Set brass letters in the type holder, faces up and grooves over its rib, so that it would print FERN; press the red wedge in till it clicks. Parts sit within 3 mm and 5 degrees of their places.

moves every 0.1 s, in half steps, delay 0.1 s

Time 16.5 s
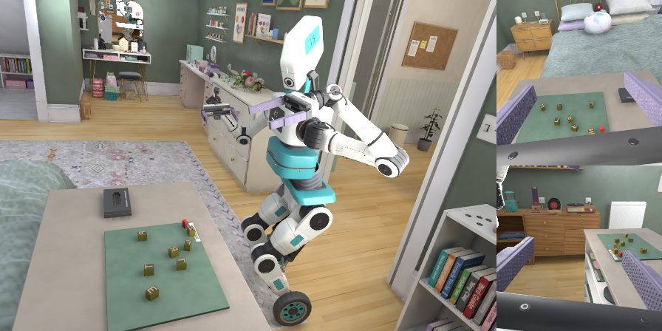C523 R481603614528507404405513473128e510649708 L513564494413529460457496590128e629589501

hold
B500500503
B500500511
B500500523
L502500499 B500500535
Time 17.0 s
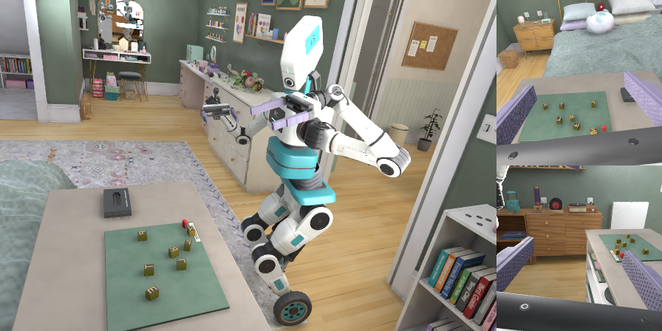C523 R481603611531507405406513470128e506649705 L517564492415529456453496588128e633589503

B500500545
R500500497 L502500499 B500500553
L502500499 B500500561
B500500567
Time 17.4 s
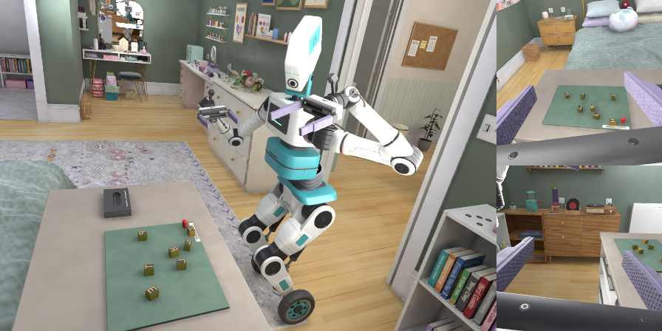C523 R484603593548507413413513453128e494649693 L542564483424529441438496578128e651589514

B500500572
B500500575
L501500502 B500500576
B500500576
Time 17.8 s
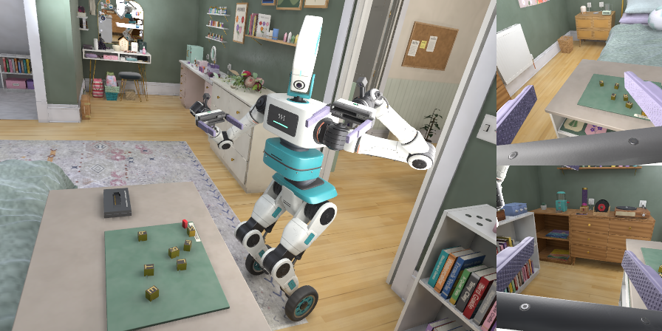C523 R492603575565507424424513436128e479649672 L571564480438529427423496564128e673589534

L500500500 B500500574
R500500500500500500500 B500500569
B500500563
B500500557
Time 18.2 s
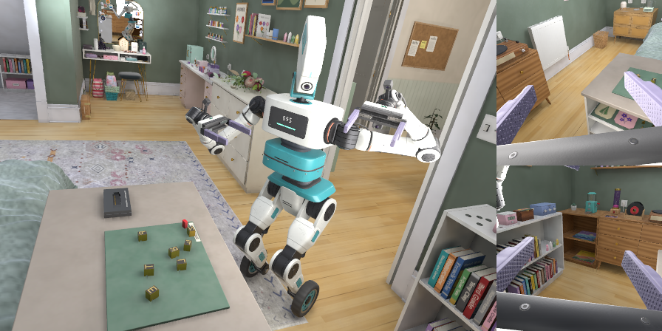C523 R504603558580507440440513421128e470649650 L601564482455529416411496546128e689589557

B500500549
B500500539
R498500501 L497500500 B500500528
B500500517
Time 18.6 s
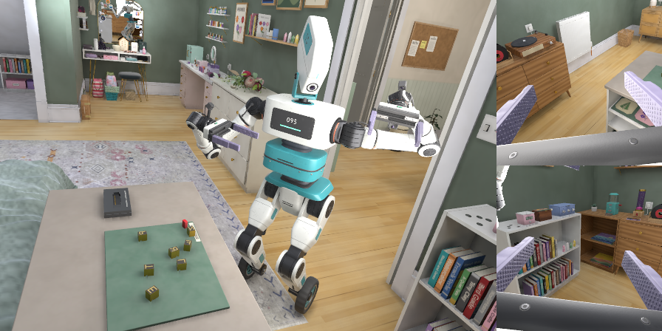C523 R512603549587507451451513414128e467649637 L619564487466529410406496534128e696589572

R498500501 L497500500 B501500507
R498500501 L499500498 B507500503
B518500506
B531500511
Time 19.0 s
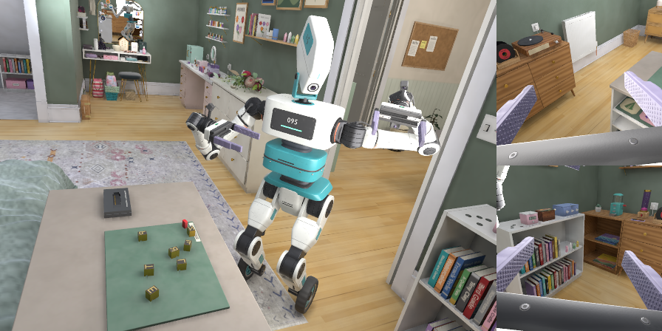C523 R511603546588507452452513413128e465649632 L619564485468529410406496533128e695589571

B542501515
B550501519
B557501522
B561501523
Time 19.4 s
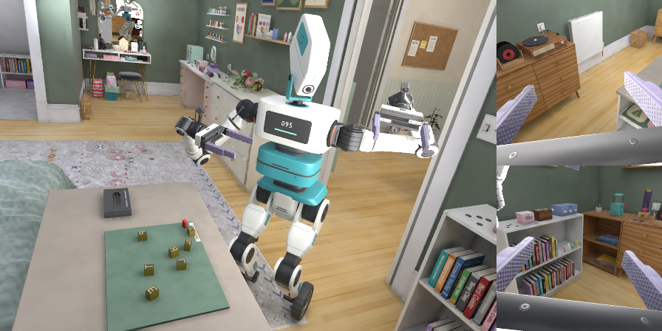C523 R504603524590507457457513411128e453649608 L615564469473529408404496527128e687589560

B563501523
B562501523
L501500502 B559502522
B554502520
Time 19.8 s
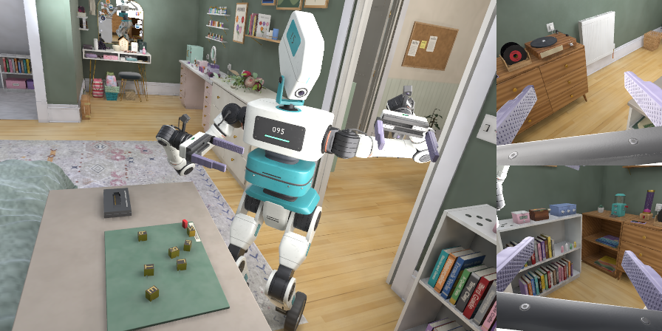C523 R497603495593507464463514408128e440649575 L611564448479529407402496520128e677589544

B546501518
B537500514
L500498503 B526500510
B514500506
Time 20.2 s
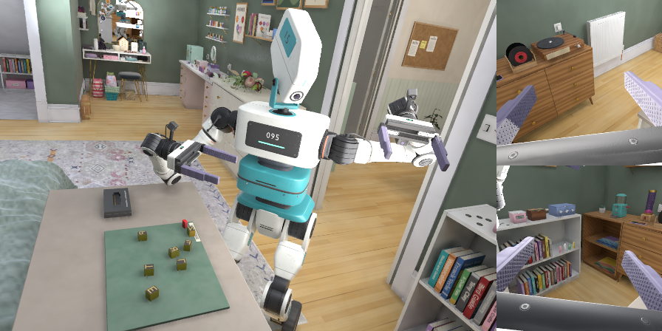C523 R494603477595507468468514406128e433649554 L610564435484529406401496516128e671589534

hold
hold
hold
hold
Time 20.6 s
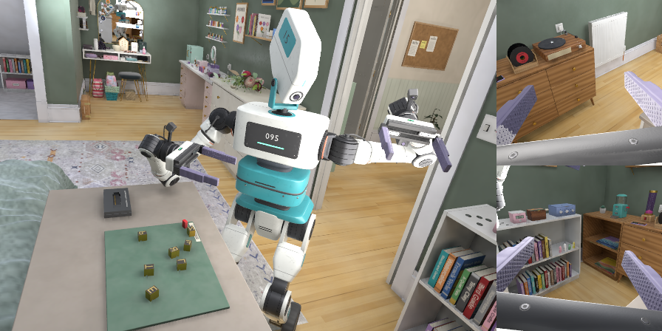C523 R494603476595507469468513406128e433649553 L610564435484529406401496516128e671589534

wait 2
R500502500501498502460
R500508500501496504460
R502518499500488510460
R503526500501480517500
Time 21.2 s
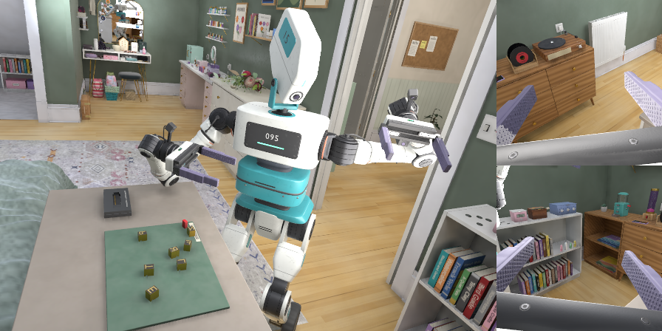C523 R494605476595509471470513406116e432647551 L610564435484529406401496516128e671589534

R503534500502476522460
R503540500500474526460
R503542500499472527460
R503544500499472527460
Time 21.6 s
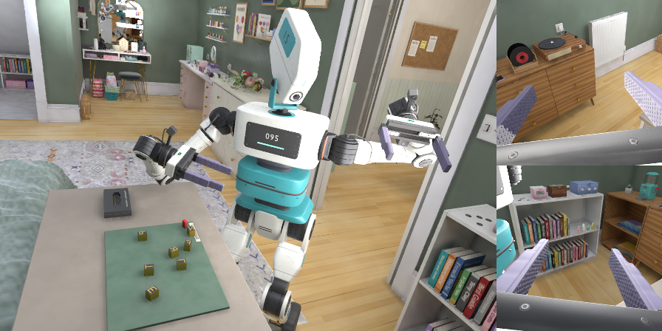C523 R494612476596526490487510401078e430641541 L610564435484529406401496515128e671589534

R504544502498474525476
R503542503495474525500e486458465
R498542501493474526500e476446471
R491542502493474526500e475444474
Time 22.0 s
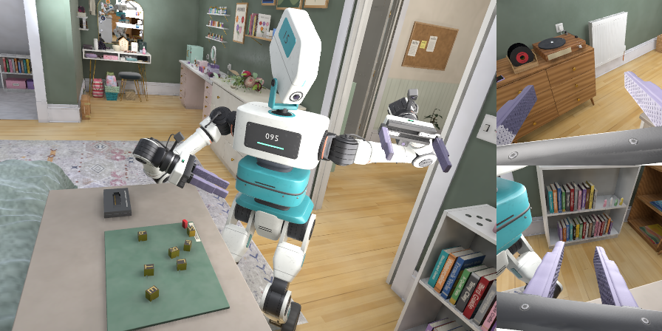C523 R495622476589544509507507400043e427632532 L610564435484529406401496515128e671588534

R478544505492474525500e478446479
R463542505491474523500e476444486
R448542507489474525500e475444492
R438546507488474523500e476448499
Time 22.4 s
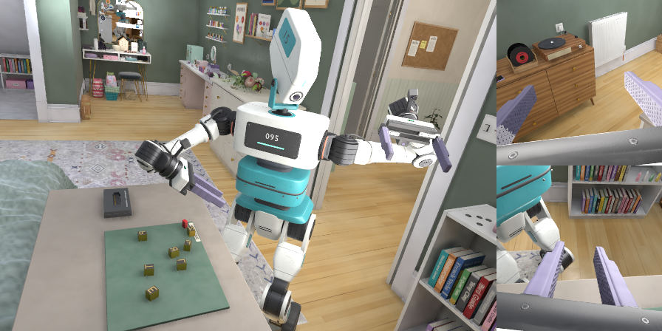C523 R489632477576560523526504404043e422620529 L610564435484529406401496515128e671589534

R434554508488476523500e475450508
R434562508487478521500e475454513
R440566506490482516500e479464515
R449562504493488511500e484478516
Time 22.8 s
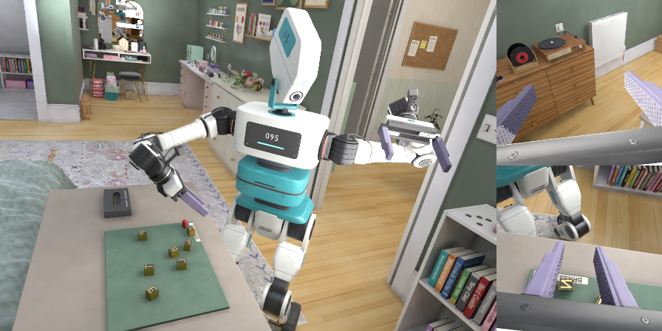C523 R475644479561574529543501410043e417610531 L610564435484529406401496515128e671589534

R466542503e490490513
R484522500
R494510499
hold
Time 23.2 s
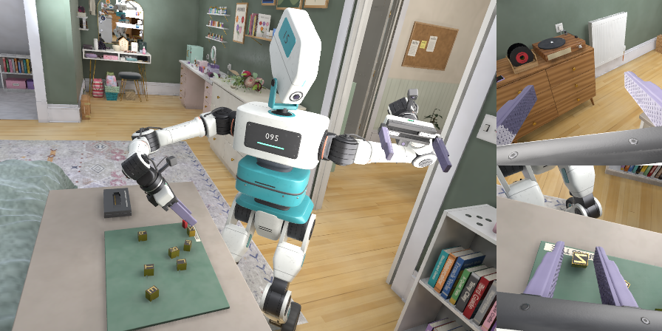C523 R468653480557576530546500411043e416609533 L610564434484529406401496516128e671588534

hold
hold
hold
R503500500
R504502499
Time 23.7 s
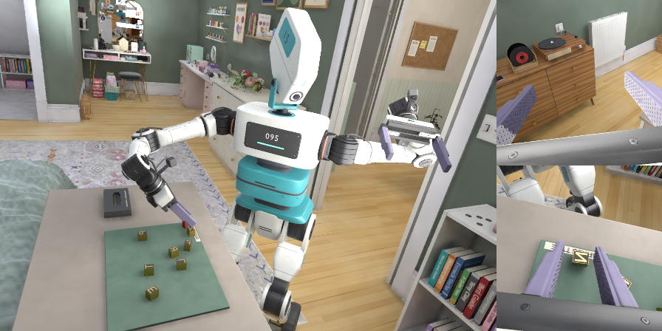C523 R468653480557576530546500411043e416609533 L610564435484529406401496516128e671588534

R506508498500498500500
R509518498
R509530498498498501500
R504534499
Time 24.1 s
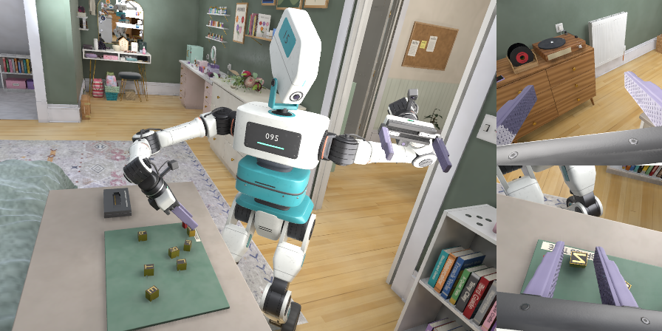C523 R470657479556577530547500412043e417611532 L610564435484529406401496515128e671588534

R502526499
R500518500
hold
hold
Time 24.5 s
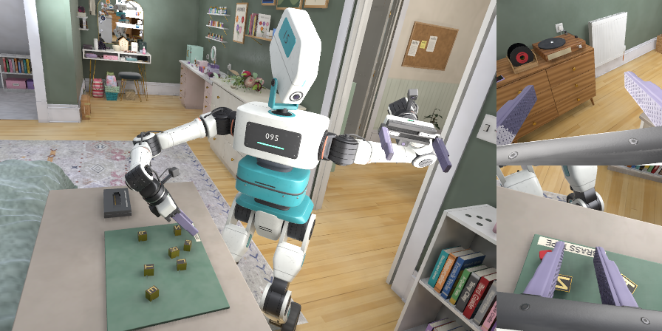C523 R470661479556577530547500412043e417613532 L610564435484529406401496516128e671588534

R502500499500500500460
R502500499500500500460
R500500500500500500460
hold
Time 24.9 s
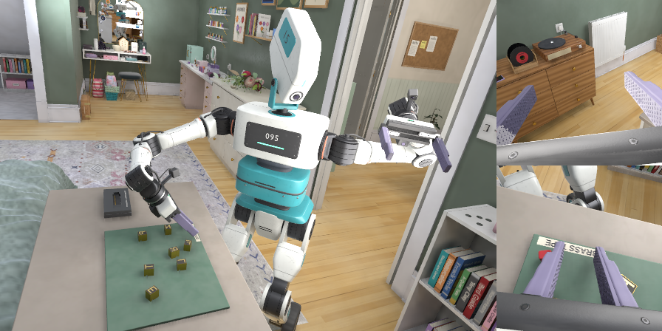C523 R470661479556577530547500412043e417613532 L610564434484529406401496516128e671588534

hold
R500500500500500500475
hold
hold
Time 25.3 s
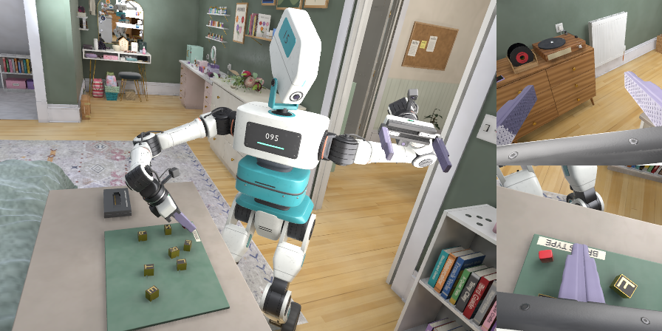C523 R470661479556577530547500412000e417613532 L610564435484529406401496516128e671588534

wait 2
R500494500500500500540
R499484498500500500540
R496472498500500500540
R490466500500502500540
R467474498500506500520
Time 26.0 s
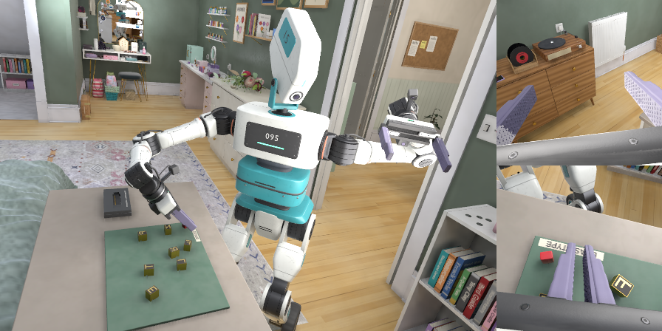C523 R470656479556577530547500412034e417611532 L610564434484529406401496516128e671588534

R442486496500512500500
R428496495502514499500
R428500495502514499500
R448500497500510500500
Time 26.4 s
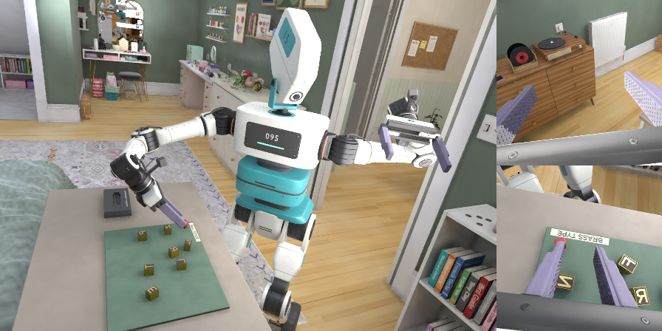C523 R457654478559576525539500408043e414609536 L610564435484529406401496516128e671589534

R472500500
R489502499498502501500
hold
hold
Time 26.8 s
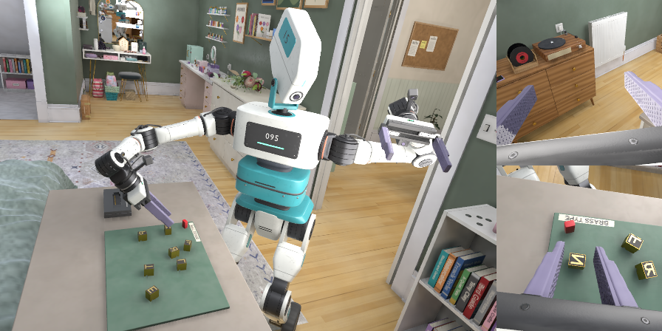C523 R451654478560577522535499406043e413608538 L610564435484529406401496516128e671589534

hold
hold
R501504502
R501512502502498499500
R500524500
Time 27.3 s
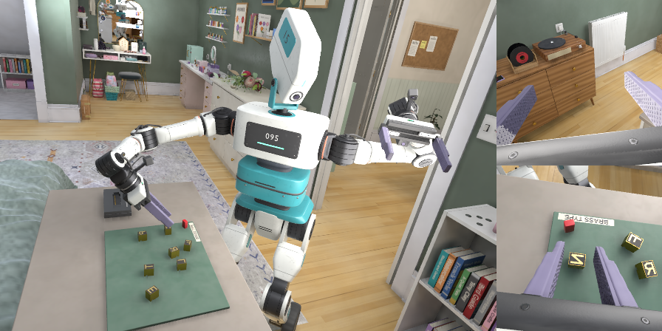C523 R451655478560577523536500407043e414609537 L610564435484529406401496516128e671588534

R500532500
R500526500
R500516500
R500508500
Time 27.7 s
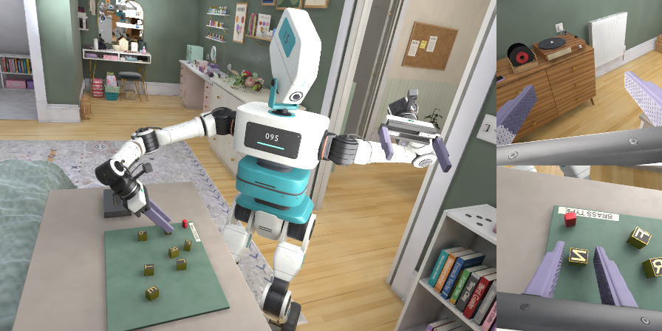C523 R451660478560576524536500407043e414611537 L610564435484529406401496516128e671588534

hold
hold
R500500500500500500460
R500500500500500500460
R500500500500500500460
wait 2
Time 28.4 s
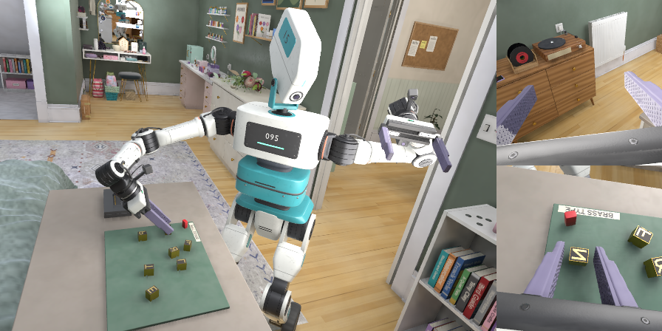C523 R451661478560576523536500407025e414611537 L610564435484529406401496516128e671588534

R500500500500500500475
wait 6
R500492500
R500482500
R498462501
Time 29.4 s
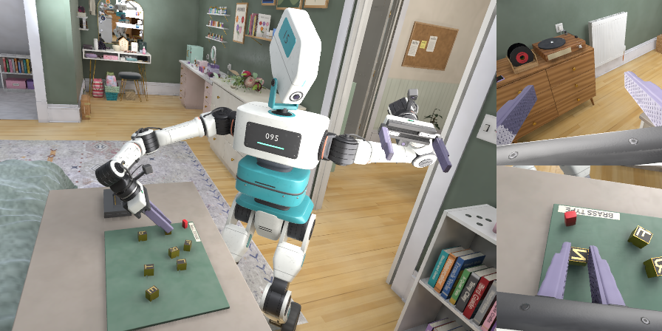C523 R451660478560576523536500407025e414610537 L610564434484529406401496516128e671588534

R493444504
R477444514500504500500e485466513
R462454524500508500500e477458535
R444472533500518500500
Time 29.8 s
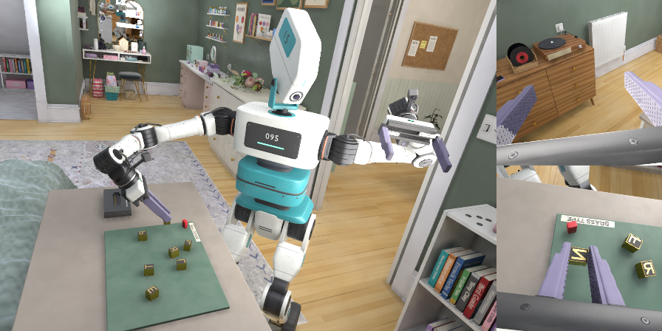C523 R448649480560577522534500406025e411603541 L610564434484529406401496516128e671589534

R433490538499528498500
R428500542499534498500
R428500542499534498500
R430498540500534500500
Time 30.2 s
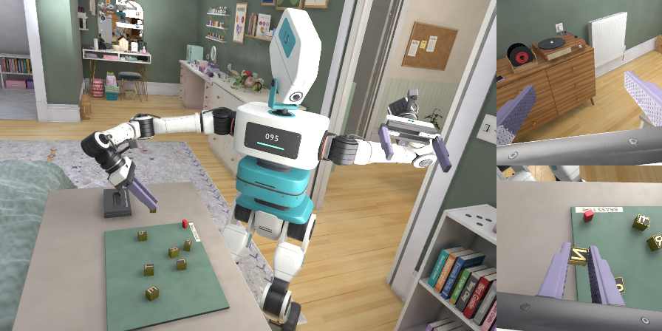C523 R433647489564576507513499401025e406601559 L610564435484529406401496516128e671589534

R428500542500536500500
R427500540498536501500
R427500540498536501500
R428500542498536501500
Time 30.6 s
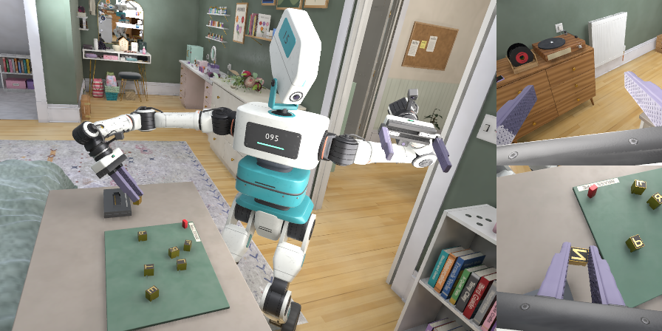C523 R417647498563576489485498401025e405598576 L610564435484529406401496516128e671589534

R428500542500536500500
R436498535500536500500
R448500528498536501500
R467500517498536501500
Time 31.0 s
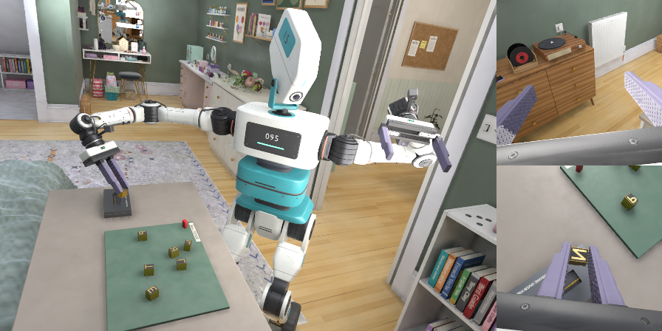C523 R402647506558576471458497409025e407594589 L610564434484529406401496516128e671589534

R485498507498536501500
R493500501498536501500
R496500498497536500500
R499500498497536500500
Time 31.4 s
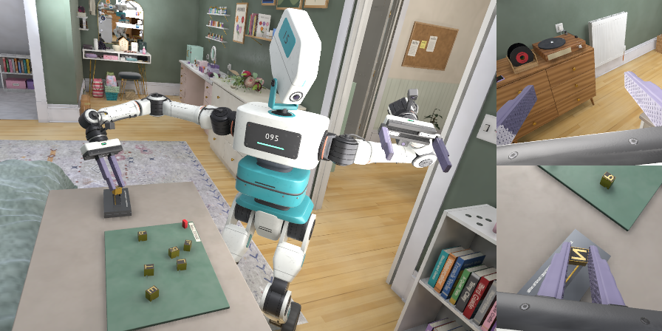C523 R399647507546577455435495424025e411588600 L610564435484529406401496515128e671589534

R499500498498536501500
R499508498498536501500
R499516498498536501500
R497528500498532501500
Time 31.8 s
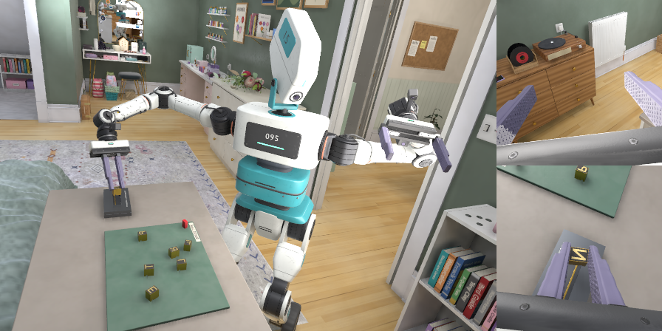C523 R398648507531576443416494446025e416581609 L610564435484529406401496515128e671589534

R497534500498526501500
R500528500500518500500
R500516500500508500500
R500506500500502500500
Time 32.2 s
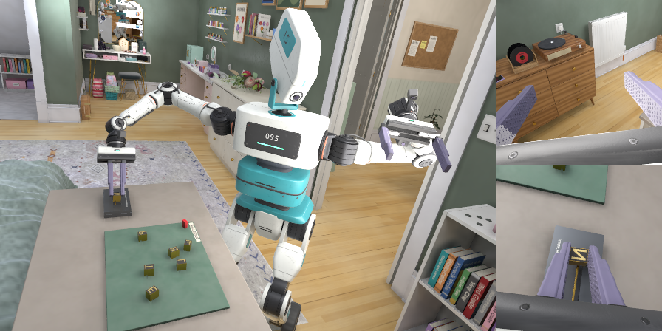C523 R398654507520576438408493461025e418579611 L610564434484529406401496516128e671589534

R500502500
hold
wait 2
R500502500
R503506500500502500500
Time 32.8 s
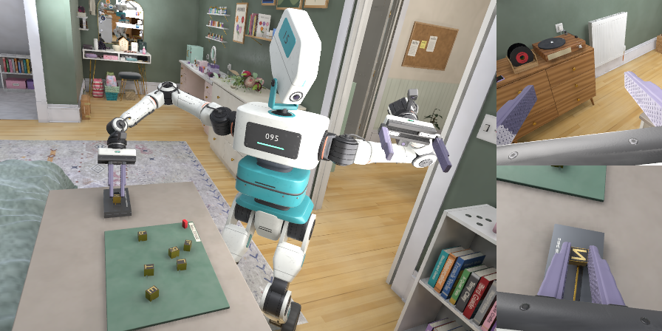C523 R398655507520576438408493461025e418579611 L610564435484529406401496516128e671589534

R503506500
R502504499
R502504499
R502504499
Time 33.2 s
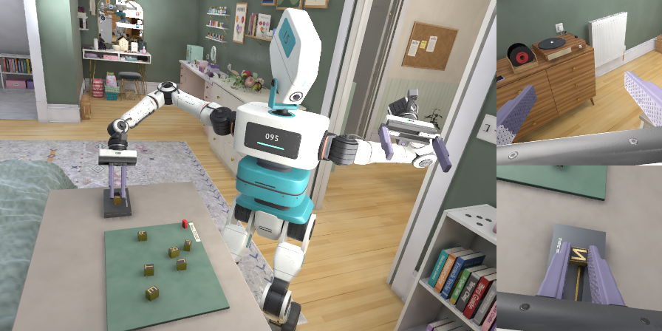C523 R399656507520576438408493462025e418579611 L610564434484529406401496516128e671589534

R503504500
R503504500500500497500
R502504499501500494500
R502506499502498493500
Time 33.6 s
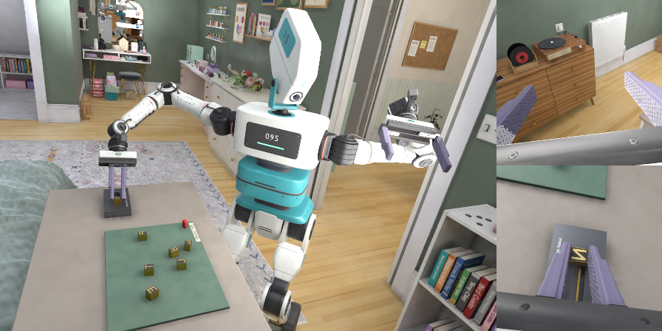C523 R399657506521576438407495463025e417580610 L610564434484529406401496516128e671589534

R500508497503500495500
R500506497503500495500
R499504498502500496500
R499504498500500497500
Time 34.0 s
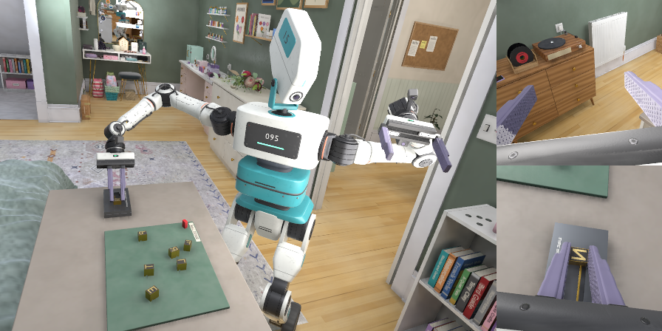C523 R399659506524576440408499462025e416581609 L610564435484529406401496516128e671589534

hold
hold
R502502499500500500515
hold
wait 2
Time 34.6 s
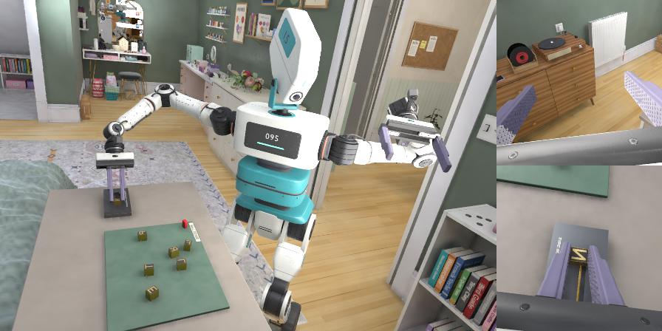C523 R399659506525576440408500462031e416582608 L610564435484529406401496516128e671589534

hold
hold
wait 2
R497492500500500500503
R500482500
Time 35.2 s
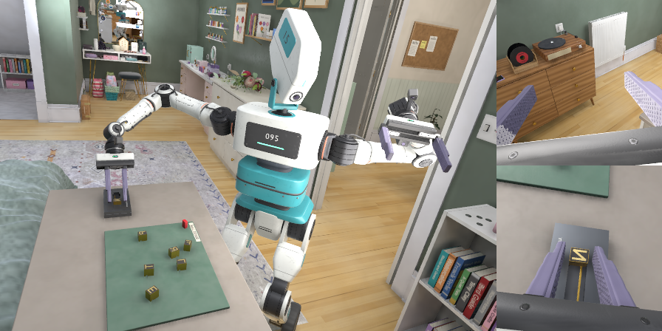C523 R399659506525576440408500462040e416581608 L610564435484529406401496515128e671589534

R503466497
R511452491
R528454474504496502500
R546468459507494502500
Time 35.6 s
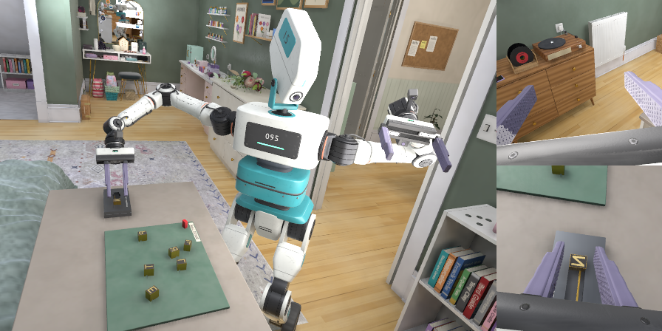C523 R400651504525576440408500462043e416580609 L610564435484529406401496515128e671589534

R561484445507492502500
R570496437508490504500
R574500433507492505500
R574500433507492505500
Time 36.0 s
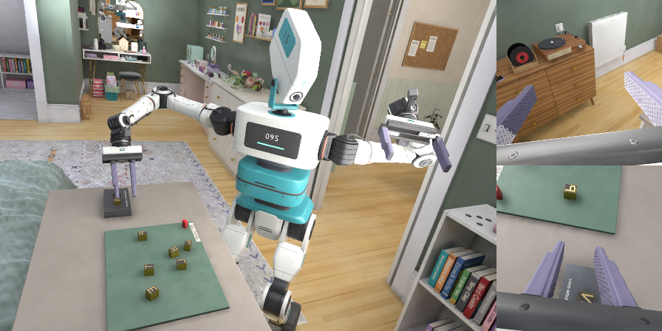C523 R414648492526581447410500456043e411587599 L610564435484529406401496515128e671589534

R574500433508490504500
R573500431508490504500e476552408
R573502431507492505500e485546403
R574500433507492505500e492542397
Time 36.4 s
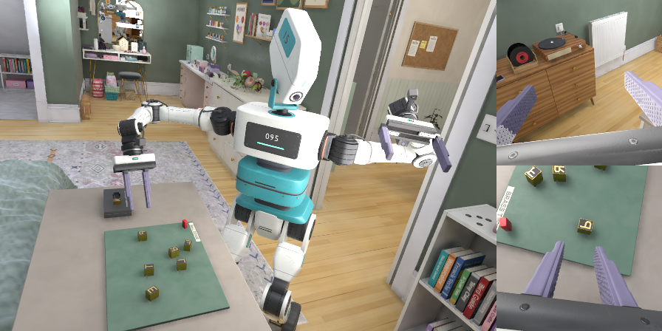C523 R431648476527584454414500449043e406599579 L610564434484529406401496515128e671588534

R576502435508490504500e500538393
R574500433507490505500e509530389
R574506433507492505500e516520393
R573512434507492505500e524516397
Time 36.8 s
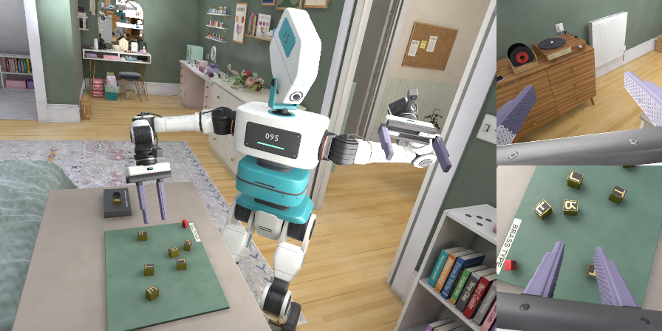C523 R447648462527588461418500443043e407606555 L610564435484529406401496515128e671589534

R565520441505492506500
R554528452504492505500
R535524471
R518516485500498500500
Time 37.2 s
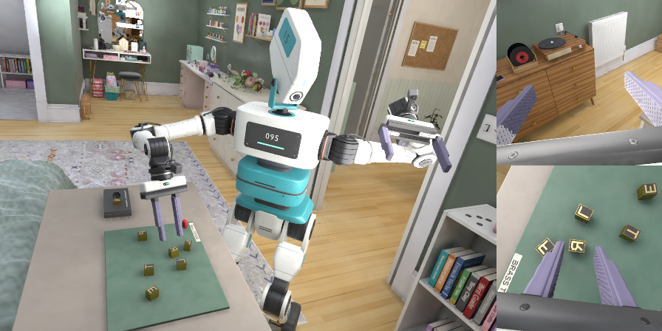C523 R461653450526591467421500439043e413609538 L610564434484529406401496515128e671588534

R506508495500500500500
hold
hold
hold
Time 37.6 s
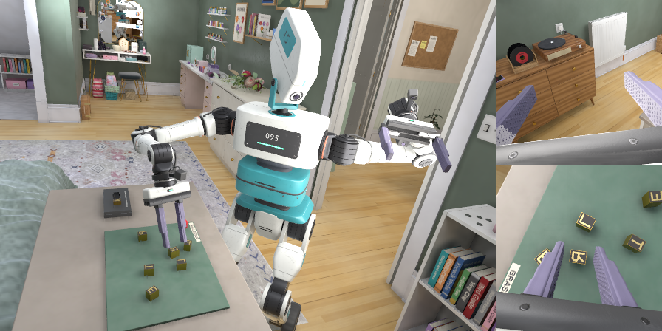C523 R462655449526591467421500439043e414609538 L610564435484529406401496516128e671588534

hold
R500504500
R500512500
R500524500
R500532500
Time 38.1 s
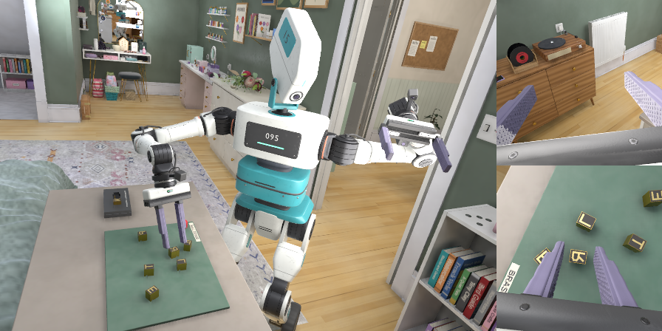C523 R462656448526591467421500439043e414610538 L610564435484529406401496516128e671588534

R500528500
R499516498
hold
hold
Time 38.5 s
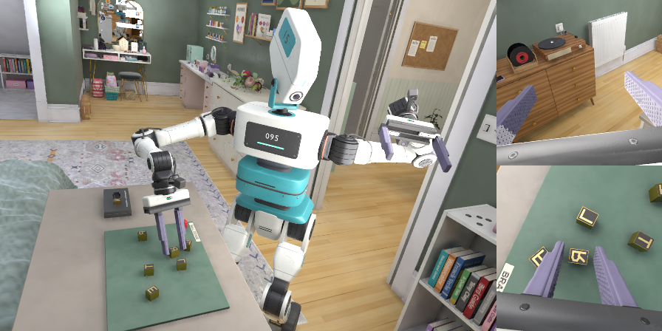C523 R462661448526591467421500439043e414612539 L610564435484529406401496516128e671588534

R501500502500500500460
R501500502500500500460
R500500500500500500460
hold
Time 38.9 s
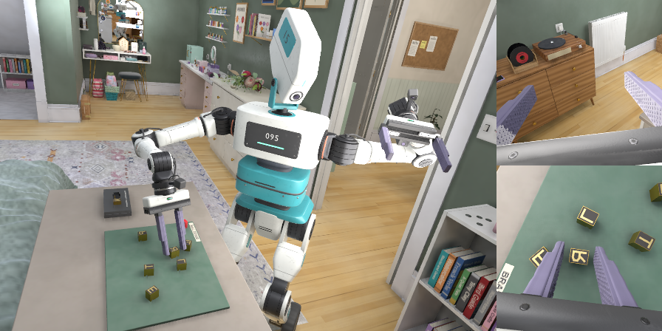C523 R462661448526591467421500439033e414612539 L610564435484529406401496516128e671588534

R500500500500500500467
hold
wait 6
R501494502
R500482503
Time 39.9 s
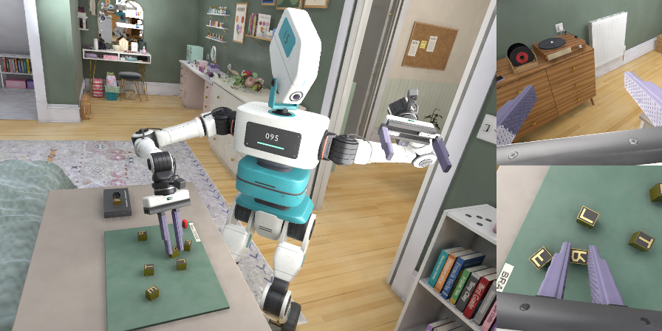C523 R462661449526591467421500439025e414612539 L610564434484529406401496516128e671588534

R498460501500502500500
R497444500500504500500
R491444505500512500500
R486454512500520500500
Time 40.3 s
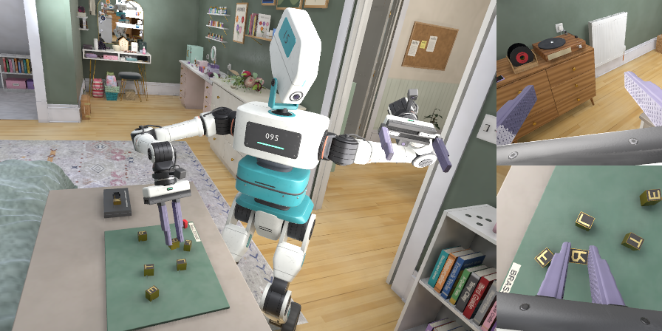C523 R461649450524591465417500444025e413608538 L610564434484529406401496516128e671588534

R478474518498528501500
R475490520498534501500
R473498520500536500500
R471498521500536500500
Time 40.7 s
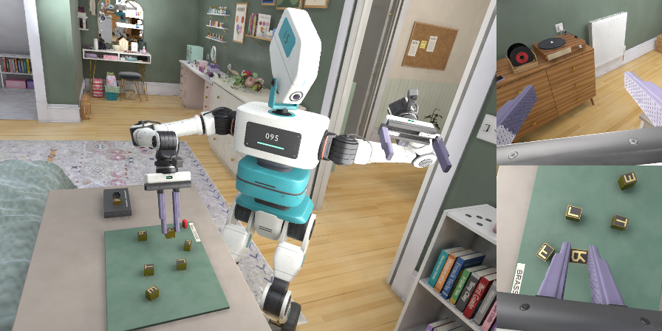C523 R455647454513590459405499467025e410606544 L610564434484529406401496516128e671588534

R472500523501538502500
R472500523501538502500
R472500523500536500500
R472500523500536500500
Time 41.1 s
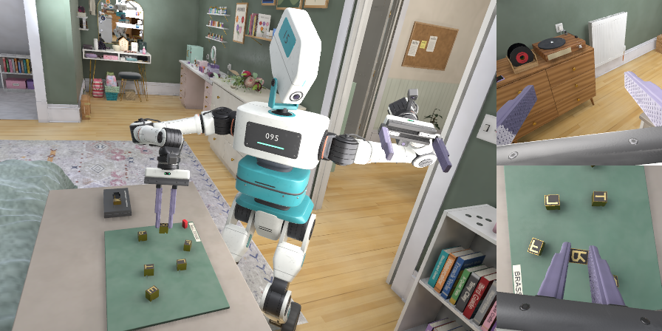C523 R450647459502590457400499492025e409605548 L610564434484529406401496516128e671588534

R472500523501538502500
R472500523501538502500
R471500524500536500500
R472500526500536500500
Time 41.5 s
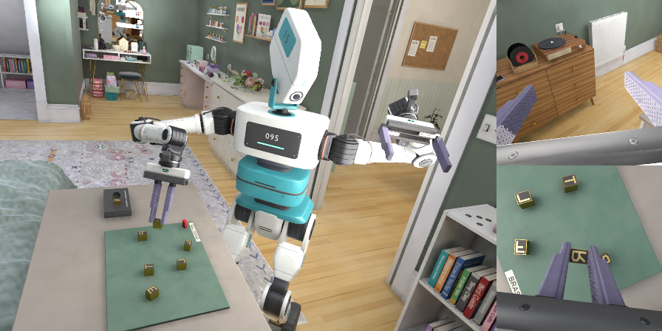C523 R443647464490591459402498521025e408605551 L610564434484529406401496516128e671588534

R474498525501538502500
R474500525501538502500
R472500523501536502500
R472500526501536502500
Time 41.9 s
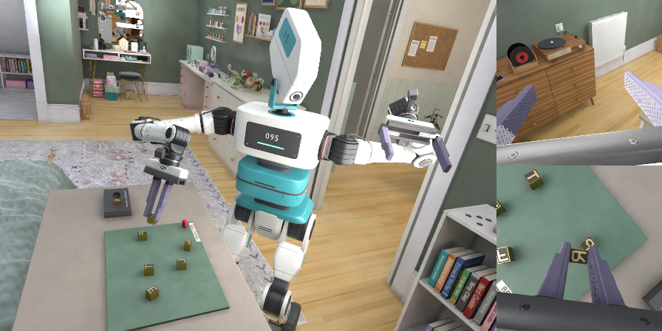C523 R437647469478591464412497548025e408605551 L610564434484529406401496516128e671588534

R474498525500538500500
R474500525500538500500e500494497
R472500526501536502500e499494498
R472500526501536502500e500498497
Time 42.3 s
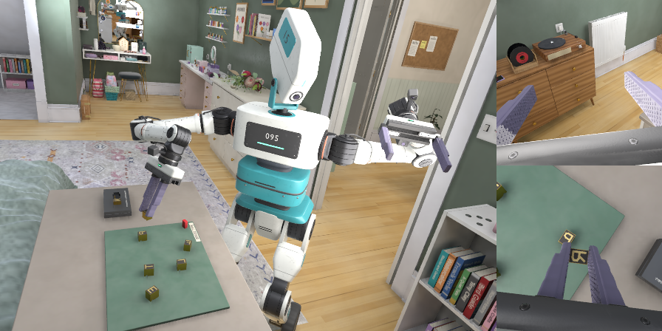C523 R431647475468590472429497571025e408604551 L610564435484529406401496516128e671589534

R473500527501538502500e499494498
R475500526501538502500e497480497
R475498526501538502500e496470498
R475498526500536500500e495468504
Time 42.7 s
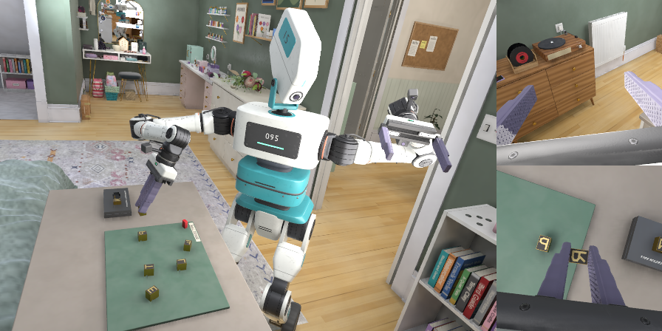C523 R425647481461590483453496588025e407600551 L610564434484529406401496516128e671589534

R473498527500536500500e495468507
R473500527502538499500e497466503
R475500526503538500500e499470498
R475500526501536502500e497472503
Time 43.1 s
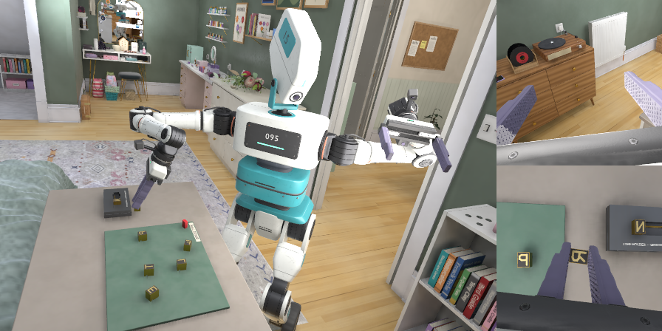C523 R419647487458590496480496598025e406593552 L610564434484529406401496516128e671588534

R476500528500536500500e498476504
R476498528500536500500e499478506 Le500500503
R476498525500536500500e501480502
R476500525502538499500e501480502
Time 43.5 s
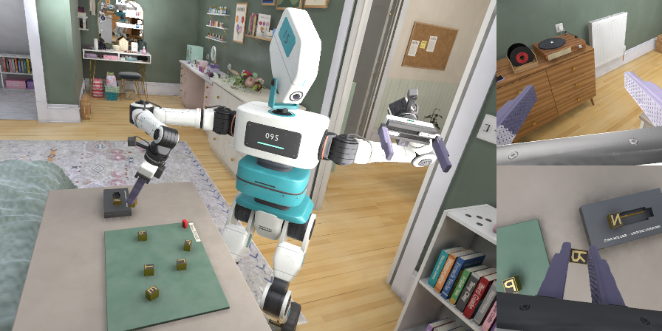C523 R414647493458590508508496600025e406588553 L610564435484529406401496515128e671588534

R476500528503538500500e499480506
R476498528501536502500e499480508
R478498526500536500500e499484508
R478500526500538500500e499490508
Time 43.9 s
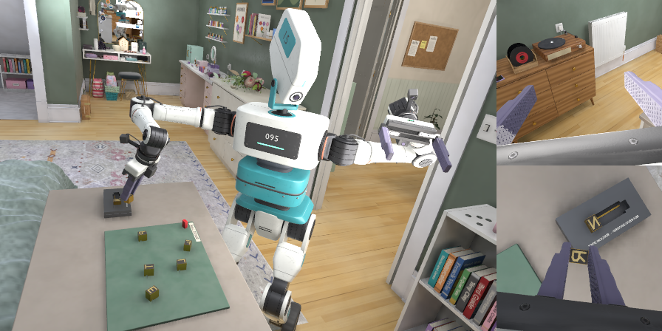C523 R409647499462590520536495593025e406584555 L610564435484529406401496516128e671588534

R478500526500538500500e499492508
R476498525500536500500e499490511
R478498526503536500500e499492508
R478500526503536500500
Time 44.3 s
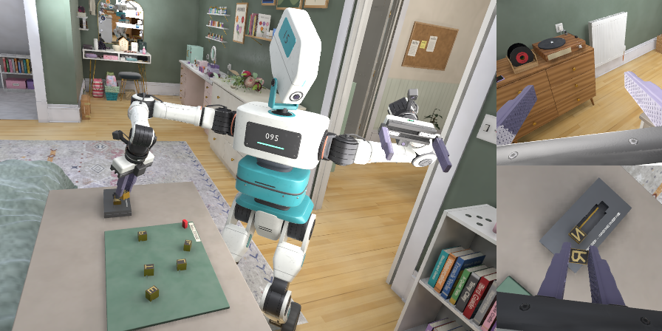C523 R404647505470590531561494579025e406583557 L610564435484529406401496515128e671588534

R478500526500536500500
R479500525500536500500
R479500525500538500500
R479500525500536500500e499492508
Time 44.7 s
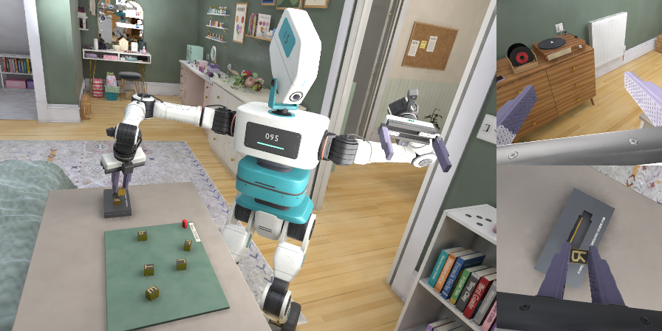C523 R399647510480590538581493558025e405584559 L610564435484529406401496516128e671588534

R479506522500532500500e499492508
R483516520500528500500e499498506
R489530515501520502500e500506503
R494534505500510500500e499514498
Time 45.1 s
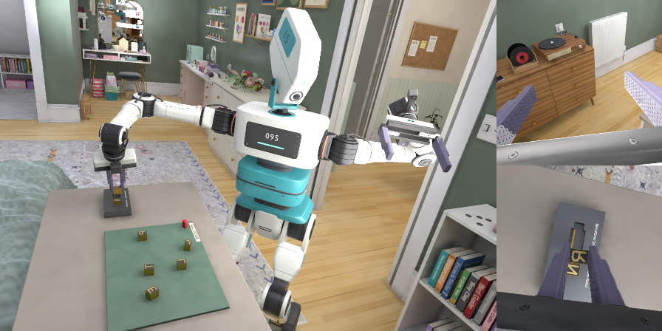C523 R395651515489590542592493539025e405583561 L610564435484529406401496516128e671589534

R498526501500504500500e499510498
R500516500
hold
R500502500
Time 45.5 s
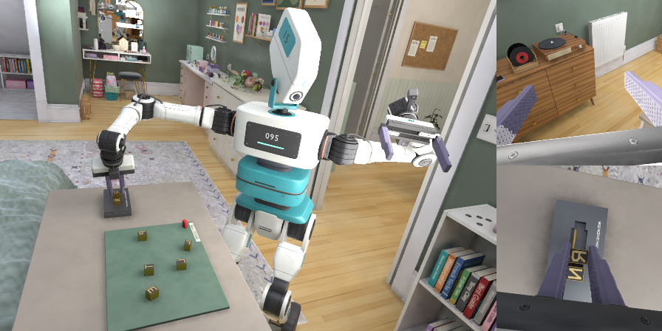C523 R395655515489590542592493538025e405585561 L610564435484529406401496516128e671588534

hold
hold
R500502497
R501504494
R502506496
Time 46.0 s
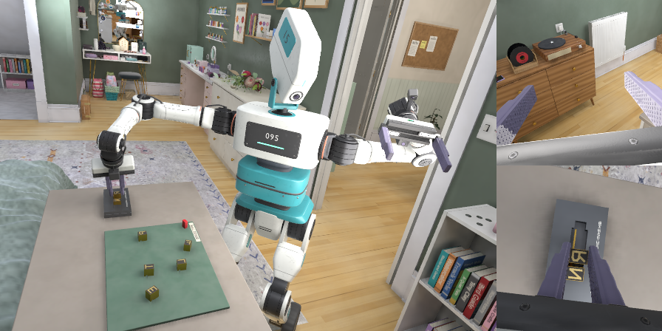C523 R395656515489590542592493538025e405585560 L610564435484529406401496515128e671588534

R502506496
R500504497
R499502498
R497504500
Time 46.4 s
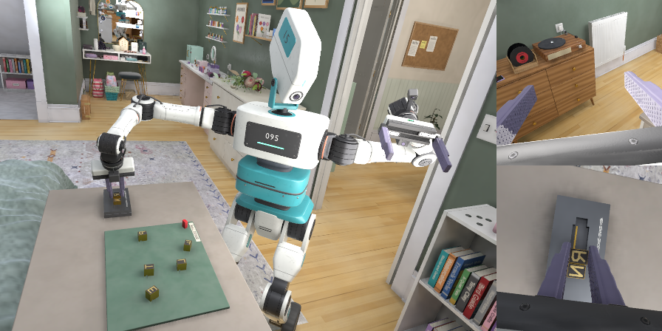C523 R395657514489590542592493538025e405585560 L610564434484529406401496516128e671588534

R497504497498500501500
R500504497498500504500
R502506499498500507500
R503506500498500507500
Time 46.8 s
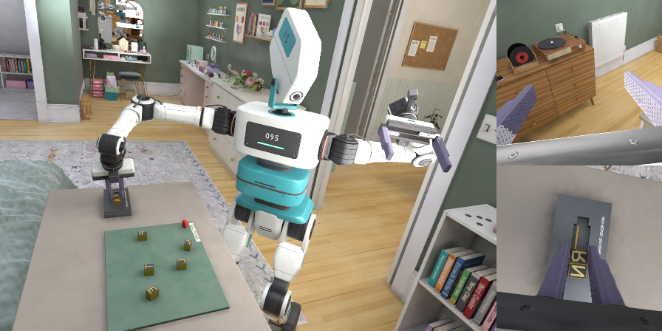C523 R395658513488590541593495538025e405585560 L610564435484529406401496516128e671588534

R503506500497500505500
R502504499
R502504499498500501500
hold
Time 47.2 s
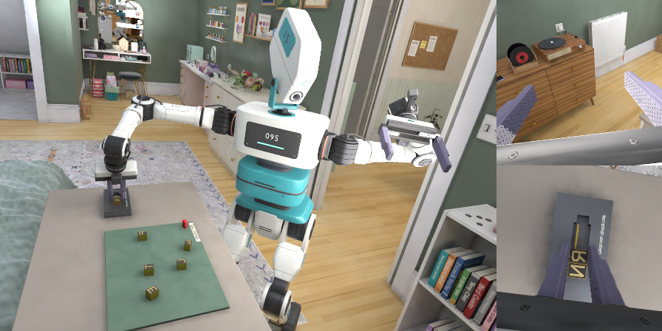C523 R395659514485590540593499538025e405586561 L610564435484529406401496516128e671588534

hold
R500502500500500500515
hold
hold
hold
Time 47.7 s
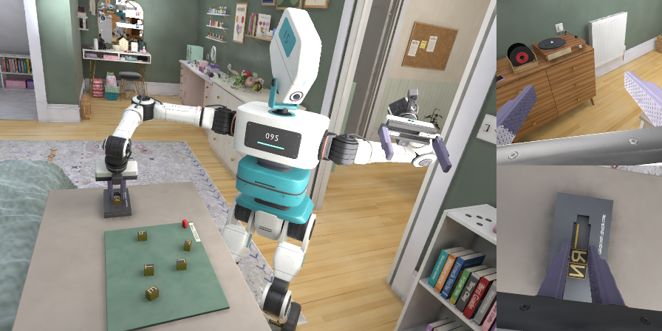C523 R395659514484590540593500538025e405586561 L610564435484529406401496516128e671588534

hold
hold
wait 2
R500492500500500500503
R500482500
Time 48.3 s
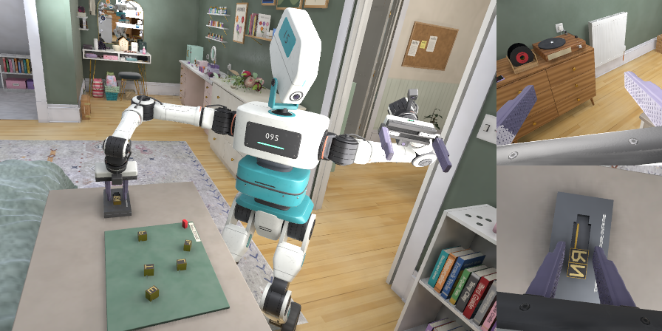C523 R395659514484590540593500538043e405586561 L610564435484529406401496515128e671588534

R502464499500498500500
R503452495500494500500
R507456486503486500500
R512468477503478500500
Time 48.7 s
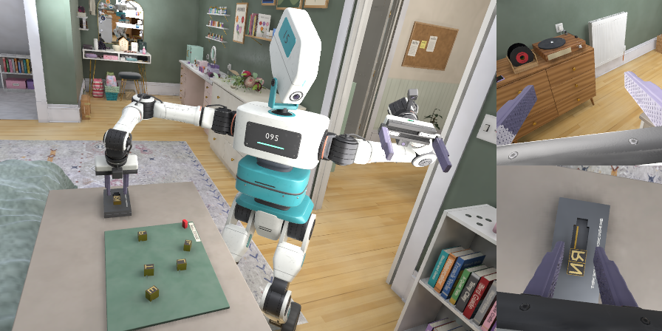C523 R396651513483590539591500541043e405583561 L610564435484529406401496515128e671588534

R514482467501470502500
R516494466501466502500
R519500463504464502500
R518502462504464502500
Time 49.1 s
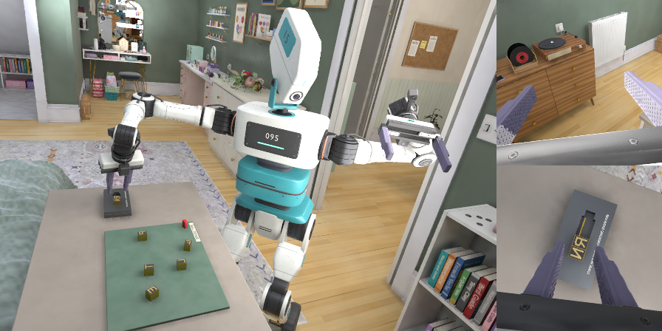C523 R399648506473590535579500561043e406582555 L610564435484529406401496515128e671588534

R518500462501464502500e506490476
R518500462500464503500e506490479
R519500461501462502500e506492479
R519500461501462502500e506496479
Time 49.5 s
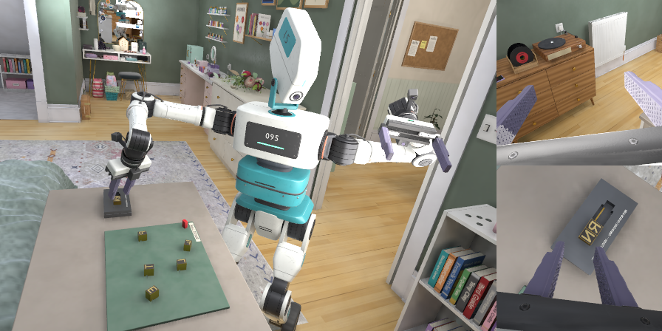C523 R403648497462588528559500581043e408580549 L610564435484529406401496515128e671588534

R518500462501464502500e506494482
R519500463501464502500
R521500462500464503500
R519500461500464503500
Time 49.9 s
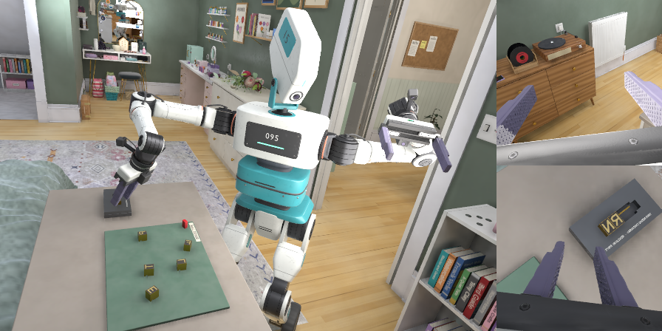C523 R408648489455587517534499594043e409579545 L610564434484529406401496515128e671588534

R521500459500464500500
R521500459498464501500
R521500462500462503500
R521500462500462503500
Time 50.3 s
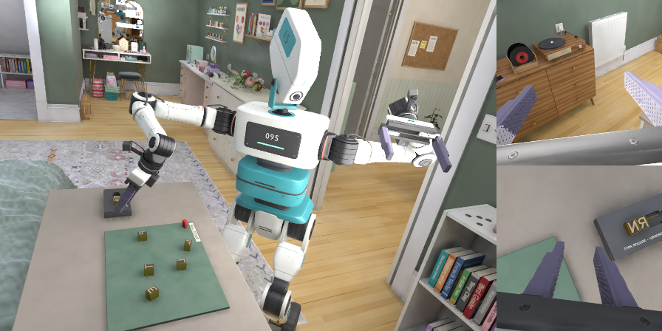C523 R412648480450587503506500600043e410578543 L610564434484529406401496515128e671588534

R519500461500464503500
R522500461500464503500
R522500461498464501500e503490497
R521500462498464501500e503492497
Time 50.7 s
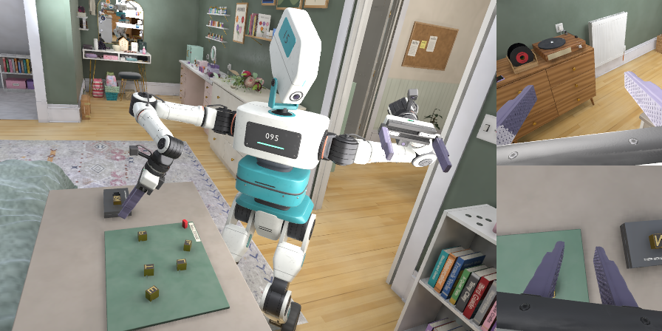C523 R417648471449586489478499598043e411578541 L610564434484529406401496515128e671588534

R521498462498464501500
R523500462498462501500
R522500461498462501500
R522500461497464503500
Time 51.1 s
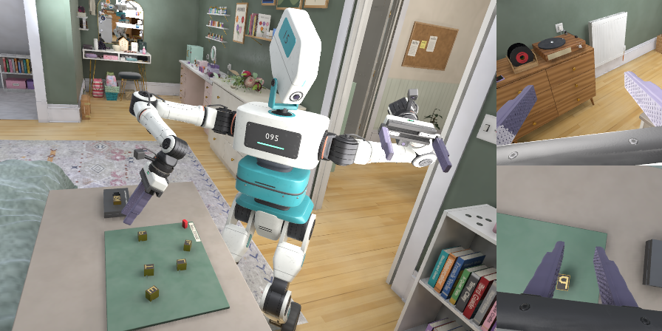C523 R422648462454585474451500587043e411578541 L610564435484529406401496516128e671588534

R522500461497464503500
R523500462498464501500
R523500462498464501500
R523500462498462501500
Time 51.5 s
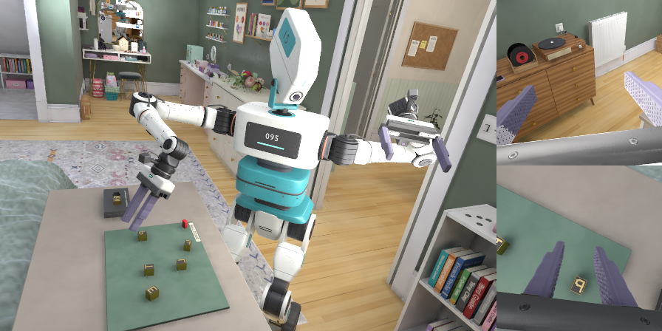C523 R427648454461584461429499570043e411579541 L610564435484529406401496516128e671588534

R522500464497462500500e498498507
R522500464496464501500
R522498464496464501500
R525498464497464500500
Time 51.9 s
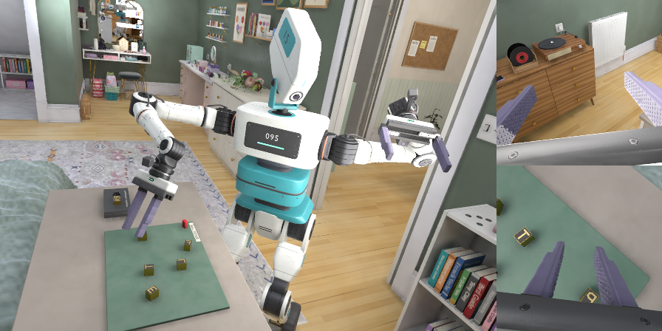C523 R432648445473582450412500547043e411579542 L610564435484529406401496516128e671588534

R525500464497464500500
R523500462497462500500
R523500465497462500500
R525500464496464501500
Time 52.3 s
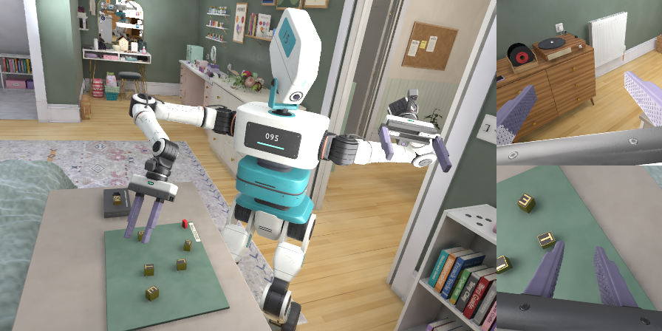C523 R437648437488582443402500521043e411580541 L610564435484529406401496516128e671588534

R525500464496464501500
R525498464497462500500
R523498465497462500500
R523500465497464500500
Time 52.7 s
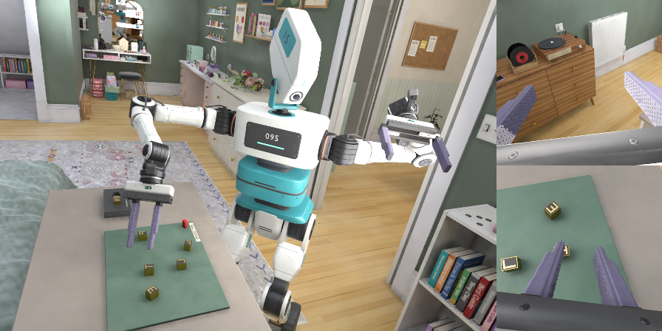C523 R442647429505580441400500492043e412582538 L610564435484529406401496515128e671588534

R523500465497464500500
R524500467497462500500
R523498465496462498500
R523500465497464500500
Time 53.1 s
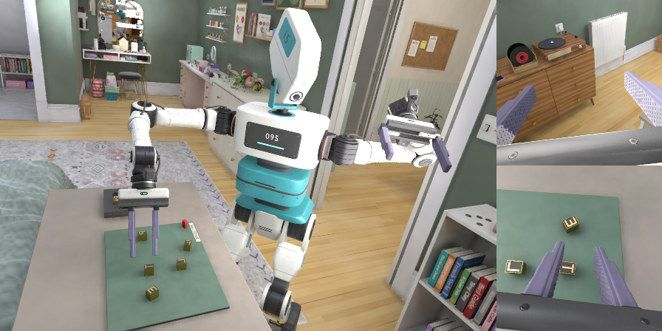C523 R447647422522579443406500465043e414587531 L610564435484529406401496515128e671588534

R523502465497464500500
R523500465497462500500
R522504466497462500500
R523510468497464500500
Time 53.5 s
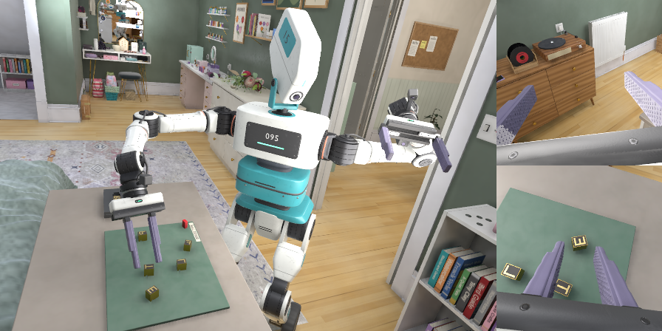C523 R452647414538578450420500440043e422592521 L610564435484529406401496515128e671588534

R520522471497468500500
R515530474497474500500
R510526484497482500500
R505514493
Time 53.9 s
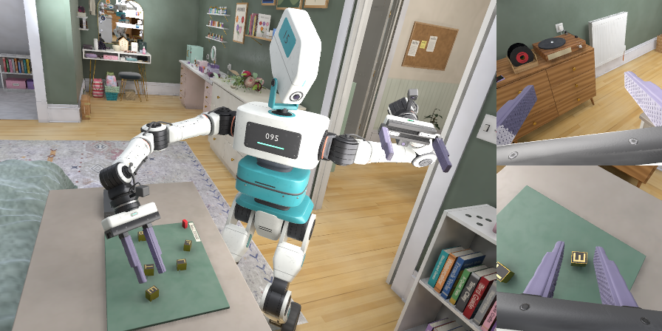C523 R457652408549577459436500423043e433598510 L610564434484529406401496515128e671588534

R500506497500498500500
hold
hold
hold
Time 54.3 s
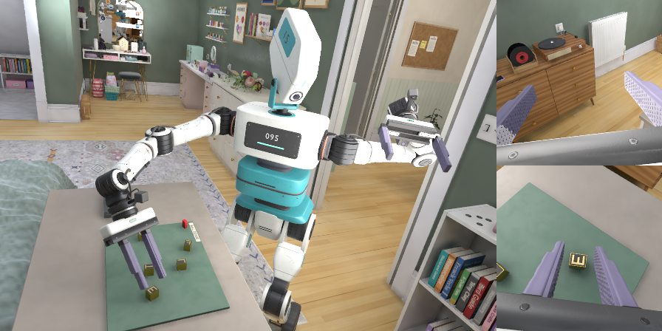C523 R457654407551577460438500422043e434598509 L610564434484529406401496516128e671588534

hold
hold
R500506500
R499512498
R499524498
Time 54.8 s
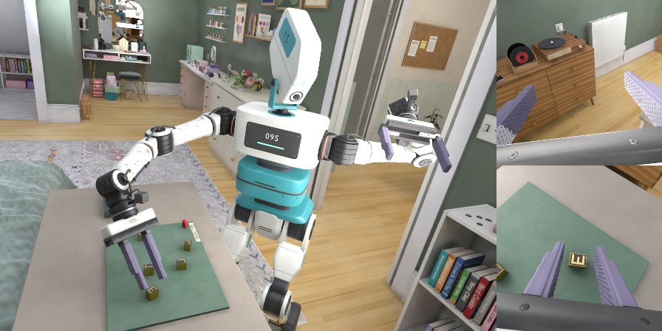C523 R457655407550577460438500422043e434599508 L610564435484529406401496516128e671588534

R500532500
R500528500
R499518498
hold
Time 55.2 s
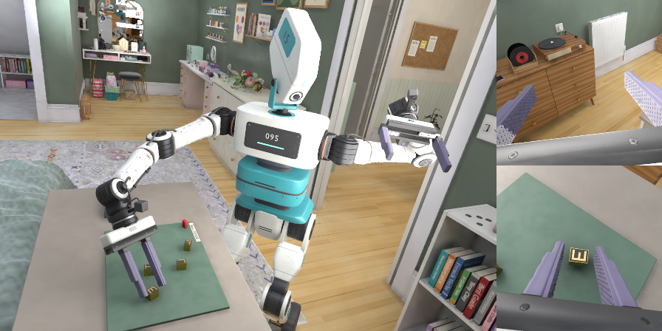C523 R457661407550577460438500422043e436601508 L610564435484529406401496515128e671588534

R500502500
R500500500500500500460
R498500501500500500460
R500500500500500500460
R500500500500500500462
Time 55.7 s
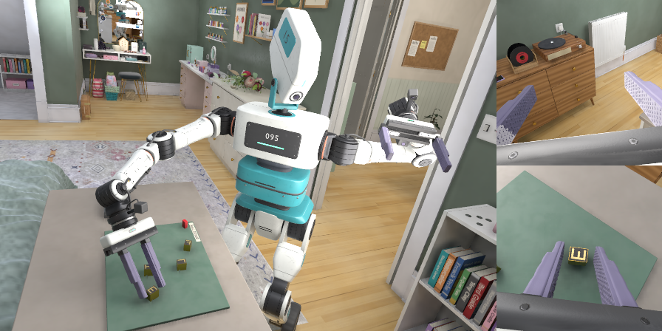C523 R457661407550577460438500422027e435602508 L610564434484529406401496516128e671588534

hold
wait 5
R500494500
R500484500
R498460504
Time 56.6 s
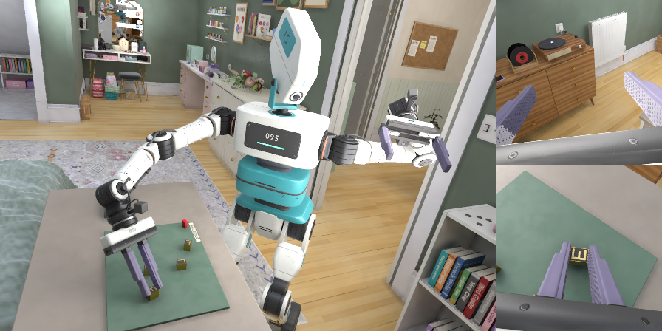C523 R457660407550577460438500422025e435601508 L610564434484529406401496516128e671588534

R495442509498502501500
R482442528498508501500
R470454548498514501500e425466573
R458474571498520501500e418474592
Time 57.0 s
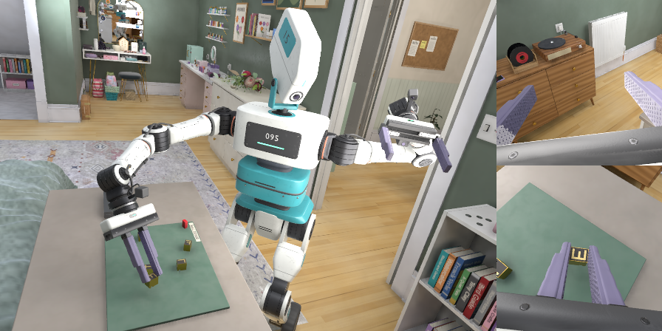C523 R454649411547577457434498425025e424594518 L610564434484529406401496516128e671588534

R452490586498522501500e422484609
R449498592497524500500
R449500592498524501500
R449498592498524501500
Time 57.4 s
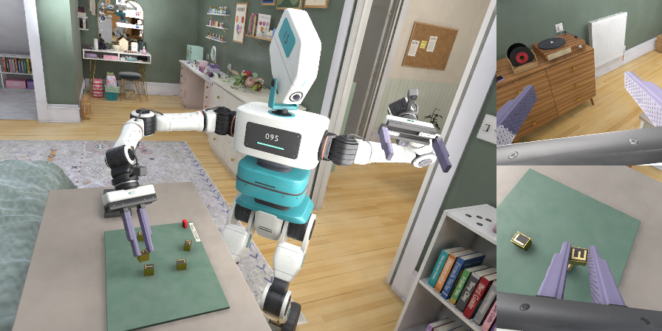C523 R443647430537576447421496439025e409591544 L610564434484529406401496516128e671588534

R449500592500524500500
R449500592500524503500
R449500592500522503500
R449500592501518502500
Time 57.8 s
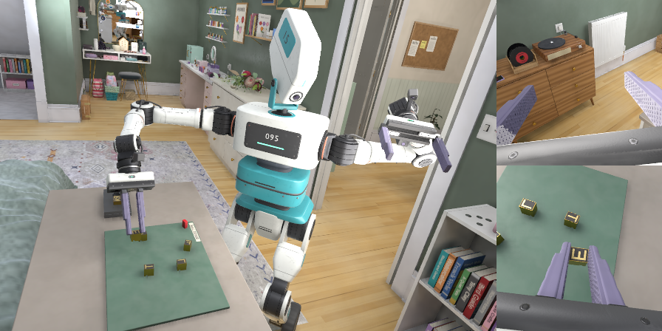C523 R431647451524576440411493455025e405590569 L610564434484529406401496516128e671588534

R446500592501512502500
R446500592
R447502593
R448500590
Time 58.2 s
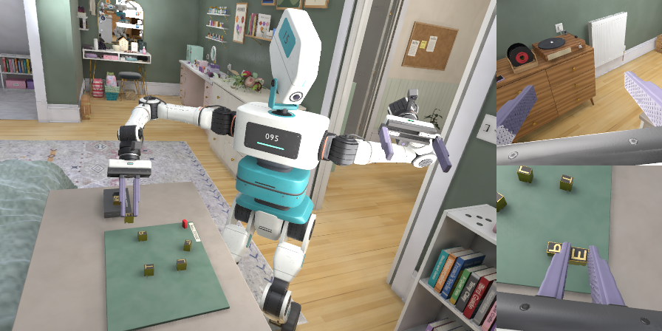C523 R420647471519576438408492462025e408591591 L610564434484529406401496516128e671588534

R448500590
R449500592
R447500593e536510571 Le502500499
R446500592
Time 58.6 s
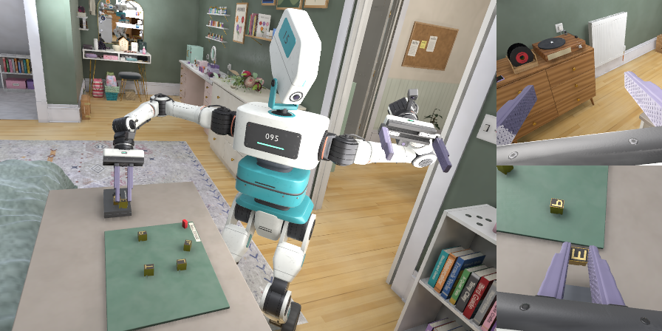C523 R408647492519576438408492462025e415592608 L610564434484529406401496516128e671588534

R448502590
R453510584
R459518570
R473528549
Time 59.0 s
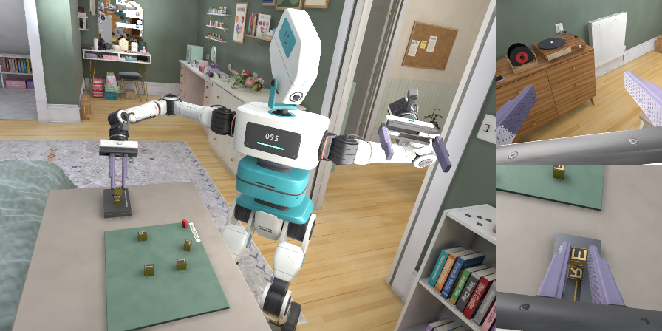C523 R397648511519576438408493462025e422593618 L610564435484529406401496516128e671589534

R483536527
R493530511
R498516501e501506502
R500506500
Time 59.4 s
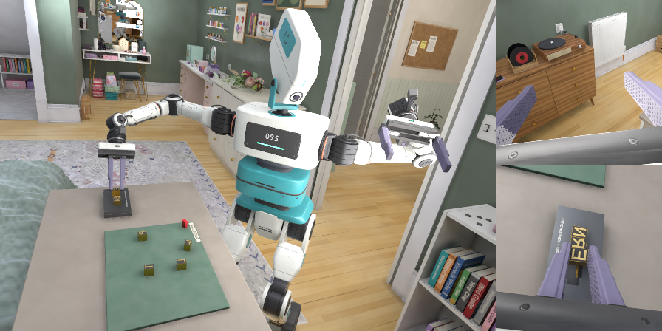C523 R394654517519576439408493462025e423594619 L610564435484529406401496516128e671589534

hold
hold
R502502499
R502506496499502498500
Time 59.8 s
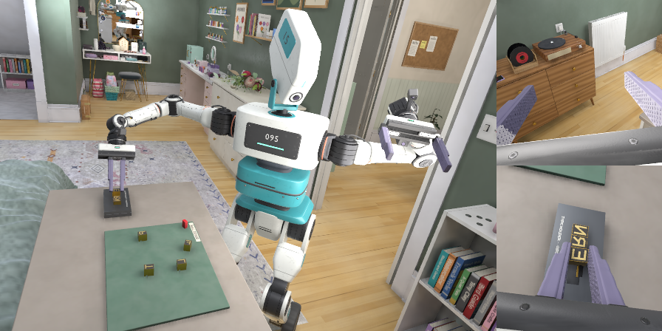C523 R394655516519577439408493462025e423594619 L610564434484529406401496516128e671589533

R503506495
R502506496500500500500
R502504499
R503504500
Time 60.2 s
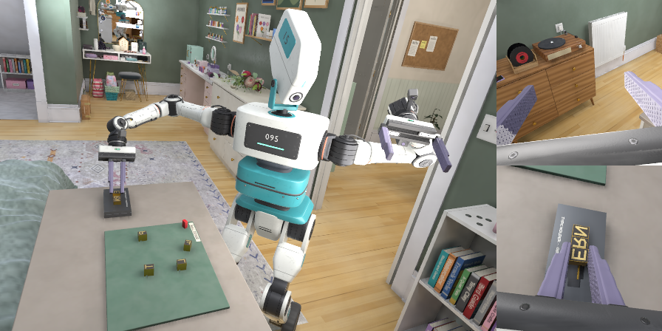C523 R395656516519576438408493462025e423594619 L610564434484529406401496516128e671589533

hold
R503504500500500497500
R502506499502500496500
R500506500503500495500
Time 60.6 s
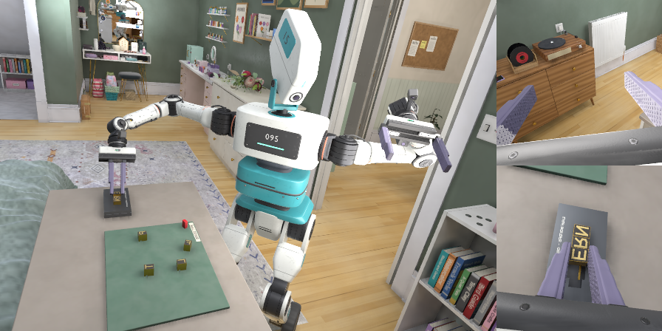C523 R395658515521577439408495462025e422594619 L610564435484529406401496516128e671589533

R499506498504500492500
R499506498502500493500
R499506498502500496500
hold
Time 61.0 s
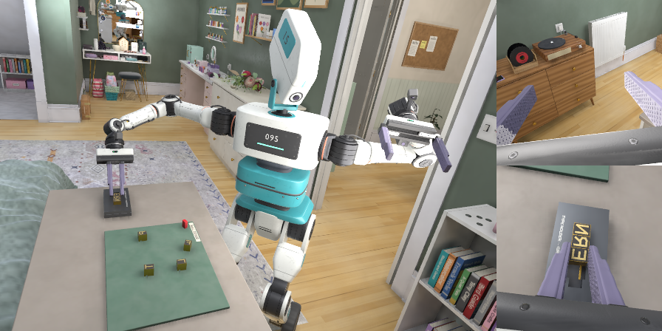C523 R395659515524577440407500462025e421594616 L610564435484529406401496516128e671589533

hold
hold
R499504498500500500515
hold
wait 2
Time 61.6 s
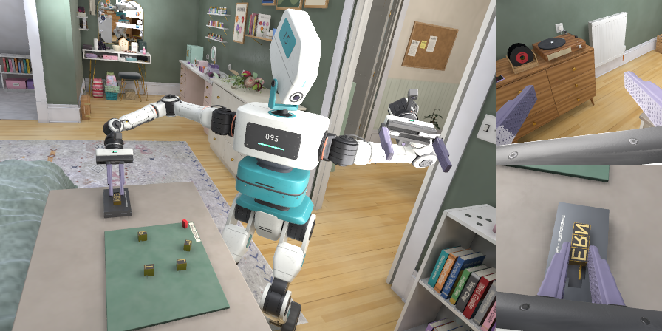C523 R395659515524577440407500462037e420594616 L610564435484529406401496516128e671589533

hold
hold
hold
hold
R500488500
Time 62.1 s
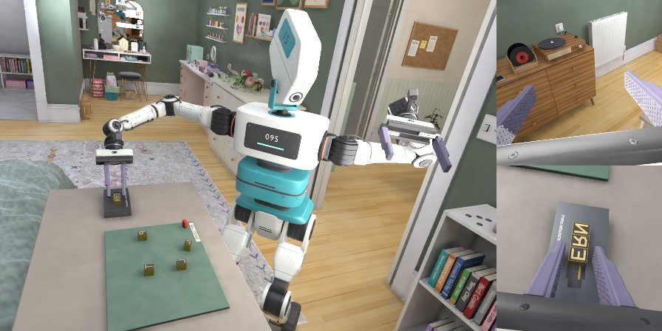C523 R395659515524577440407500462040e420594616 L610564435484529406401496515128e671589533

R501474502
R501452502
R500436500
R499446498
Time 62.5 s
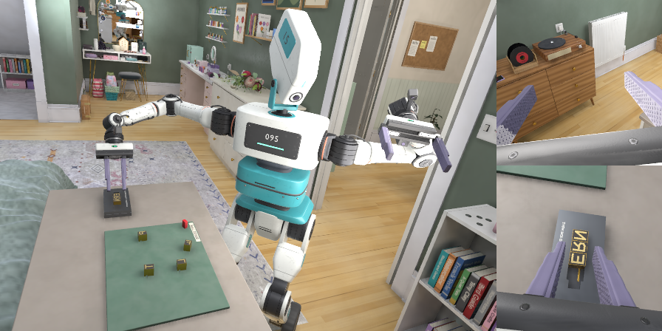C523 R395649515524577440407500462040e421593617 L610564435484529406401496515128e671589533

R500468500
R502486499
hold
hold
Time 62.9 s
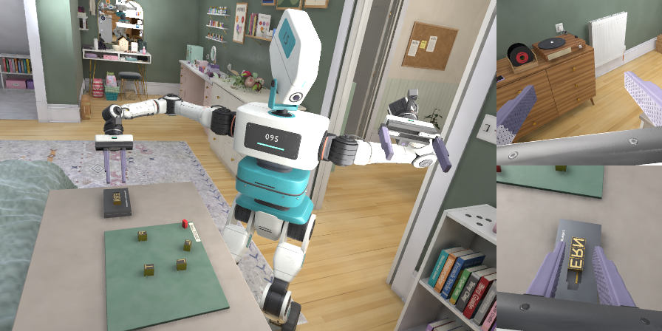C523 R395645515524577441407500462040e421593617 L610564434484529406401496516128e671589533

hold
B499500499
B499500490
B500500473
R497500503 L497500500 B500500456
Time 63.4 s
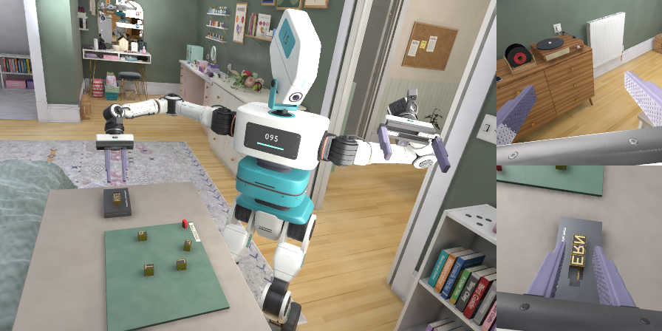C523 R393645521522577440406500466040e424593622 L606564432480529406402496519128e670589529

L496500498 B500500445
R500500503 B500500441
B500500445
B500500456
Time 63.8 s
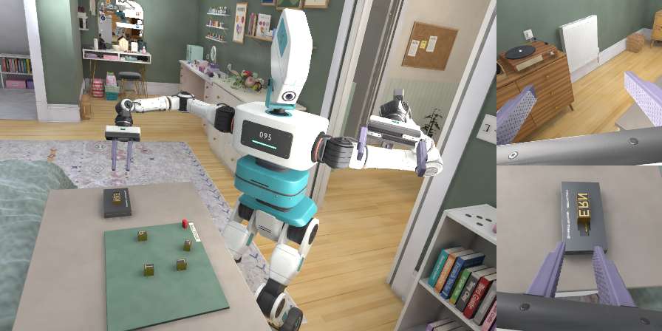C523 R389645548511577437402500482040e437593641 L583564423465529411407496536128e663588507

B500500473
R500500497 L503500500 B500500490
hold
hold
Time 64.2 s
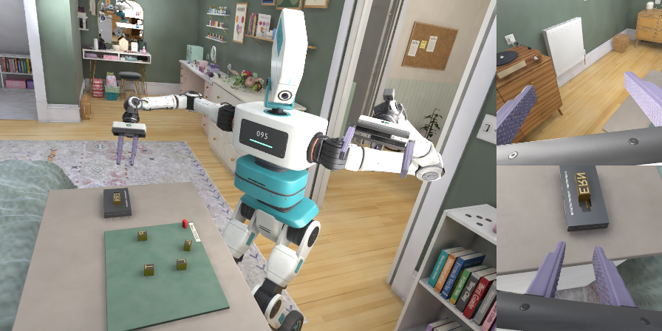C523 R389645555508576436401500487040e441593646 L576564421460529413409496540128e660589501

hold
R500500500
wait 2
R502500493500502500503
R503500482500506500500
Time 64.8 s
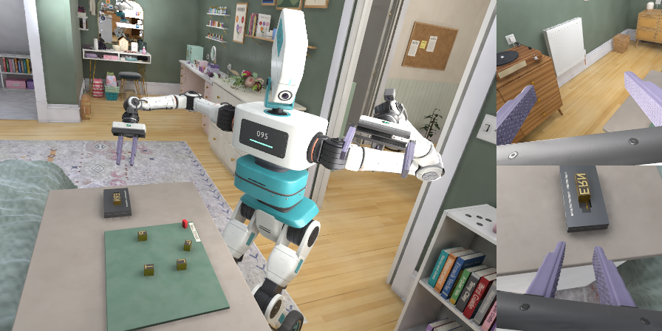C523 R389645555508577436401500487040e440593646 L577564421460529413409496540128e660589502

R510500458503514500500
R516500435503520500500
R522500417503526500500
R527500407506532501500
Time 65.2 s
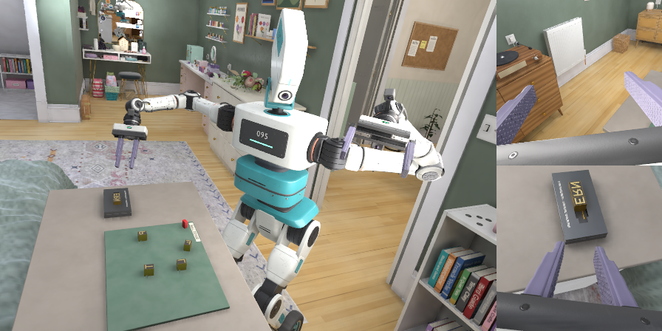C523 R391645544501578437400500499043e437591644 L577564421460529413409496540128e660589502

R530500405506534501500
R531500409504534499500
R534498412503534497500
R536498415503534497500
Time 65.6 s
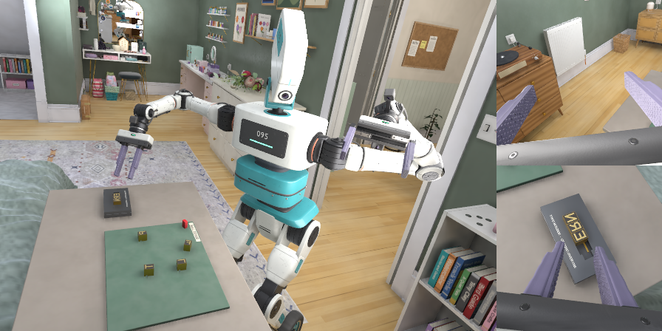C523 R398645523486581443403500524043e426591632 L577564422461529413408496540128e660589502

R539500418503534497500
R539500421503534497500
R542500426504534499500e448500384
R545500429504534499500e457494377
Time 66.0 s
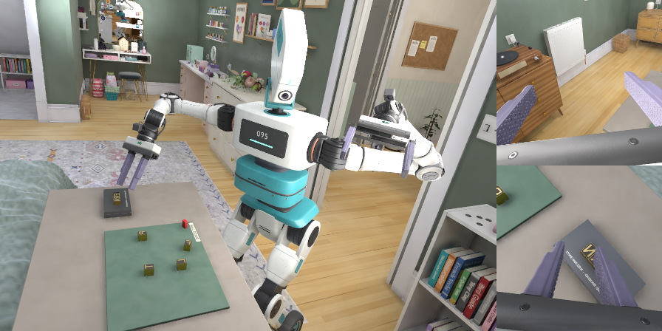C523 R407645505473583450412500548043e414592609 L577564422461529413409496540128e660588502

R547500432503534497500e472494370
R550500435502534496500
R553500438502534496500
R555500441505532496500
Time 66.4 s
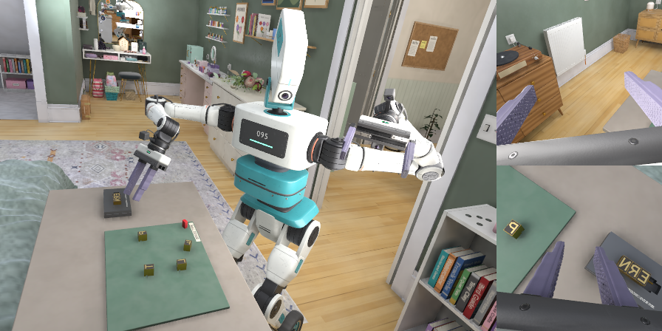C523 R418645490463584461427500569043e410592580 L577564422461529413408496540128e660589502

R558500444505532496500
R560500447502532496500
R563502450502532496500e542492387
R565502453502532496500
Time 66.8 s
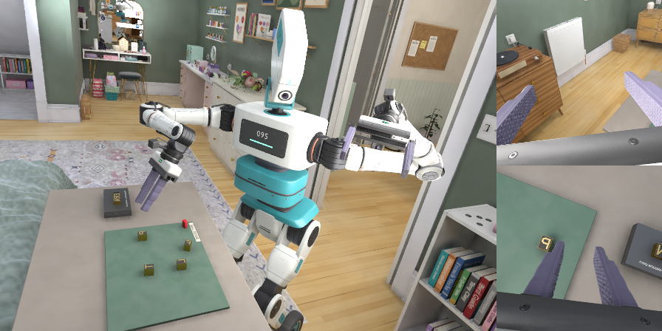C523 R431645478458587473447500585043e416591553 L577564421461529413408496540128e660589502

R568500457502532496500e556488401
R570500460502532496500e561478410
R573500463501532494500e566464419
R574502467501532494500e569458430
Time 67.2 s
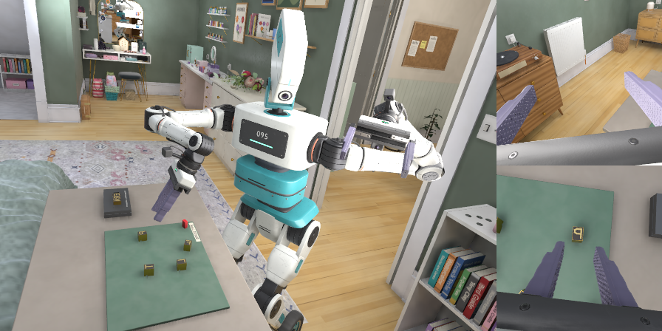C523 R446646468455588486470499595043e430586533 L577564421461529413408496540128e660588502

R575506469499532496500e576458435
R576514473499532496500e576472442
R570526478501528494500e568500451
R561534483499524496500
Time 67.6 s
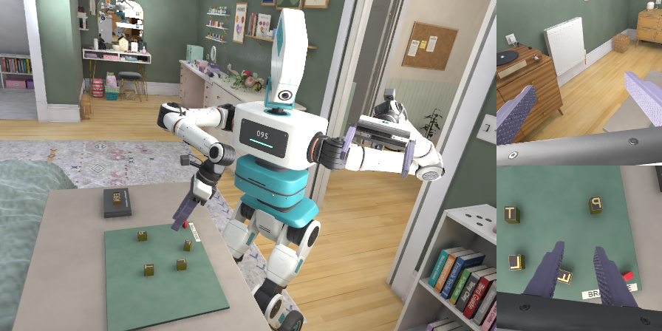C523 R463648461456590498494500600043e446581519 L577564421461529413408496540128e660589502

R541528490497514497500
R522516495499506498500
hold
R502502499
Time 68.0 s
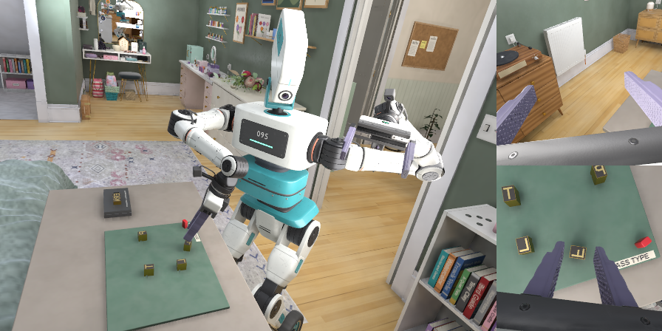C523 R470653460457590502504500600043e452584516 L577564422460529413409496540128e660589502

hold
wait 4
R499500498
hold
hold
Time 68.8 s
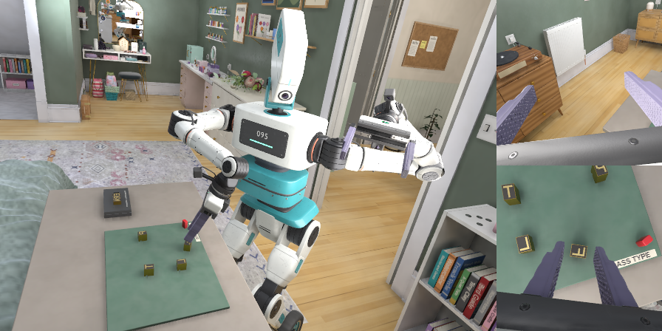C523 R470653459458591502504500600043e451584516 L577564421460529413409496540128e660589502

hold
R500506500
R500514500500502500500
R501530502
R501540502
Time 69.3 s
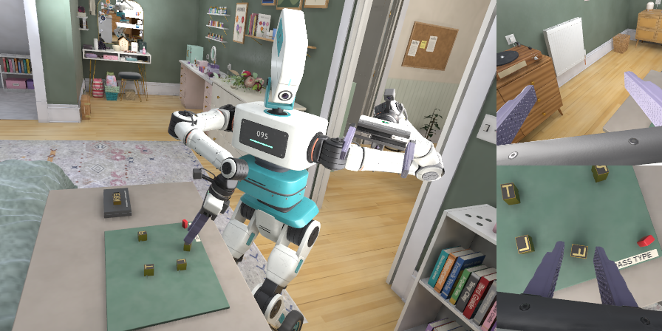C523 R470655459458591502505500600043e452585516 L577564422460529413409496540128e660589502

R498532501
R499518498
R500508500
hold
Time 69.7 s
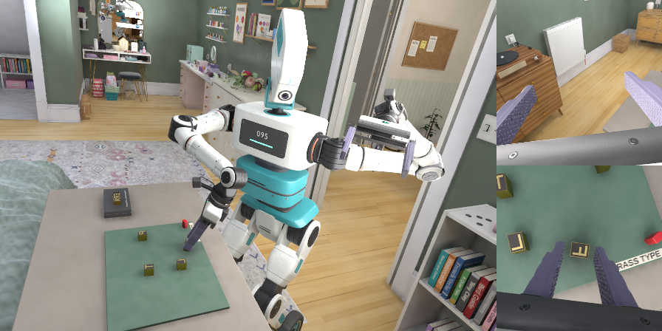C523 R470661459458591502505500600043e452588515 L577564421460529413409496540128e660589502

hold
R500500500500500500460
R500500500500500500460
R500500500500500500460
hold
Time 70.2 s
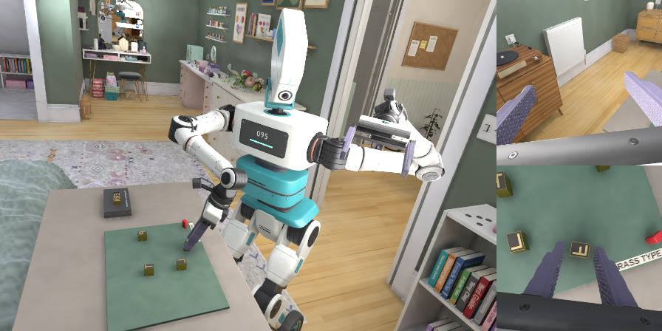C523 R470661459458591502505500600027e452588515 L577564421460529413409496540128e660589502

R500500500500500500473
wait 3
R500494500
R498482501
R497460503
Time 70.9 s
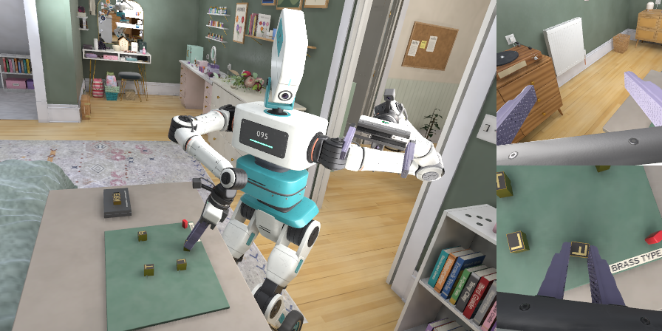C523 R470661459458591502505500600025e451587516 L577564421460529413409496540128e660589502

R495446504500496500500
R485444510502488499500
R473454520502482499500
R462474529500474500500
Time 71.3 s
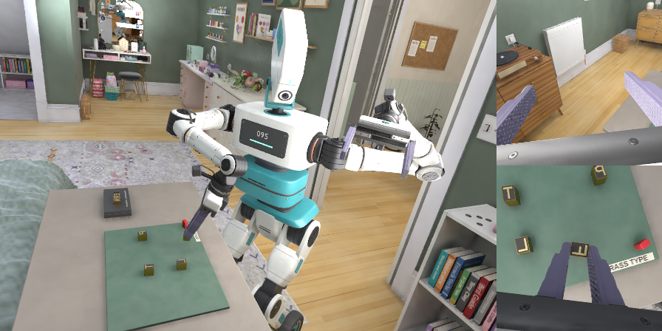C523 R468649461458591499499500600025e446581520 L577564421460529413409496540128e660589502

R453490534501468502500
R450498537503466500500
R450500537503464500500
R451500538503464500500
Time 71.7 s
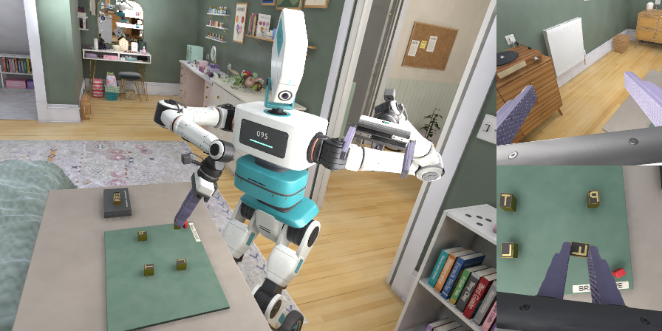C523 R457647469459591489474500597025e431578532 L577564421460529413409496540128e660589502

R451500538503466500500
R451500538501466502500
R451500538501466502500
R451498538503466500500
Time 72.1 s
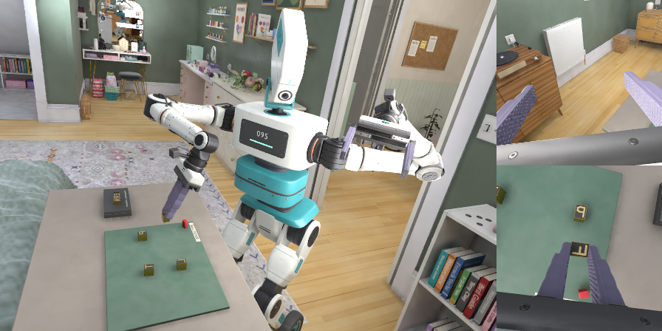C523 R447647477463591479449499586025e420579548 L577564421460529413409496540128e660589502

R451498538503464500500
R451500538501464502500
R451500538501466502500
R453500537501466502500e480502595
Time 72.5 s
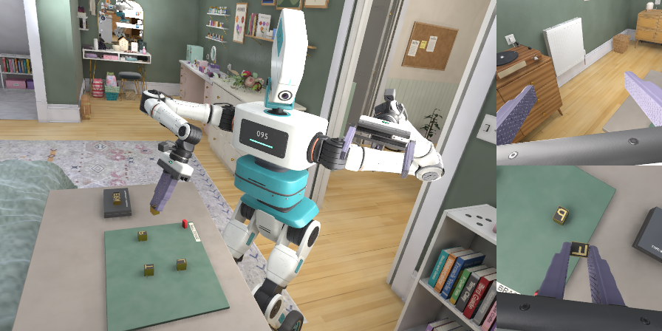C523 R436647486469591471427497568025e412580569 L577564421460529413409496540128e660589502

R453500537501464502500
R452498540501464502500
R452500540501464502500
R452500540501464502500
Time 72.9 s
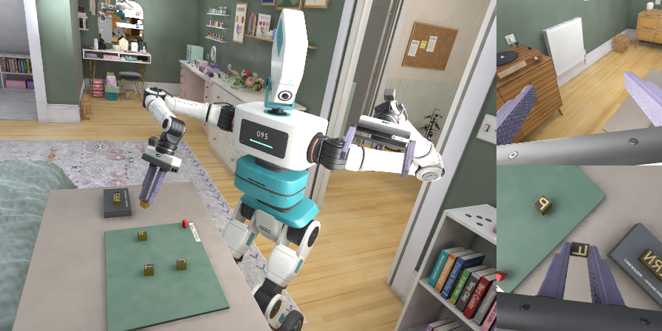C523 R425647494477591464411496546025e410583590 L577564421460529413409496540128e660589502

R452500540501466502500
R452500540501466502500
R452500540501464502500
R452498540500464503500
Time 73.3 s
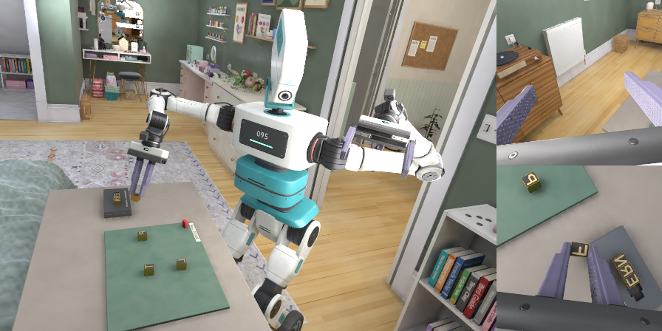C523 R414647503487591460402495521025e413587607 L577564421460529413409496540128e660589502

R452498540500464503500
R452500540500464503500
R452500540501464502500
R454502541501464502500
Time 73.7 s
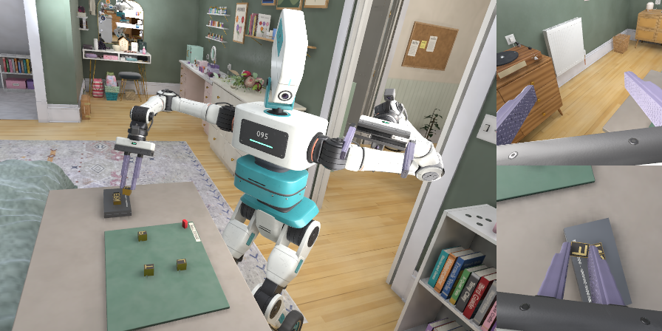C523 R404647512497590457400494493025e416589616 L577564421460529413409496540128e660589502

R454506541500464503500
R458514537500468503500
R464520532501474502500
R477518519501482502500
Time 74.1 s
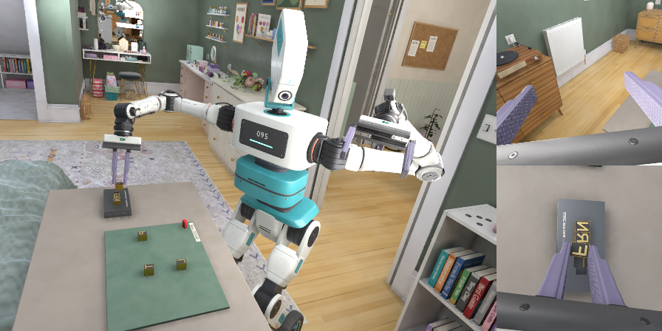C523 R394650521508590458405493469025e418590619 L577564422460529413409496540128e660589502

R489512509500490500500
R497506503
R498502501
hold
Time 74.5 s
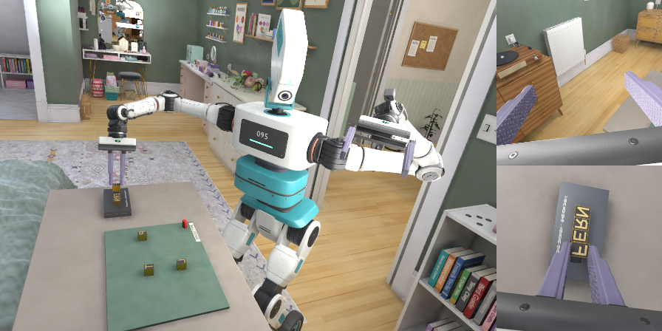C523 R392652523510590459408493462025e417590618 L577564421460529413409496540128e660589501

hold
R500502500
R500508500498498501500
R500516500
R500520500
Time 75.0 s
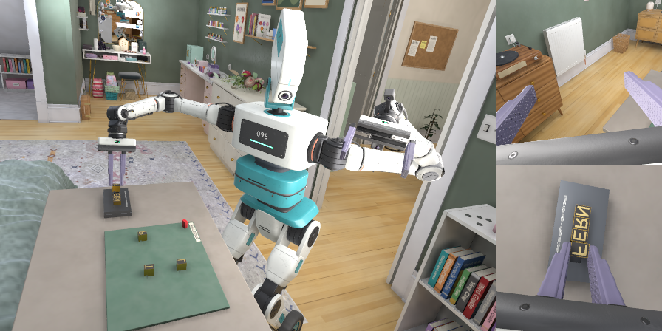C523 R392653523510590458408493462025e418591619 L577564421460529413409496540128e660589501

R500516497
R501506494
R503502495
R502502496
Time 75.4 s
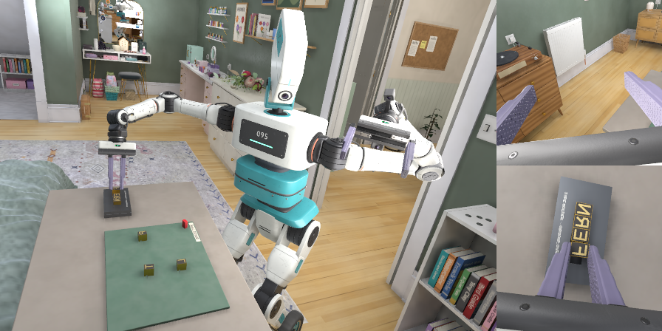C523 R392656522510590458408493462025e417591618 L577564421460529413409496540128e660589501

R500504497
R502504499
R503502500
R503502500
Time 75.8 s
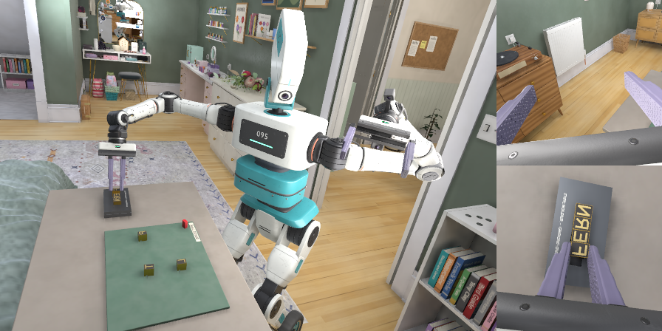C523 R392657522510590458408493462025e417591618 L576564422460529413409496540128e660589501

R503504500500500497500
R503504500
R500506500502500496500
R500506500502500493500
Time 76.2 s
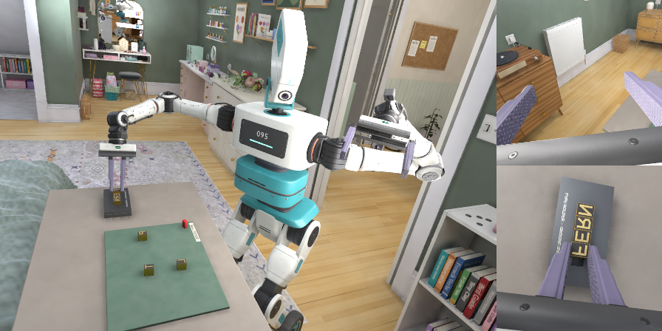C523 R392658522511590459408494462025e417591617 L577564422460529413409496540128e660589501

R499506498502500493500
R499506498503500495500
R499504498
R499504498e501494494
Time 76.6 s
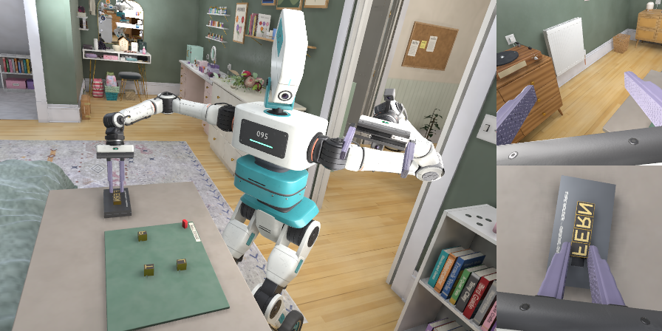C523 R392659522516591461408499462025e416591615 L577564422460529413409496540128e660589501

R499502498499500498500
hold
R500502500
hold
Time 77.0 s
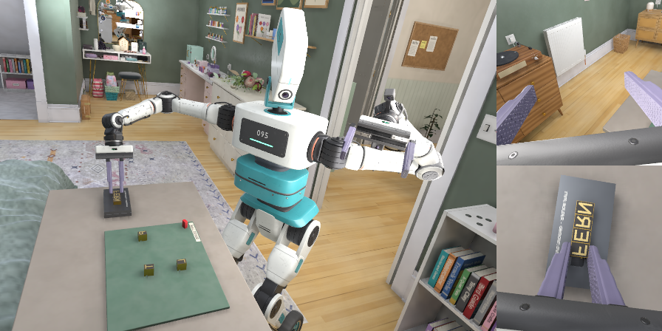C523 R392659522517590461408500462025e416590615 L577564422460529413409496540128e660588502

R500502500500500500515
hold
hold
hold
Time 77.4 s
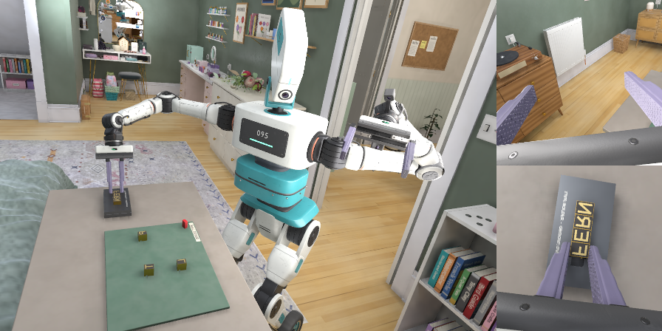C523 R392660522517590461408500462040e416591614 L577564421460529413409496540128e660588502

hold
hold
R500492500500500500495
R500482500
R502466496500502500500
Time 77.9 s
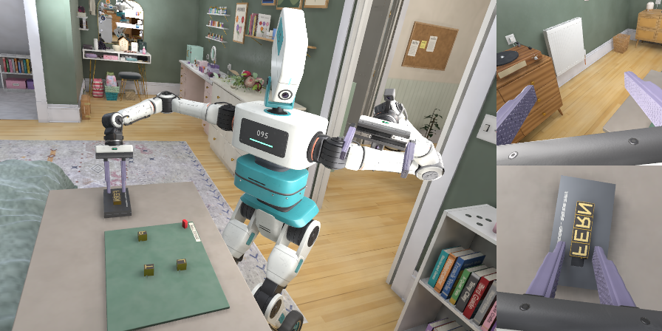C523 R392658522516590460408500462040e416590615 L577564421460529413409496540128e660588502

R507452489500506500500
R518454475498514501500
R532468460497522500500
R542482447496530498500
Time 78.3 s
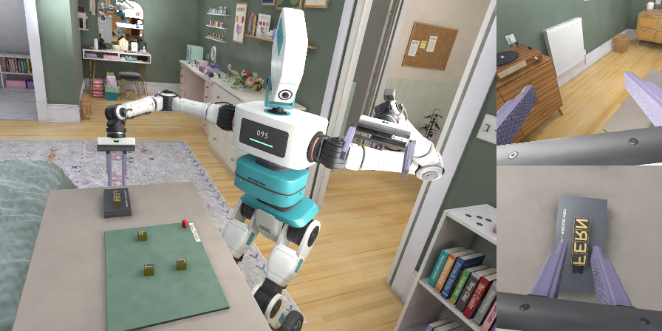C523 R396649516512590458404499472035e416589615 L577564422460529413409496540128e660588502

R551494442496536498500
R558498444494538499500
R560500447494538499500e494490477
R564500452494538499500e490486469
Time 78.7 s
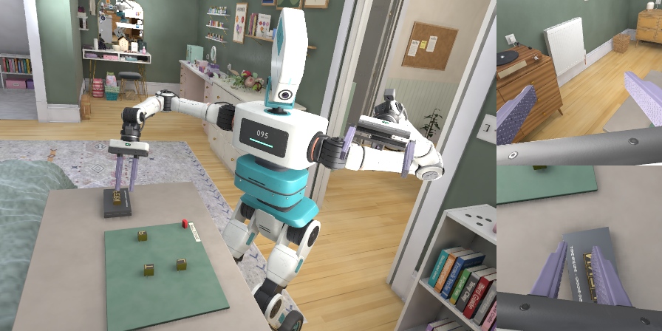C523 R408648504500589453400499499035e414588610 L577564422460529413409496540128e660589502

R564498455494538499500e488488461
R568500459496538498500e486486449
R571500464494538499500
R575498469496540501500
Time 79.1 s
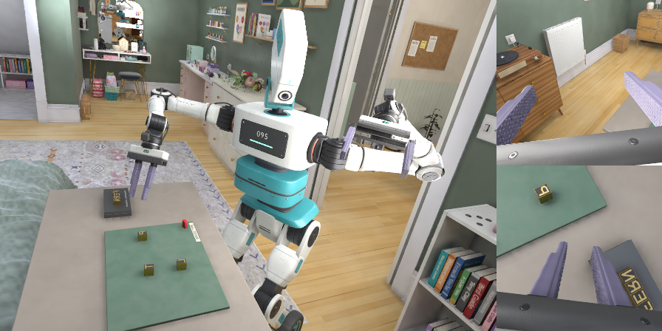C523 R423648495485587452404499528035e411585599 L577564421461529413408496540128e660589501

R576498473496540501500
R579500476496538501500
R583502478496538501500
R587504482496538501500
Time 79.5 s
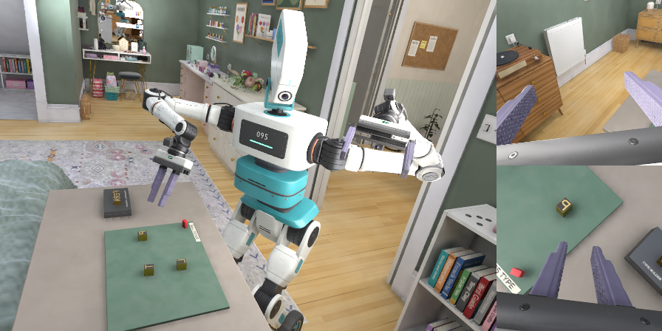C523 R441648489470585456416499555035e411582574 L577564422461529413408496540128e660589501

R586508488496538501500
R580518493496534501500e546502371
R570526497497528503500e550508388
R546524499498520501500e538512427
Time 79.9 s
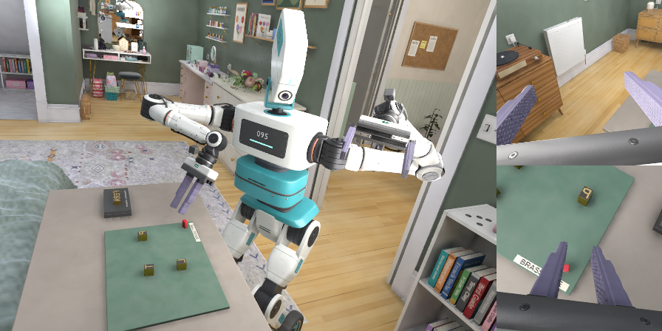C523 R459651487458583463433500574035e420582546 L577564421460529413409496540128e660588502

R523516499500510500500e519510466
R508506501e507502489
R503502500
hold
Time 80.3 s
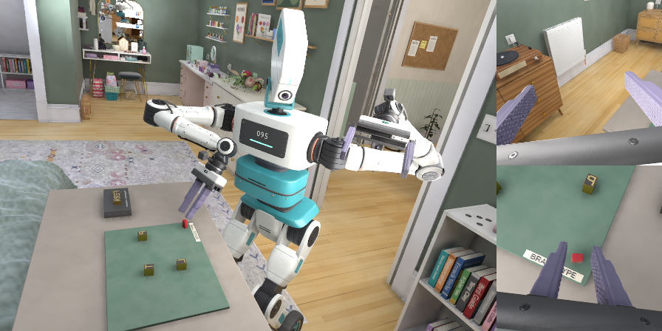C523 R462653487457583465436500577035e423583541 L577564421460529413409496540128e660589502

hold
R500500500500498500500
R500500500500496500500
R500506500500492500500
R500516500499490498500
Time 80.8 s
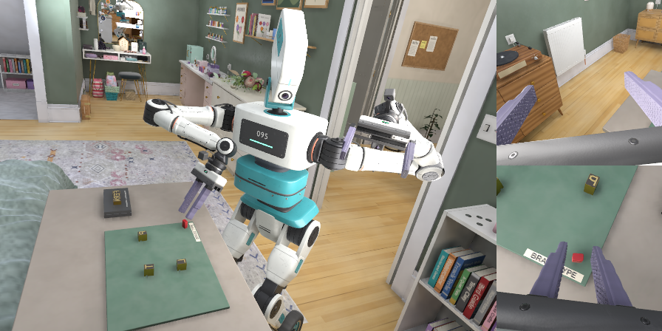C523 R462654487458583463434499575035e423583542 L577564421460529413409496540128e660589502

R501526502499492498500
R500530500500494500500
R500524500
R500514500
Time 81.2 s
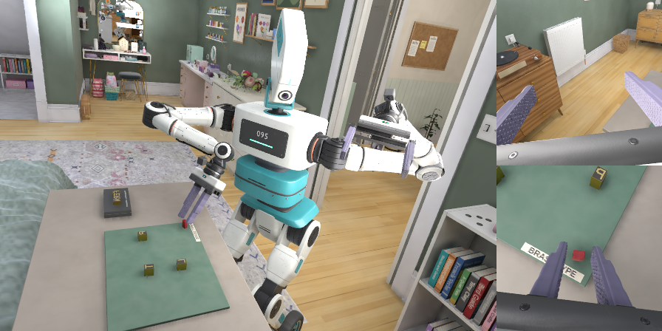C523 R462659487460583461430500572035e422587543 L577564421460529413409496540128e660589502

R500506500
hold
hold
R500500500500500500465
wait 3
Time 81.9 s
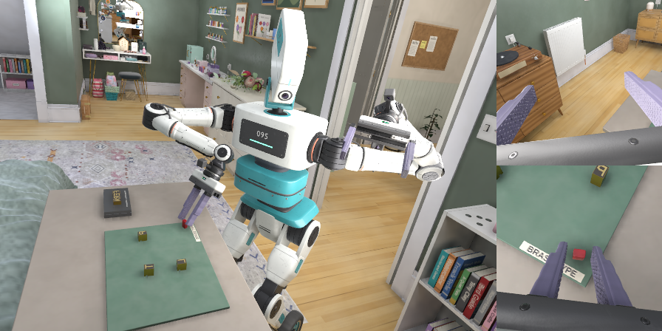C523 R462660487460583461430500572035e422587543 L577564421460529413409496540128e660589502

hold
hold
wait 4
R500494500
R500482500
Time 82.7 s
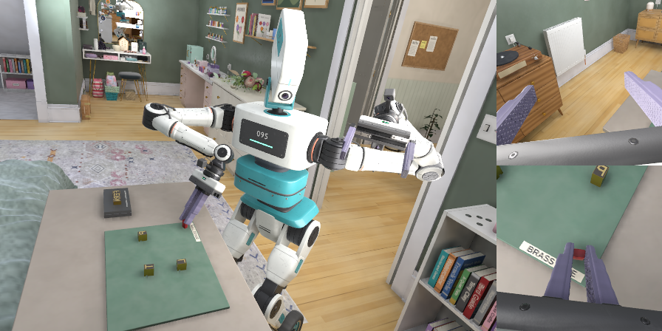C523 R462660487460583461430500572017e422587543 L577564421460529413409496540128e660589502

R497462500
R487448497500496500500
R466448494501490502500
R441458489501482502500
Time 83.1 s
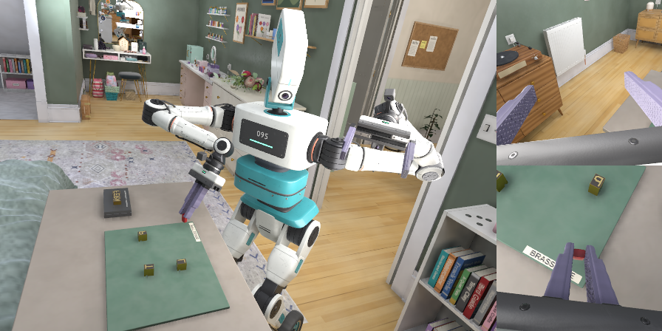C523 R460651487461583460428500570017e419581548 L577564421460529413409496540128e660589502

R417476488501476502500e456484607
R404492491500472500500
R404500497501468502500
R408500501500466503500
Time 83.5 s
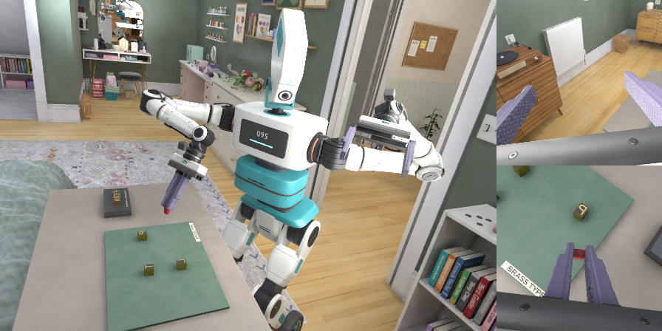C523 R441647485469583454417499555017e411581573 L577564421460529413409496540128e660589502

R413498508500468503500
R416500515500468503500
R421500521501468504500
R426500527501468504500
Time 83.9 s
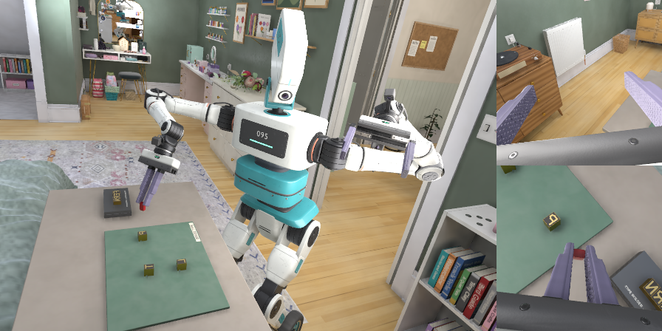C523 R422647487479583448406497533017e411585595 L577564421460529413409496540128e660589502

R432500533500468503500e513506569
R435500538500468503500
R441498544501468504500
R447500552501466504500
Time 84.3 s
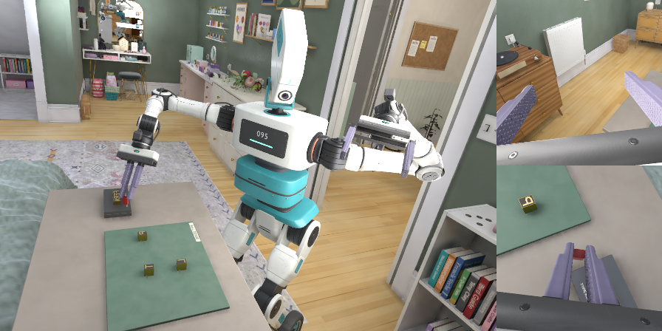C523 R407647495491583444401495509017e414587609 L577564422460529413409496540128e660589502

R450502559500466503500
R456502565501468502500
R461500572503468503500
R466502575501468504500
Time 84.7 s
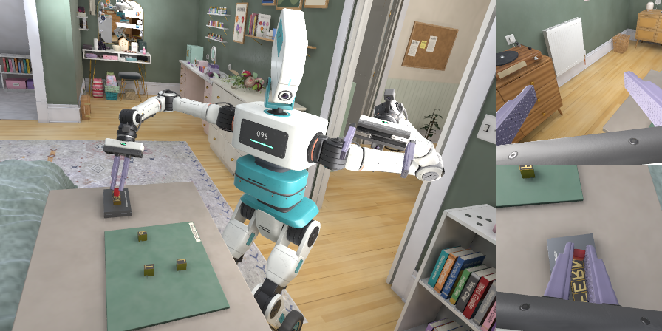C523 R396647509504583444401494484017e418590619 L577564422460529413409496540128e660589502

R472508573500470503500
R480516566500474503500
R487526544501482502500
R495534525501490502500
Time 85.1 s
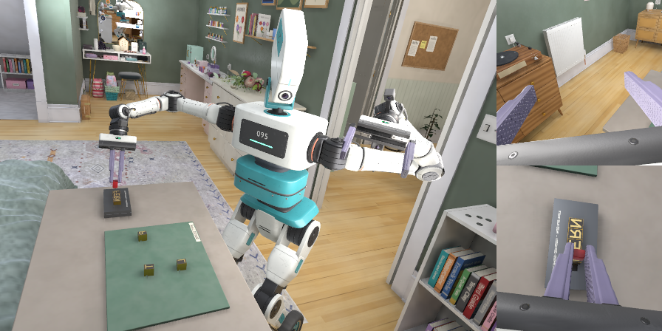C523 R391649524513582445407491465017e421591625 L577564422460529413409496540128e660589502

R499528508
R500516503
R500508500
hold
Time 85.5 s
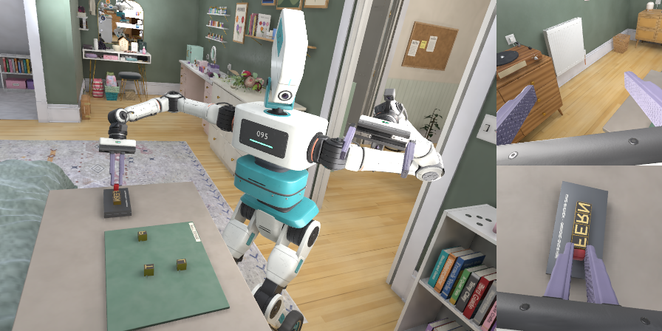C523 R391654526515583446408491462017e421592626 L577564421460529413409496540128e660589502

hold
hold
R502500496
R504502492
R502504493
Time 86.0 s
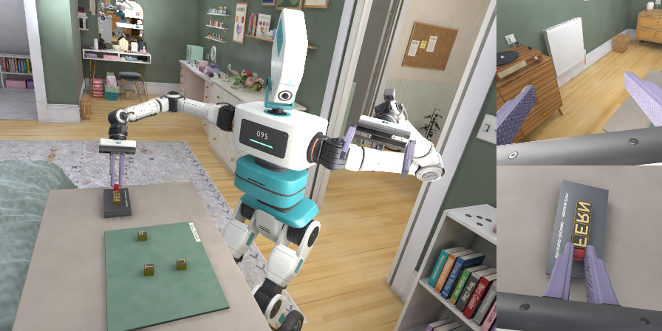C523 R391655525514583446408491462017e421592625 L577564422460529413409496540128e660589502

R502504496
R500504497
R502504499
R501504502
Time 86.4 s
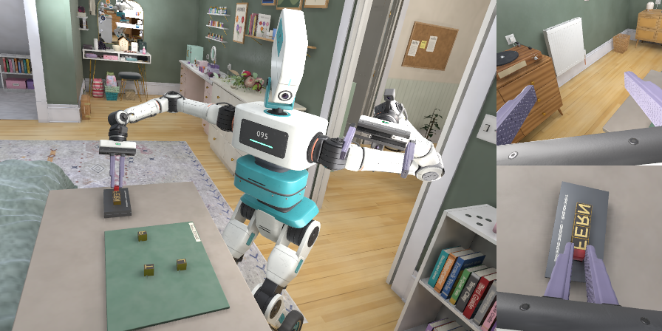C523 R391656524514583446408491462017e421592625 L577564421460529413409496540128e660589502

R501504502499500498500
R501504502500500497500
R501504502502500496500
R500506500504500492500
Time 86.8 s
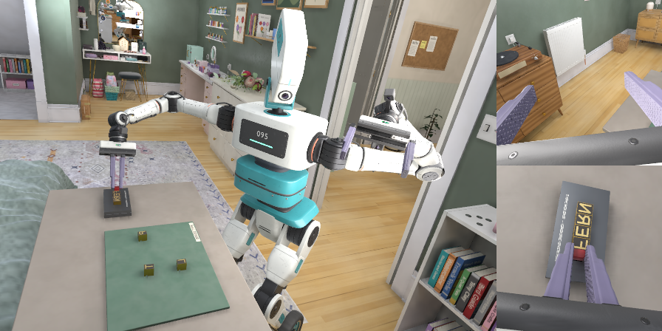C523 R391656525516583446408492462017e421592624 L577564422460529413409496540128e660589502

R497508500505500491500
R497508500504500492500
R499506498503500495500
hold
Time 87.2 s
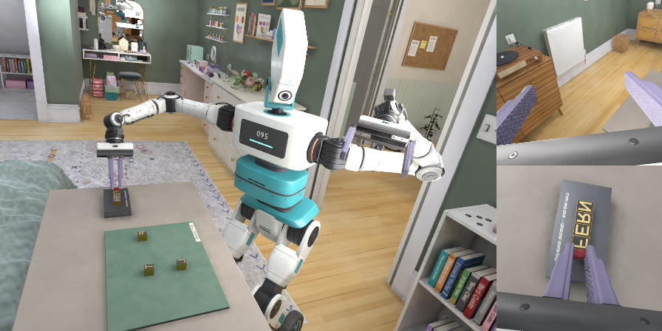C523 R391658525521583448408499462017e419592621 L577564421460529413409496540128e660589502

R499502498
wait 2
R500506500
R500508500
R500512500
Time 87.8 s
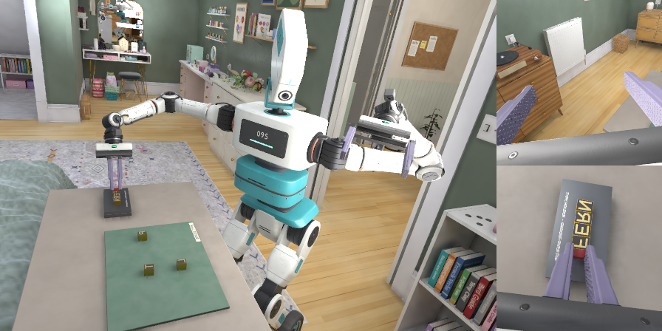C523 R391658524521583448408500462017e418592621 L577564422460529413409496540128e660589502

R500518500
R500520500
R500524500
R500522500
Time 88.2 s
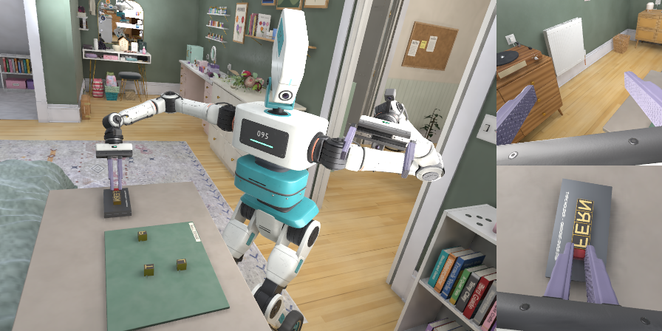C523 R391658525522583448408500462017e418592620 L577564422460529413409496540128e660589502

hold
R500518500
R500512500
R500508500
R500506500
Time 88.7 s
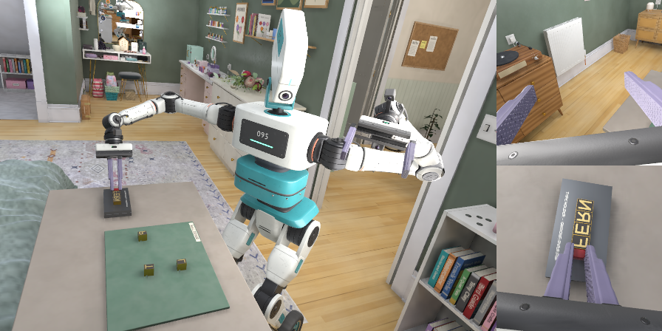C523 R391658524522583448408500462017e419592621 L577564422460529413409496540128e660589502

hold
hold
R500504500
R500502500
R500500500
R500498500500500500500
hold
hold
hold
R500498500500500500515
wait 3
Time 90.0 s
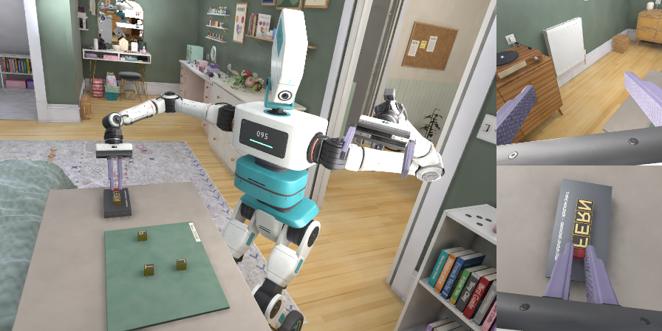C523 R391658524521583448408500462017e419592621 L576564421460529413409496540128e660589501

hold
R500500500
hold
hold
R500496500
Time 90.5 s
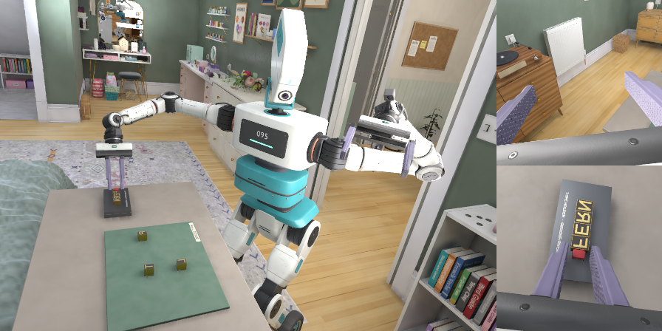C523 R391658524521583448408500462032e419592621 L577564421460529413409496540128e660589501

R500488500500500500538
R500470503
R501454507
R499442521
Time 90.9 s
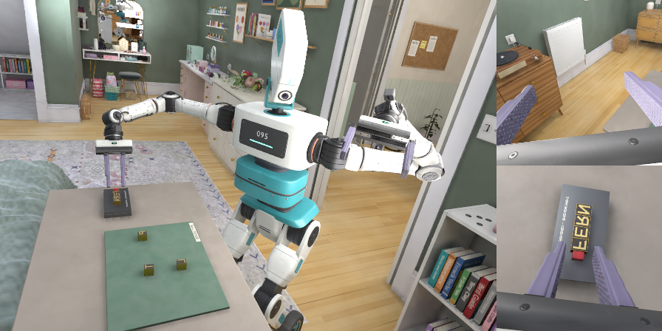C523 R391652525521583448408500462061e419591622 L577564421460529413409496540128e660589502

R499432537
R499428552
R498430564
R500438562
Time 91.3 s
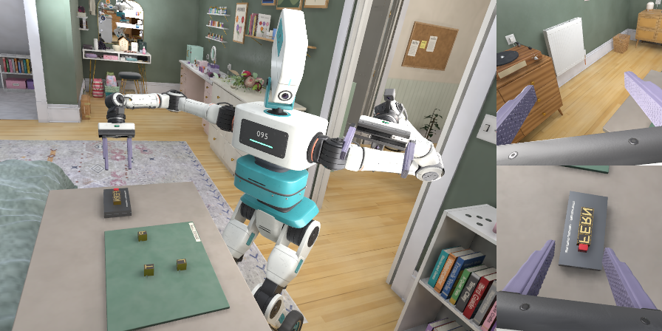C523 R391636536521583448408499462070e424591629 L577564421460529413409496540128e660589502

R499448552
R500466534
R501484517
hold
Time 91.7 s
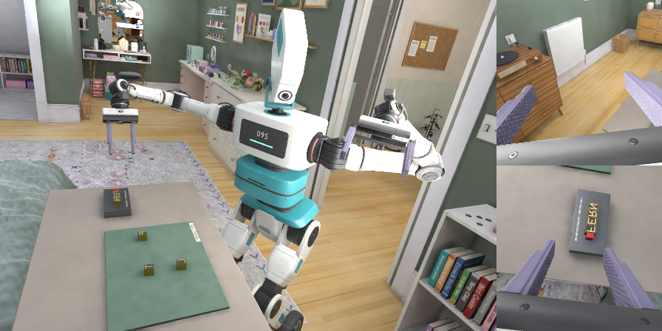C523 R391628544521583448408500462070e426592632 L577564421460529413409496540128e660589502

R498500501
hold
R500500500
hold
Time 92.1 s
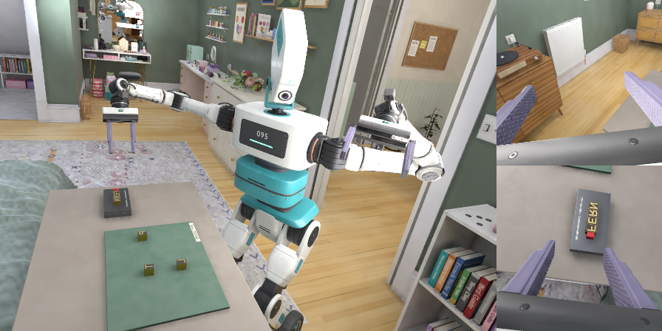C523 R391628544521583448408500462070e426592632 L577564421460529413409496540128e660589502

hold
hold
hold
hold
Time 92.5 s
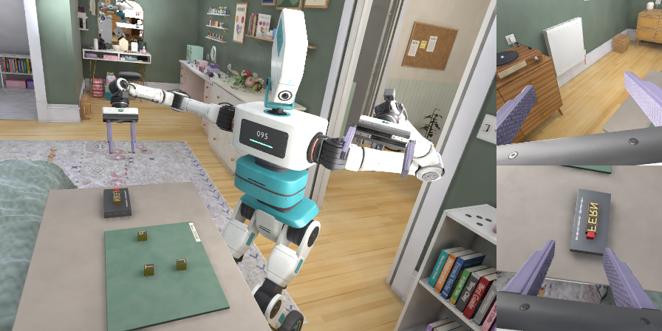C523 R391628544521583448408500462070e426592632 L577564421460529413409496540128e660589502

hold
hold
hold
hold
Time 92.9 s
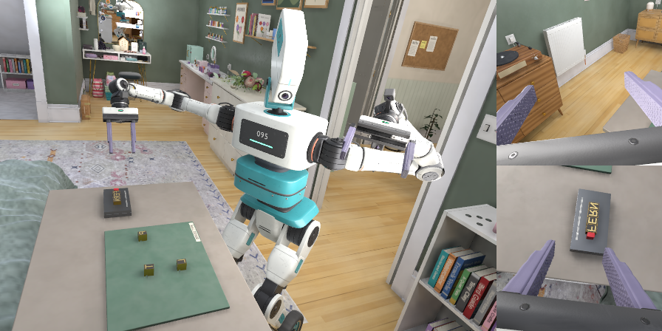C523 R391628544521583448408500462070e426592632 L577564421460529413409496540128e660589502

done
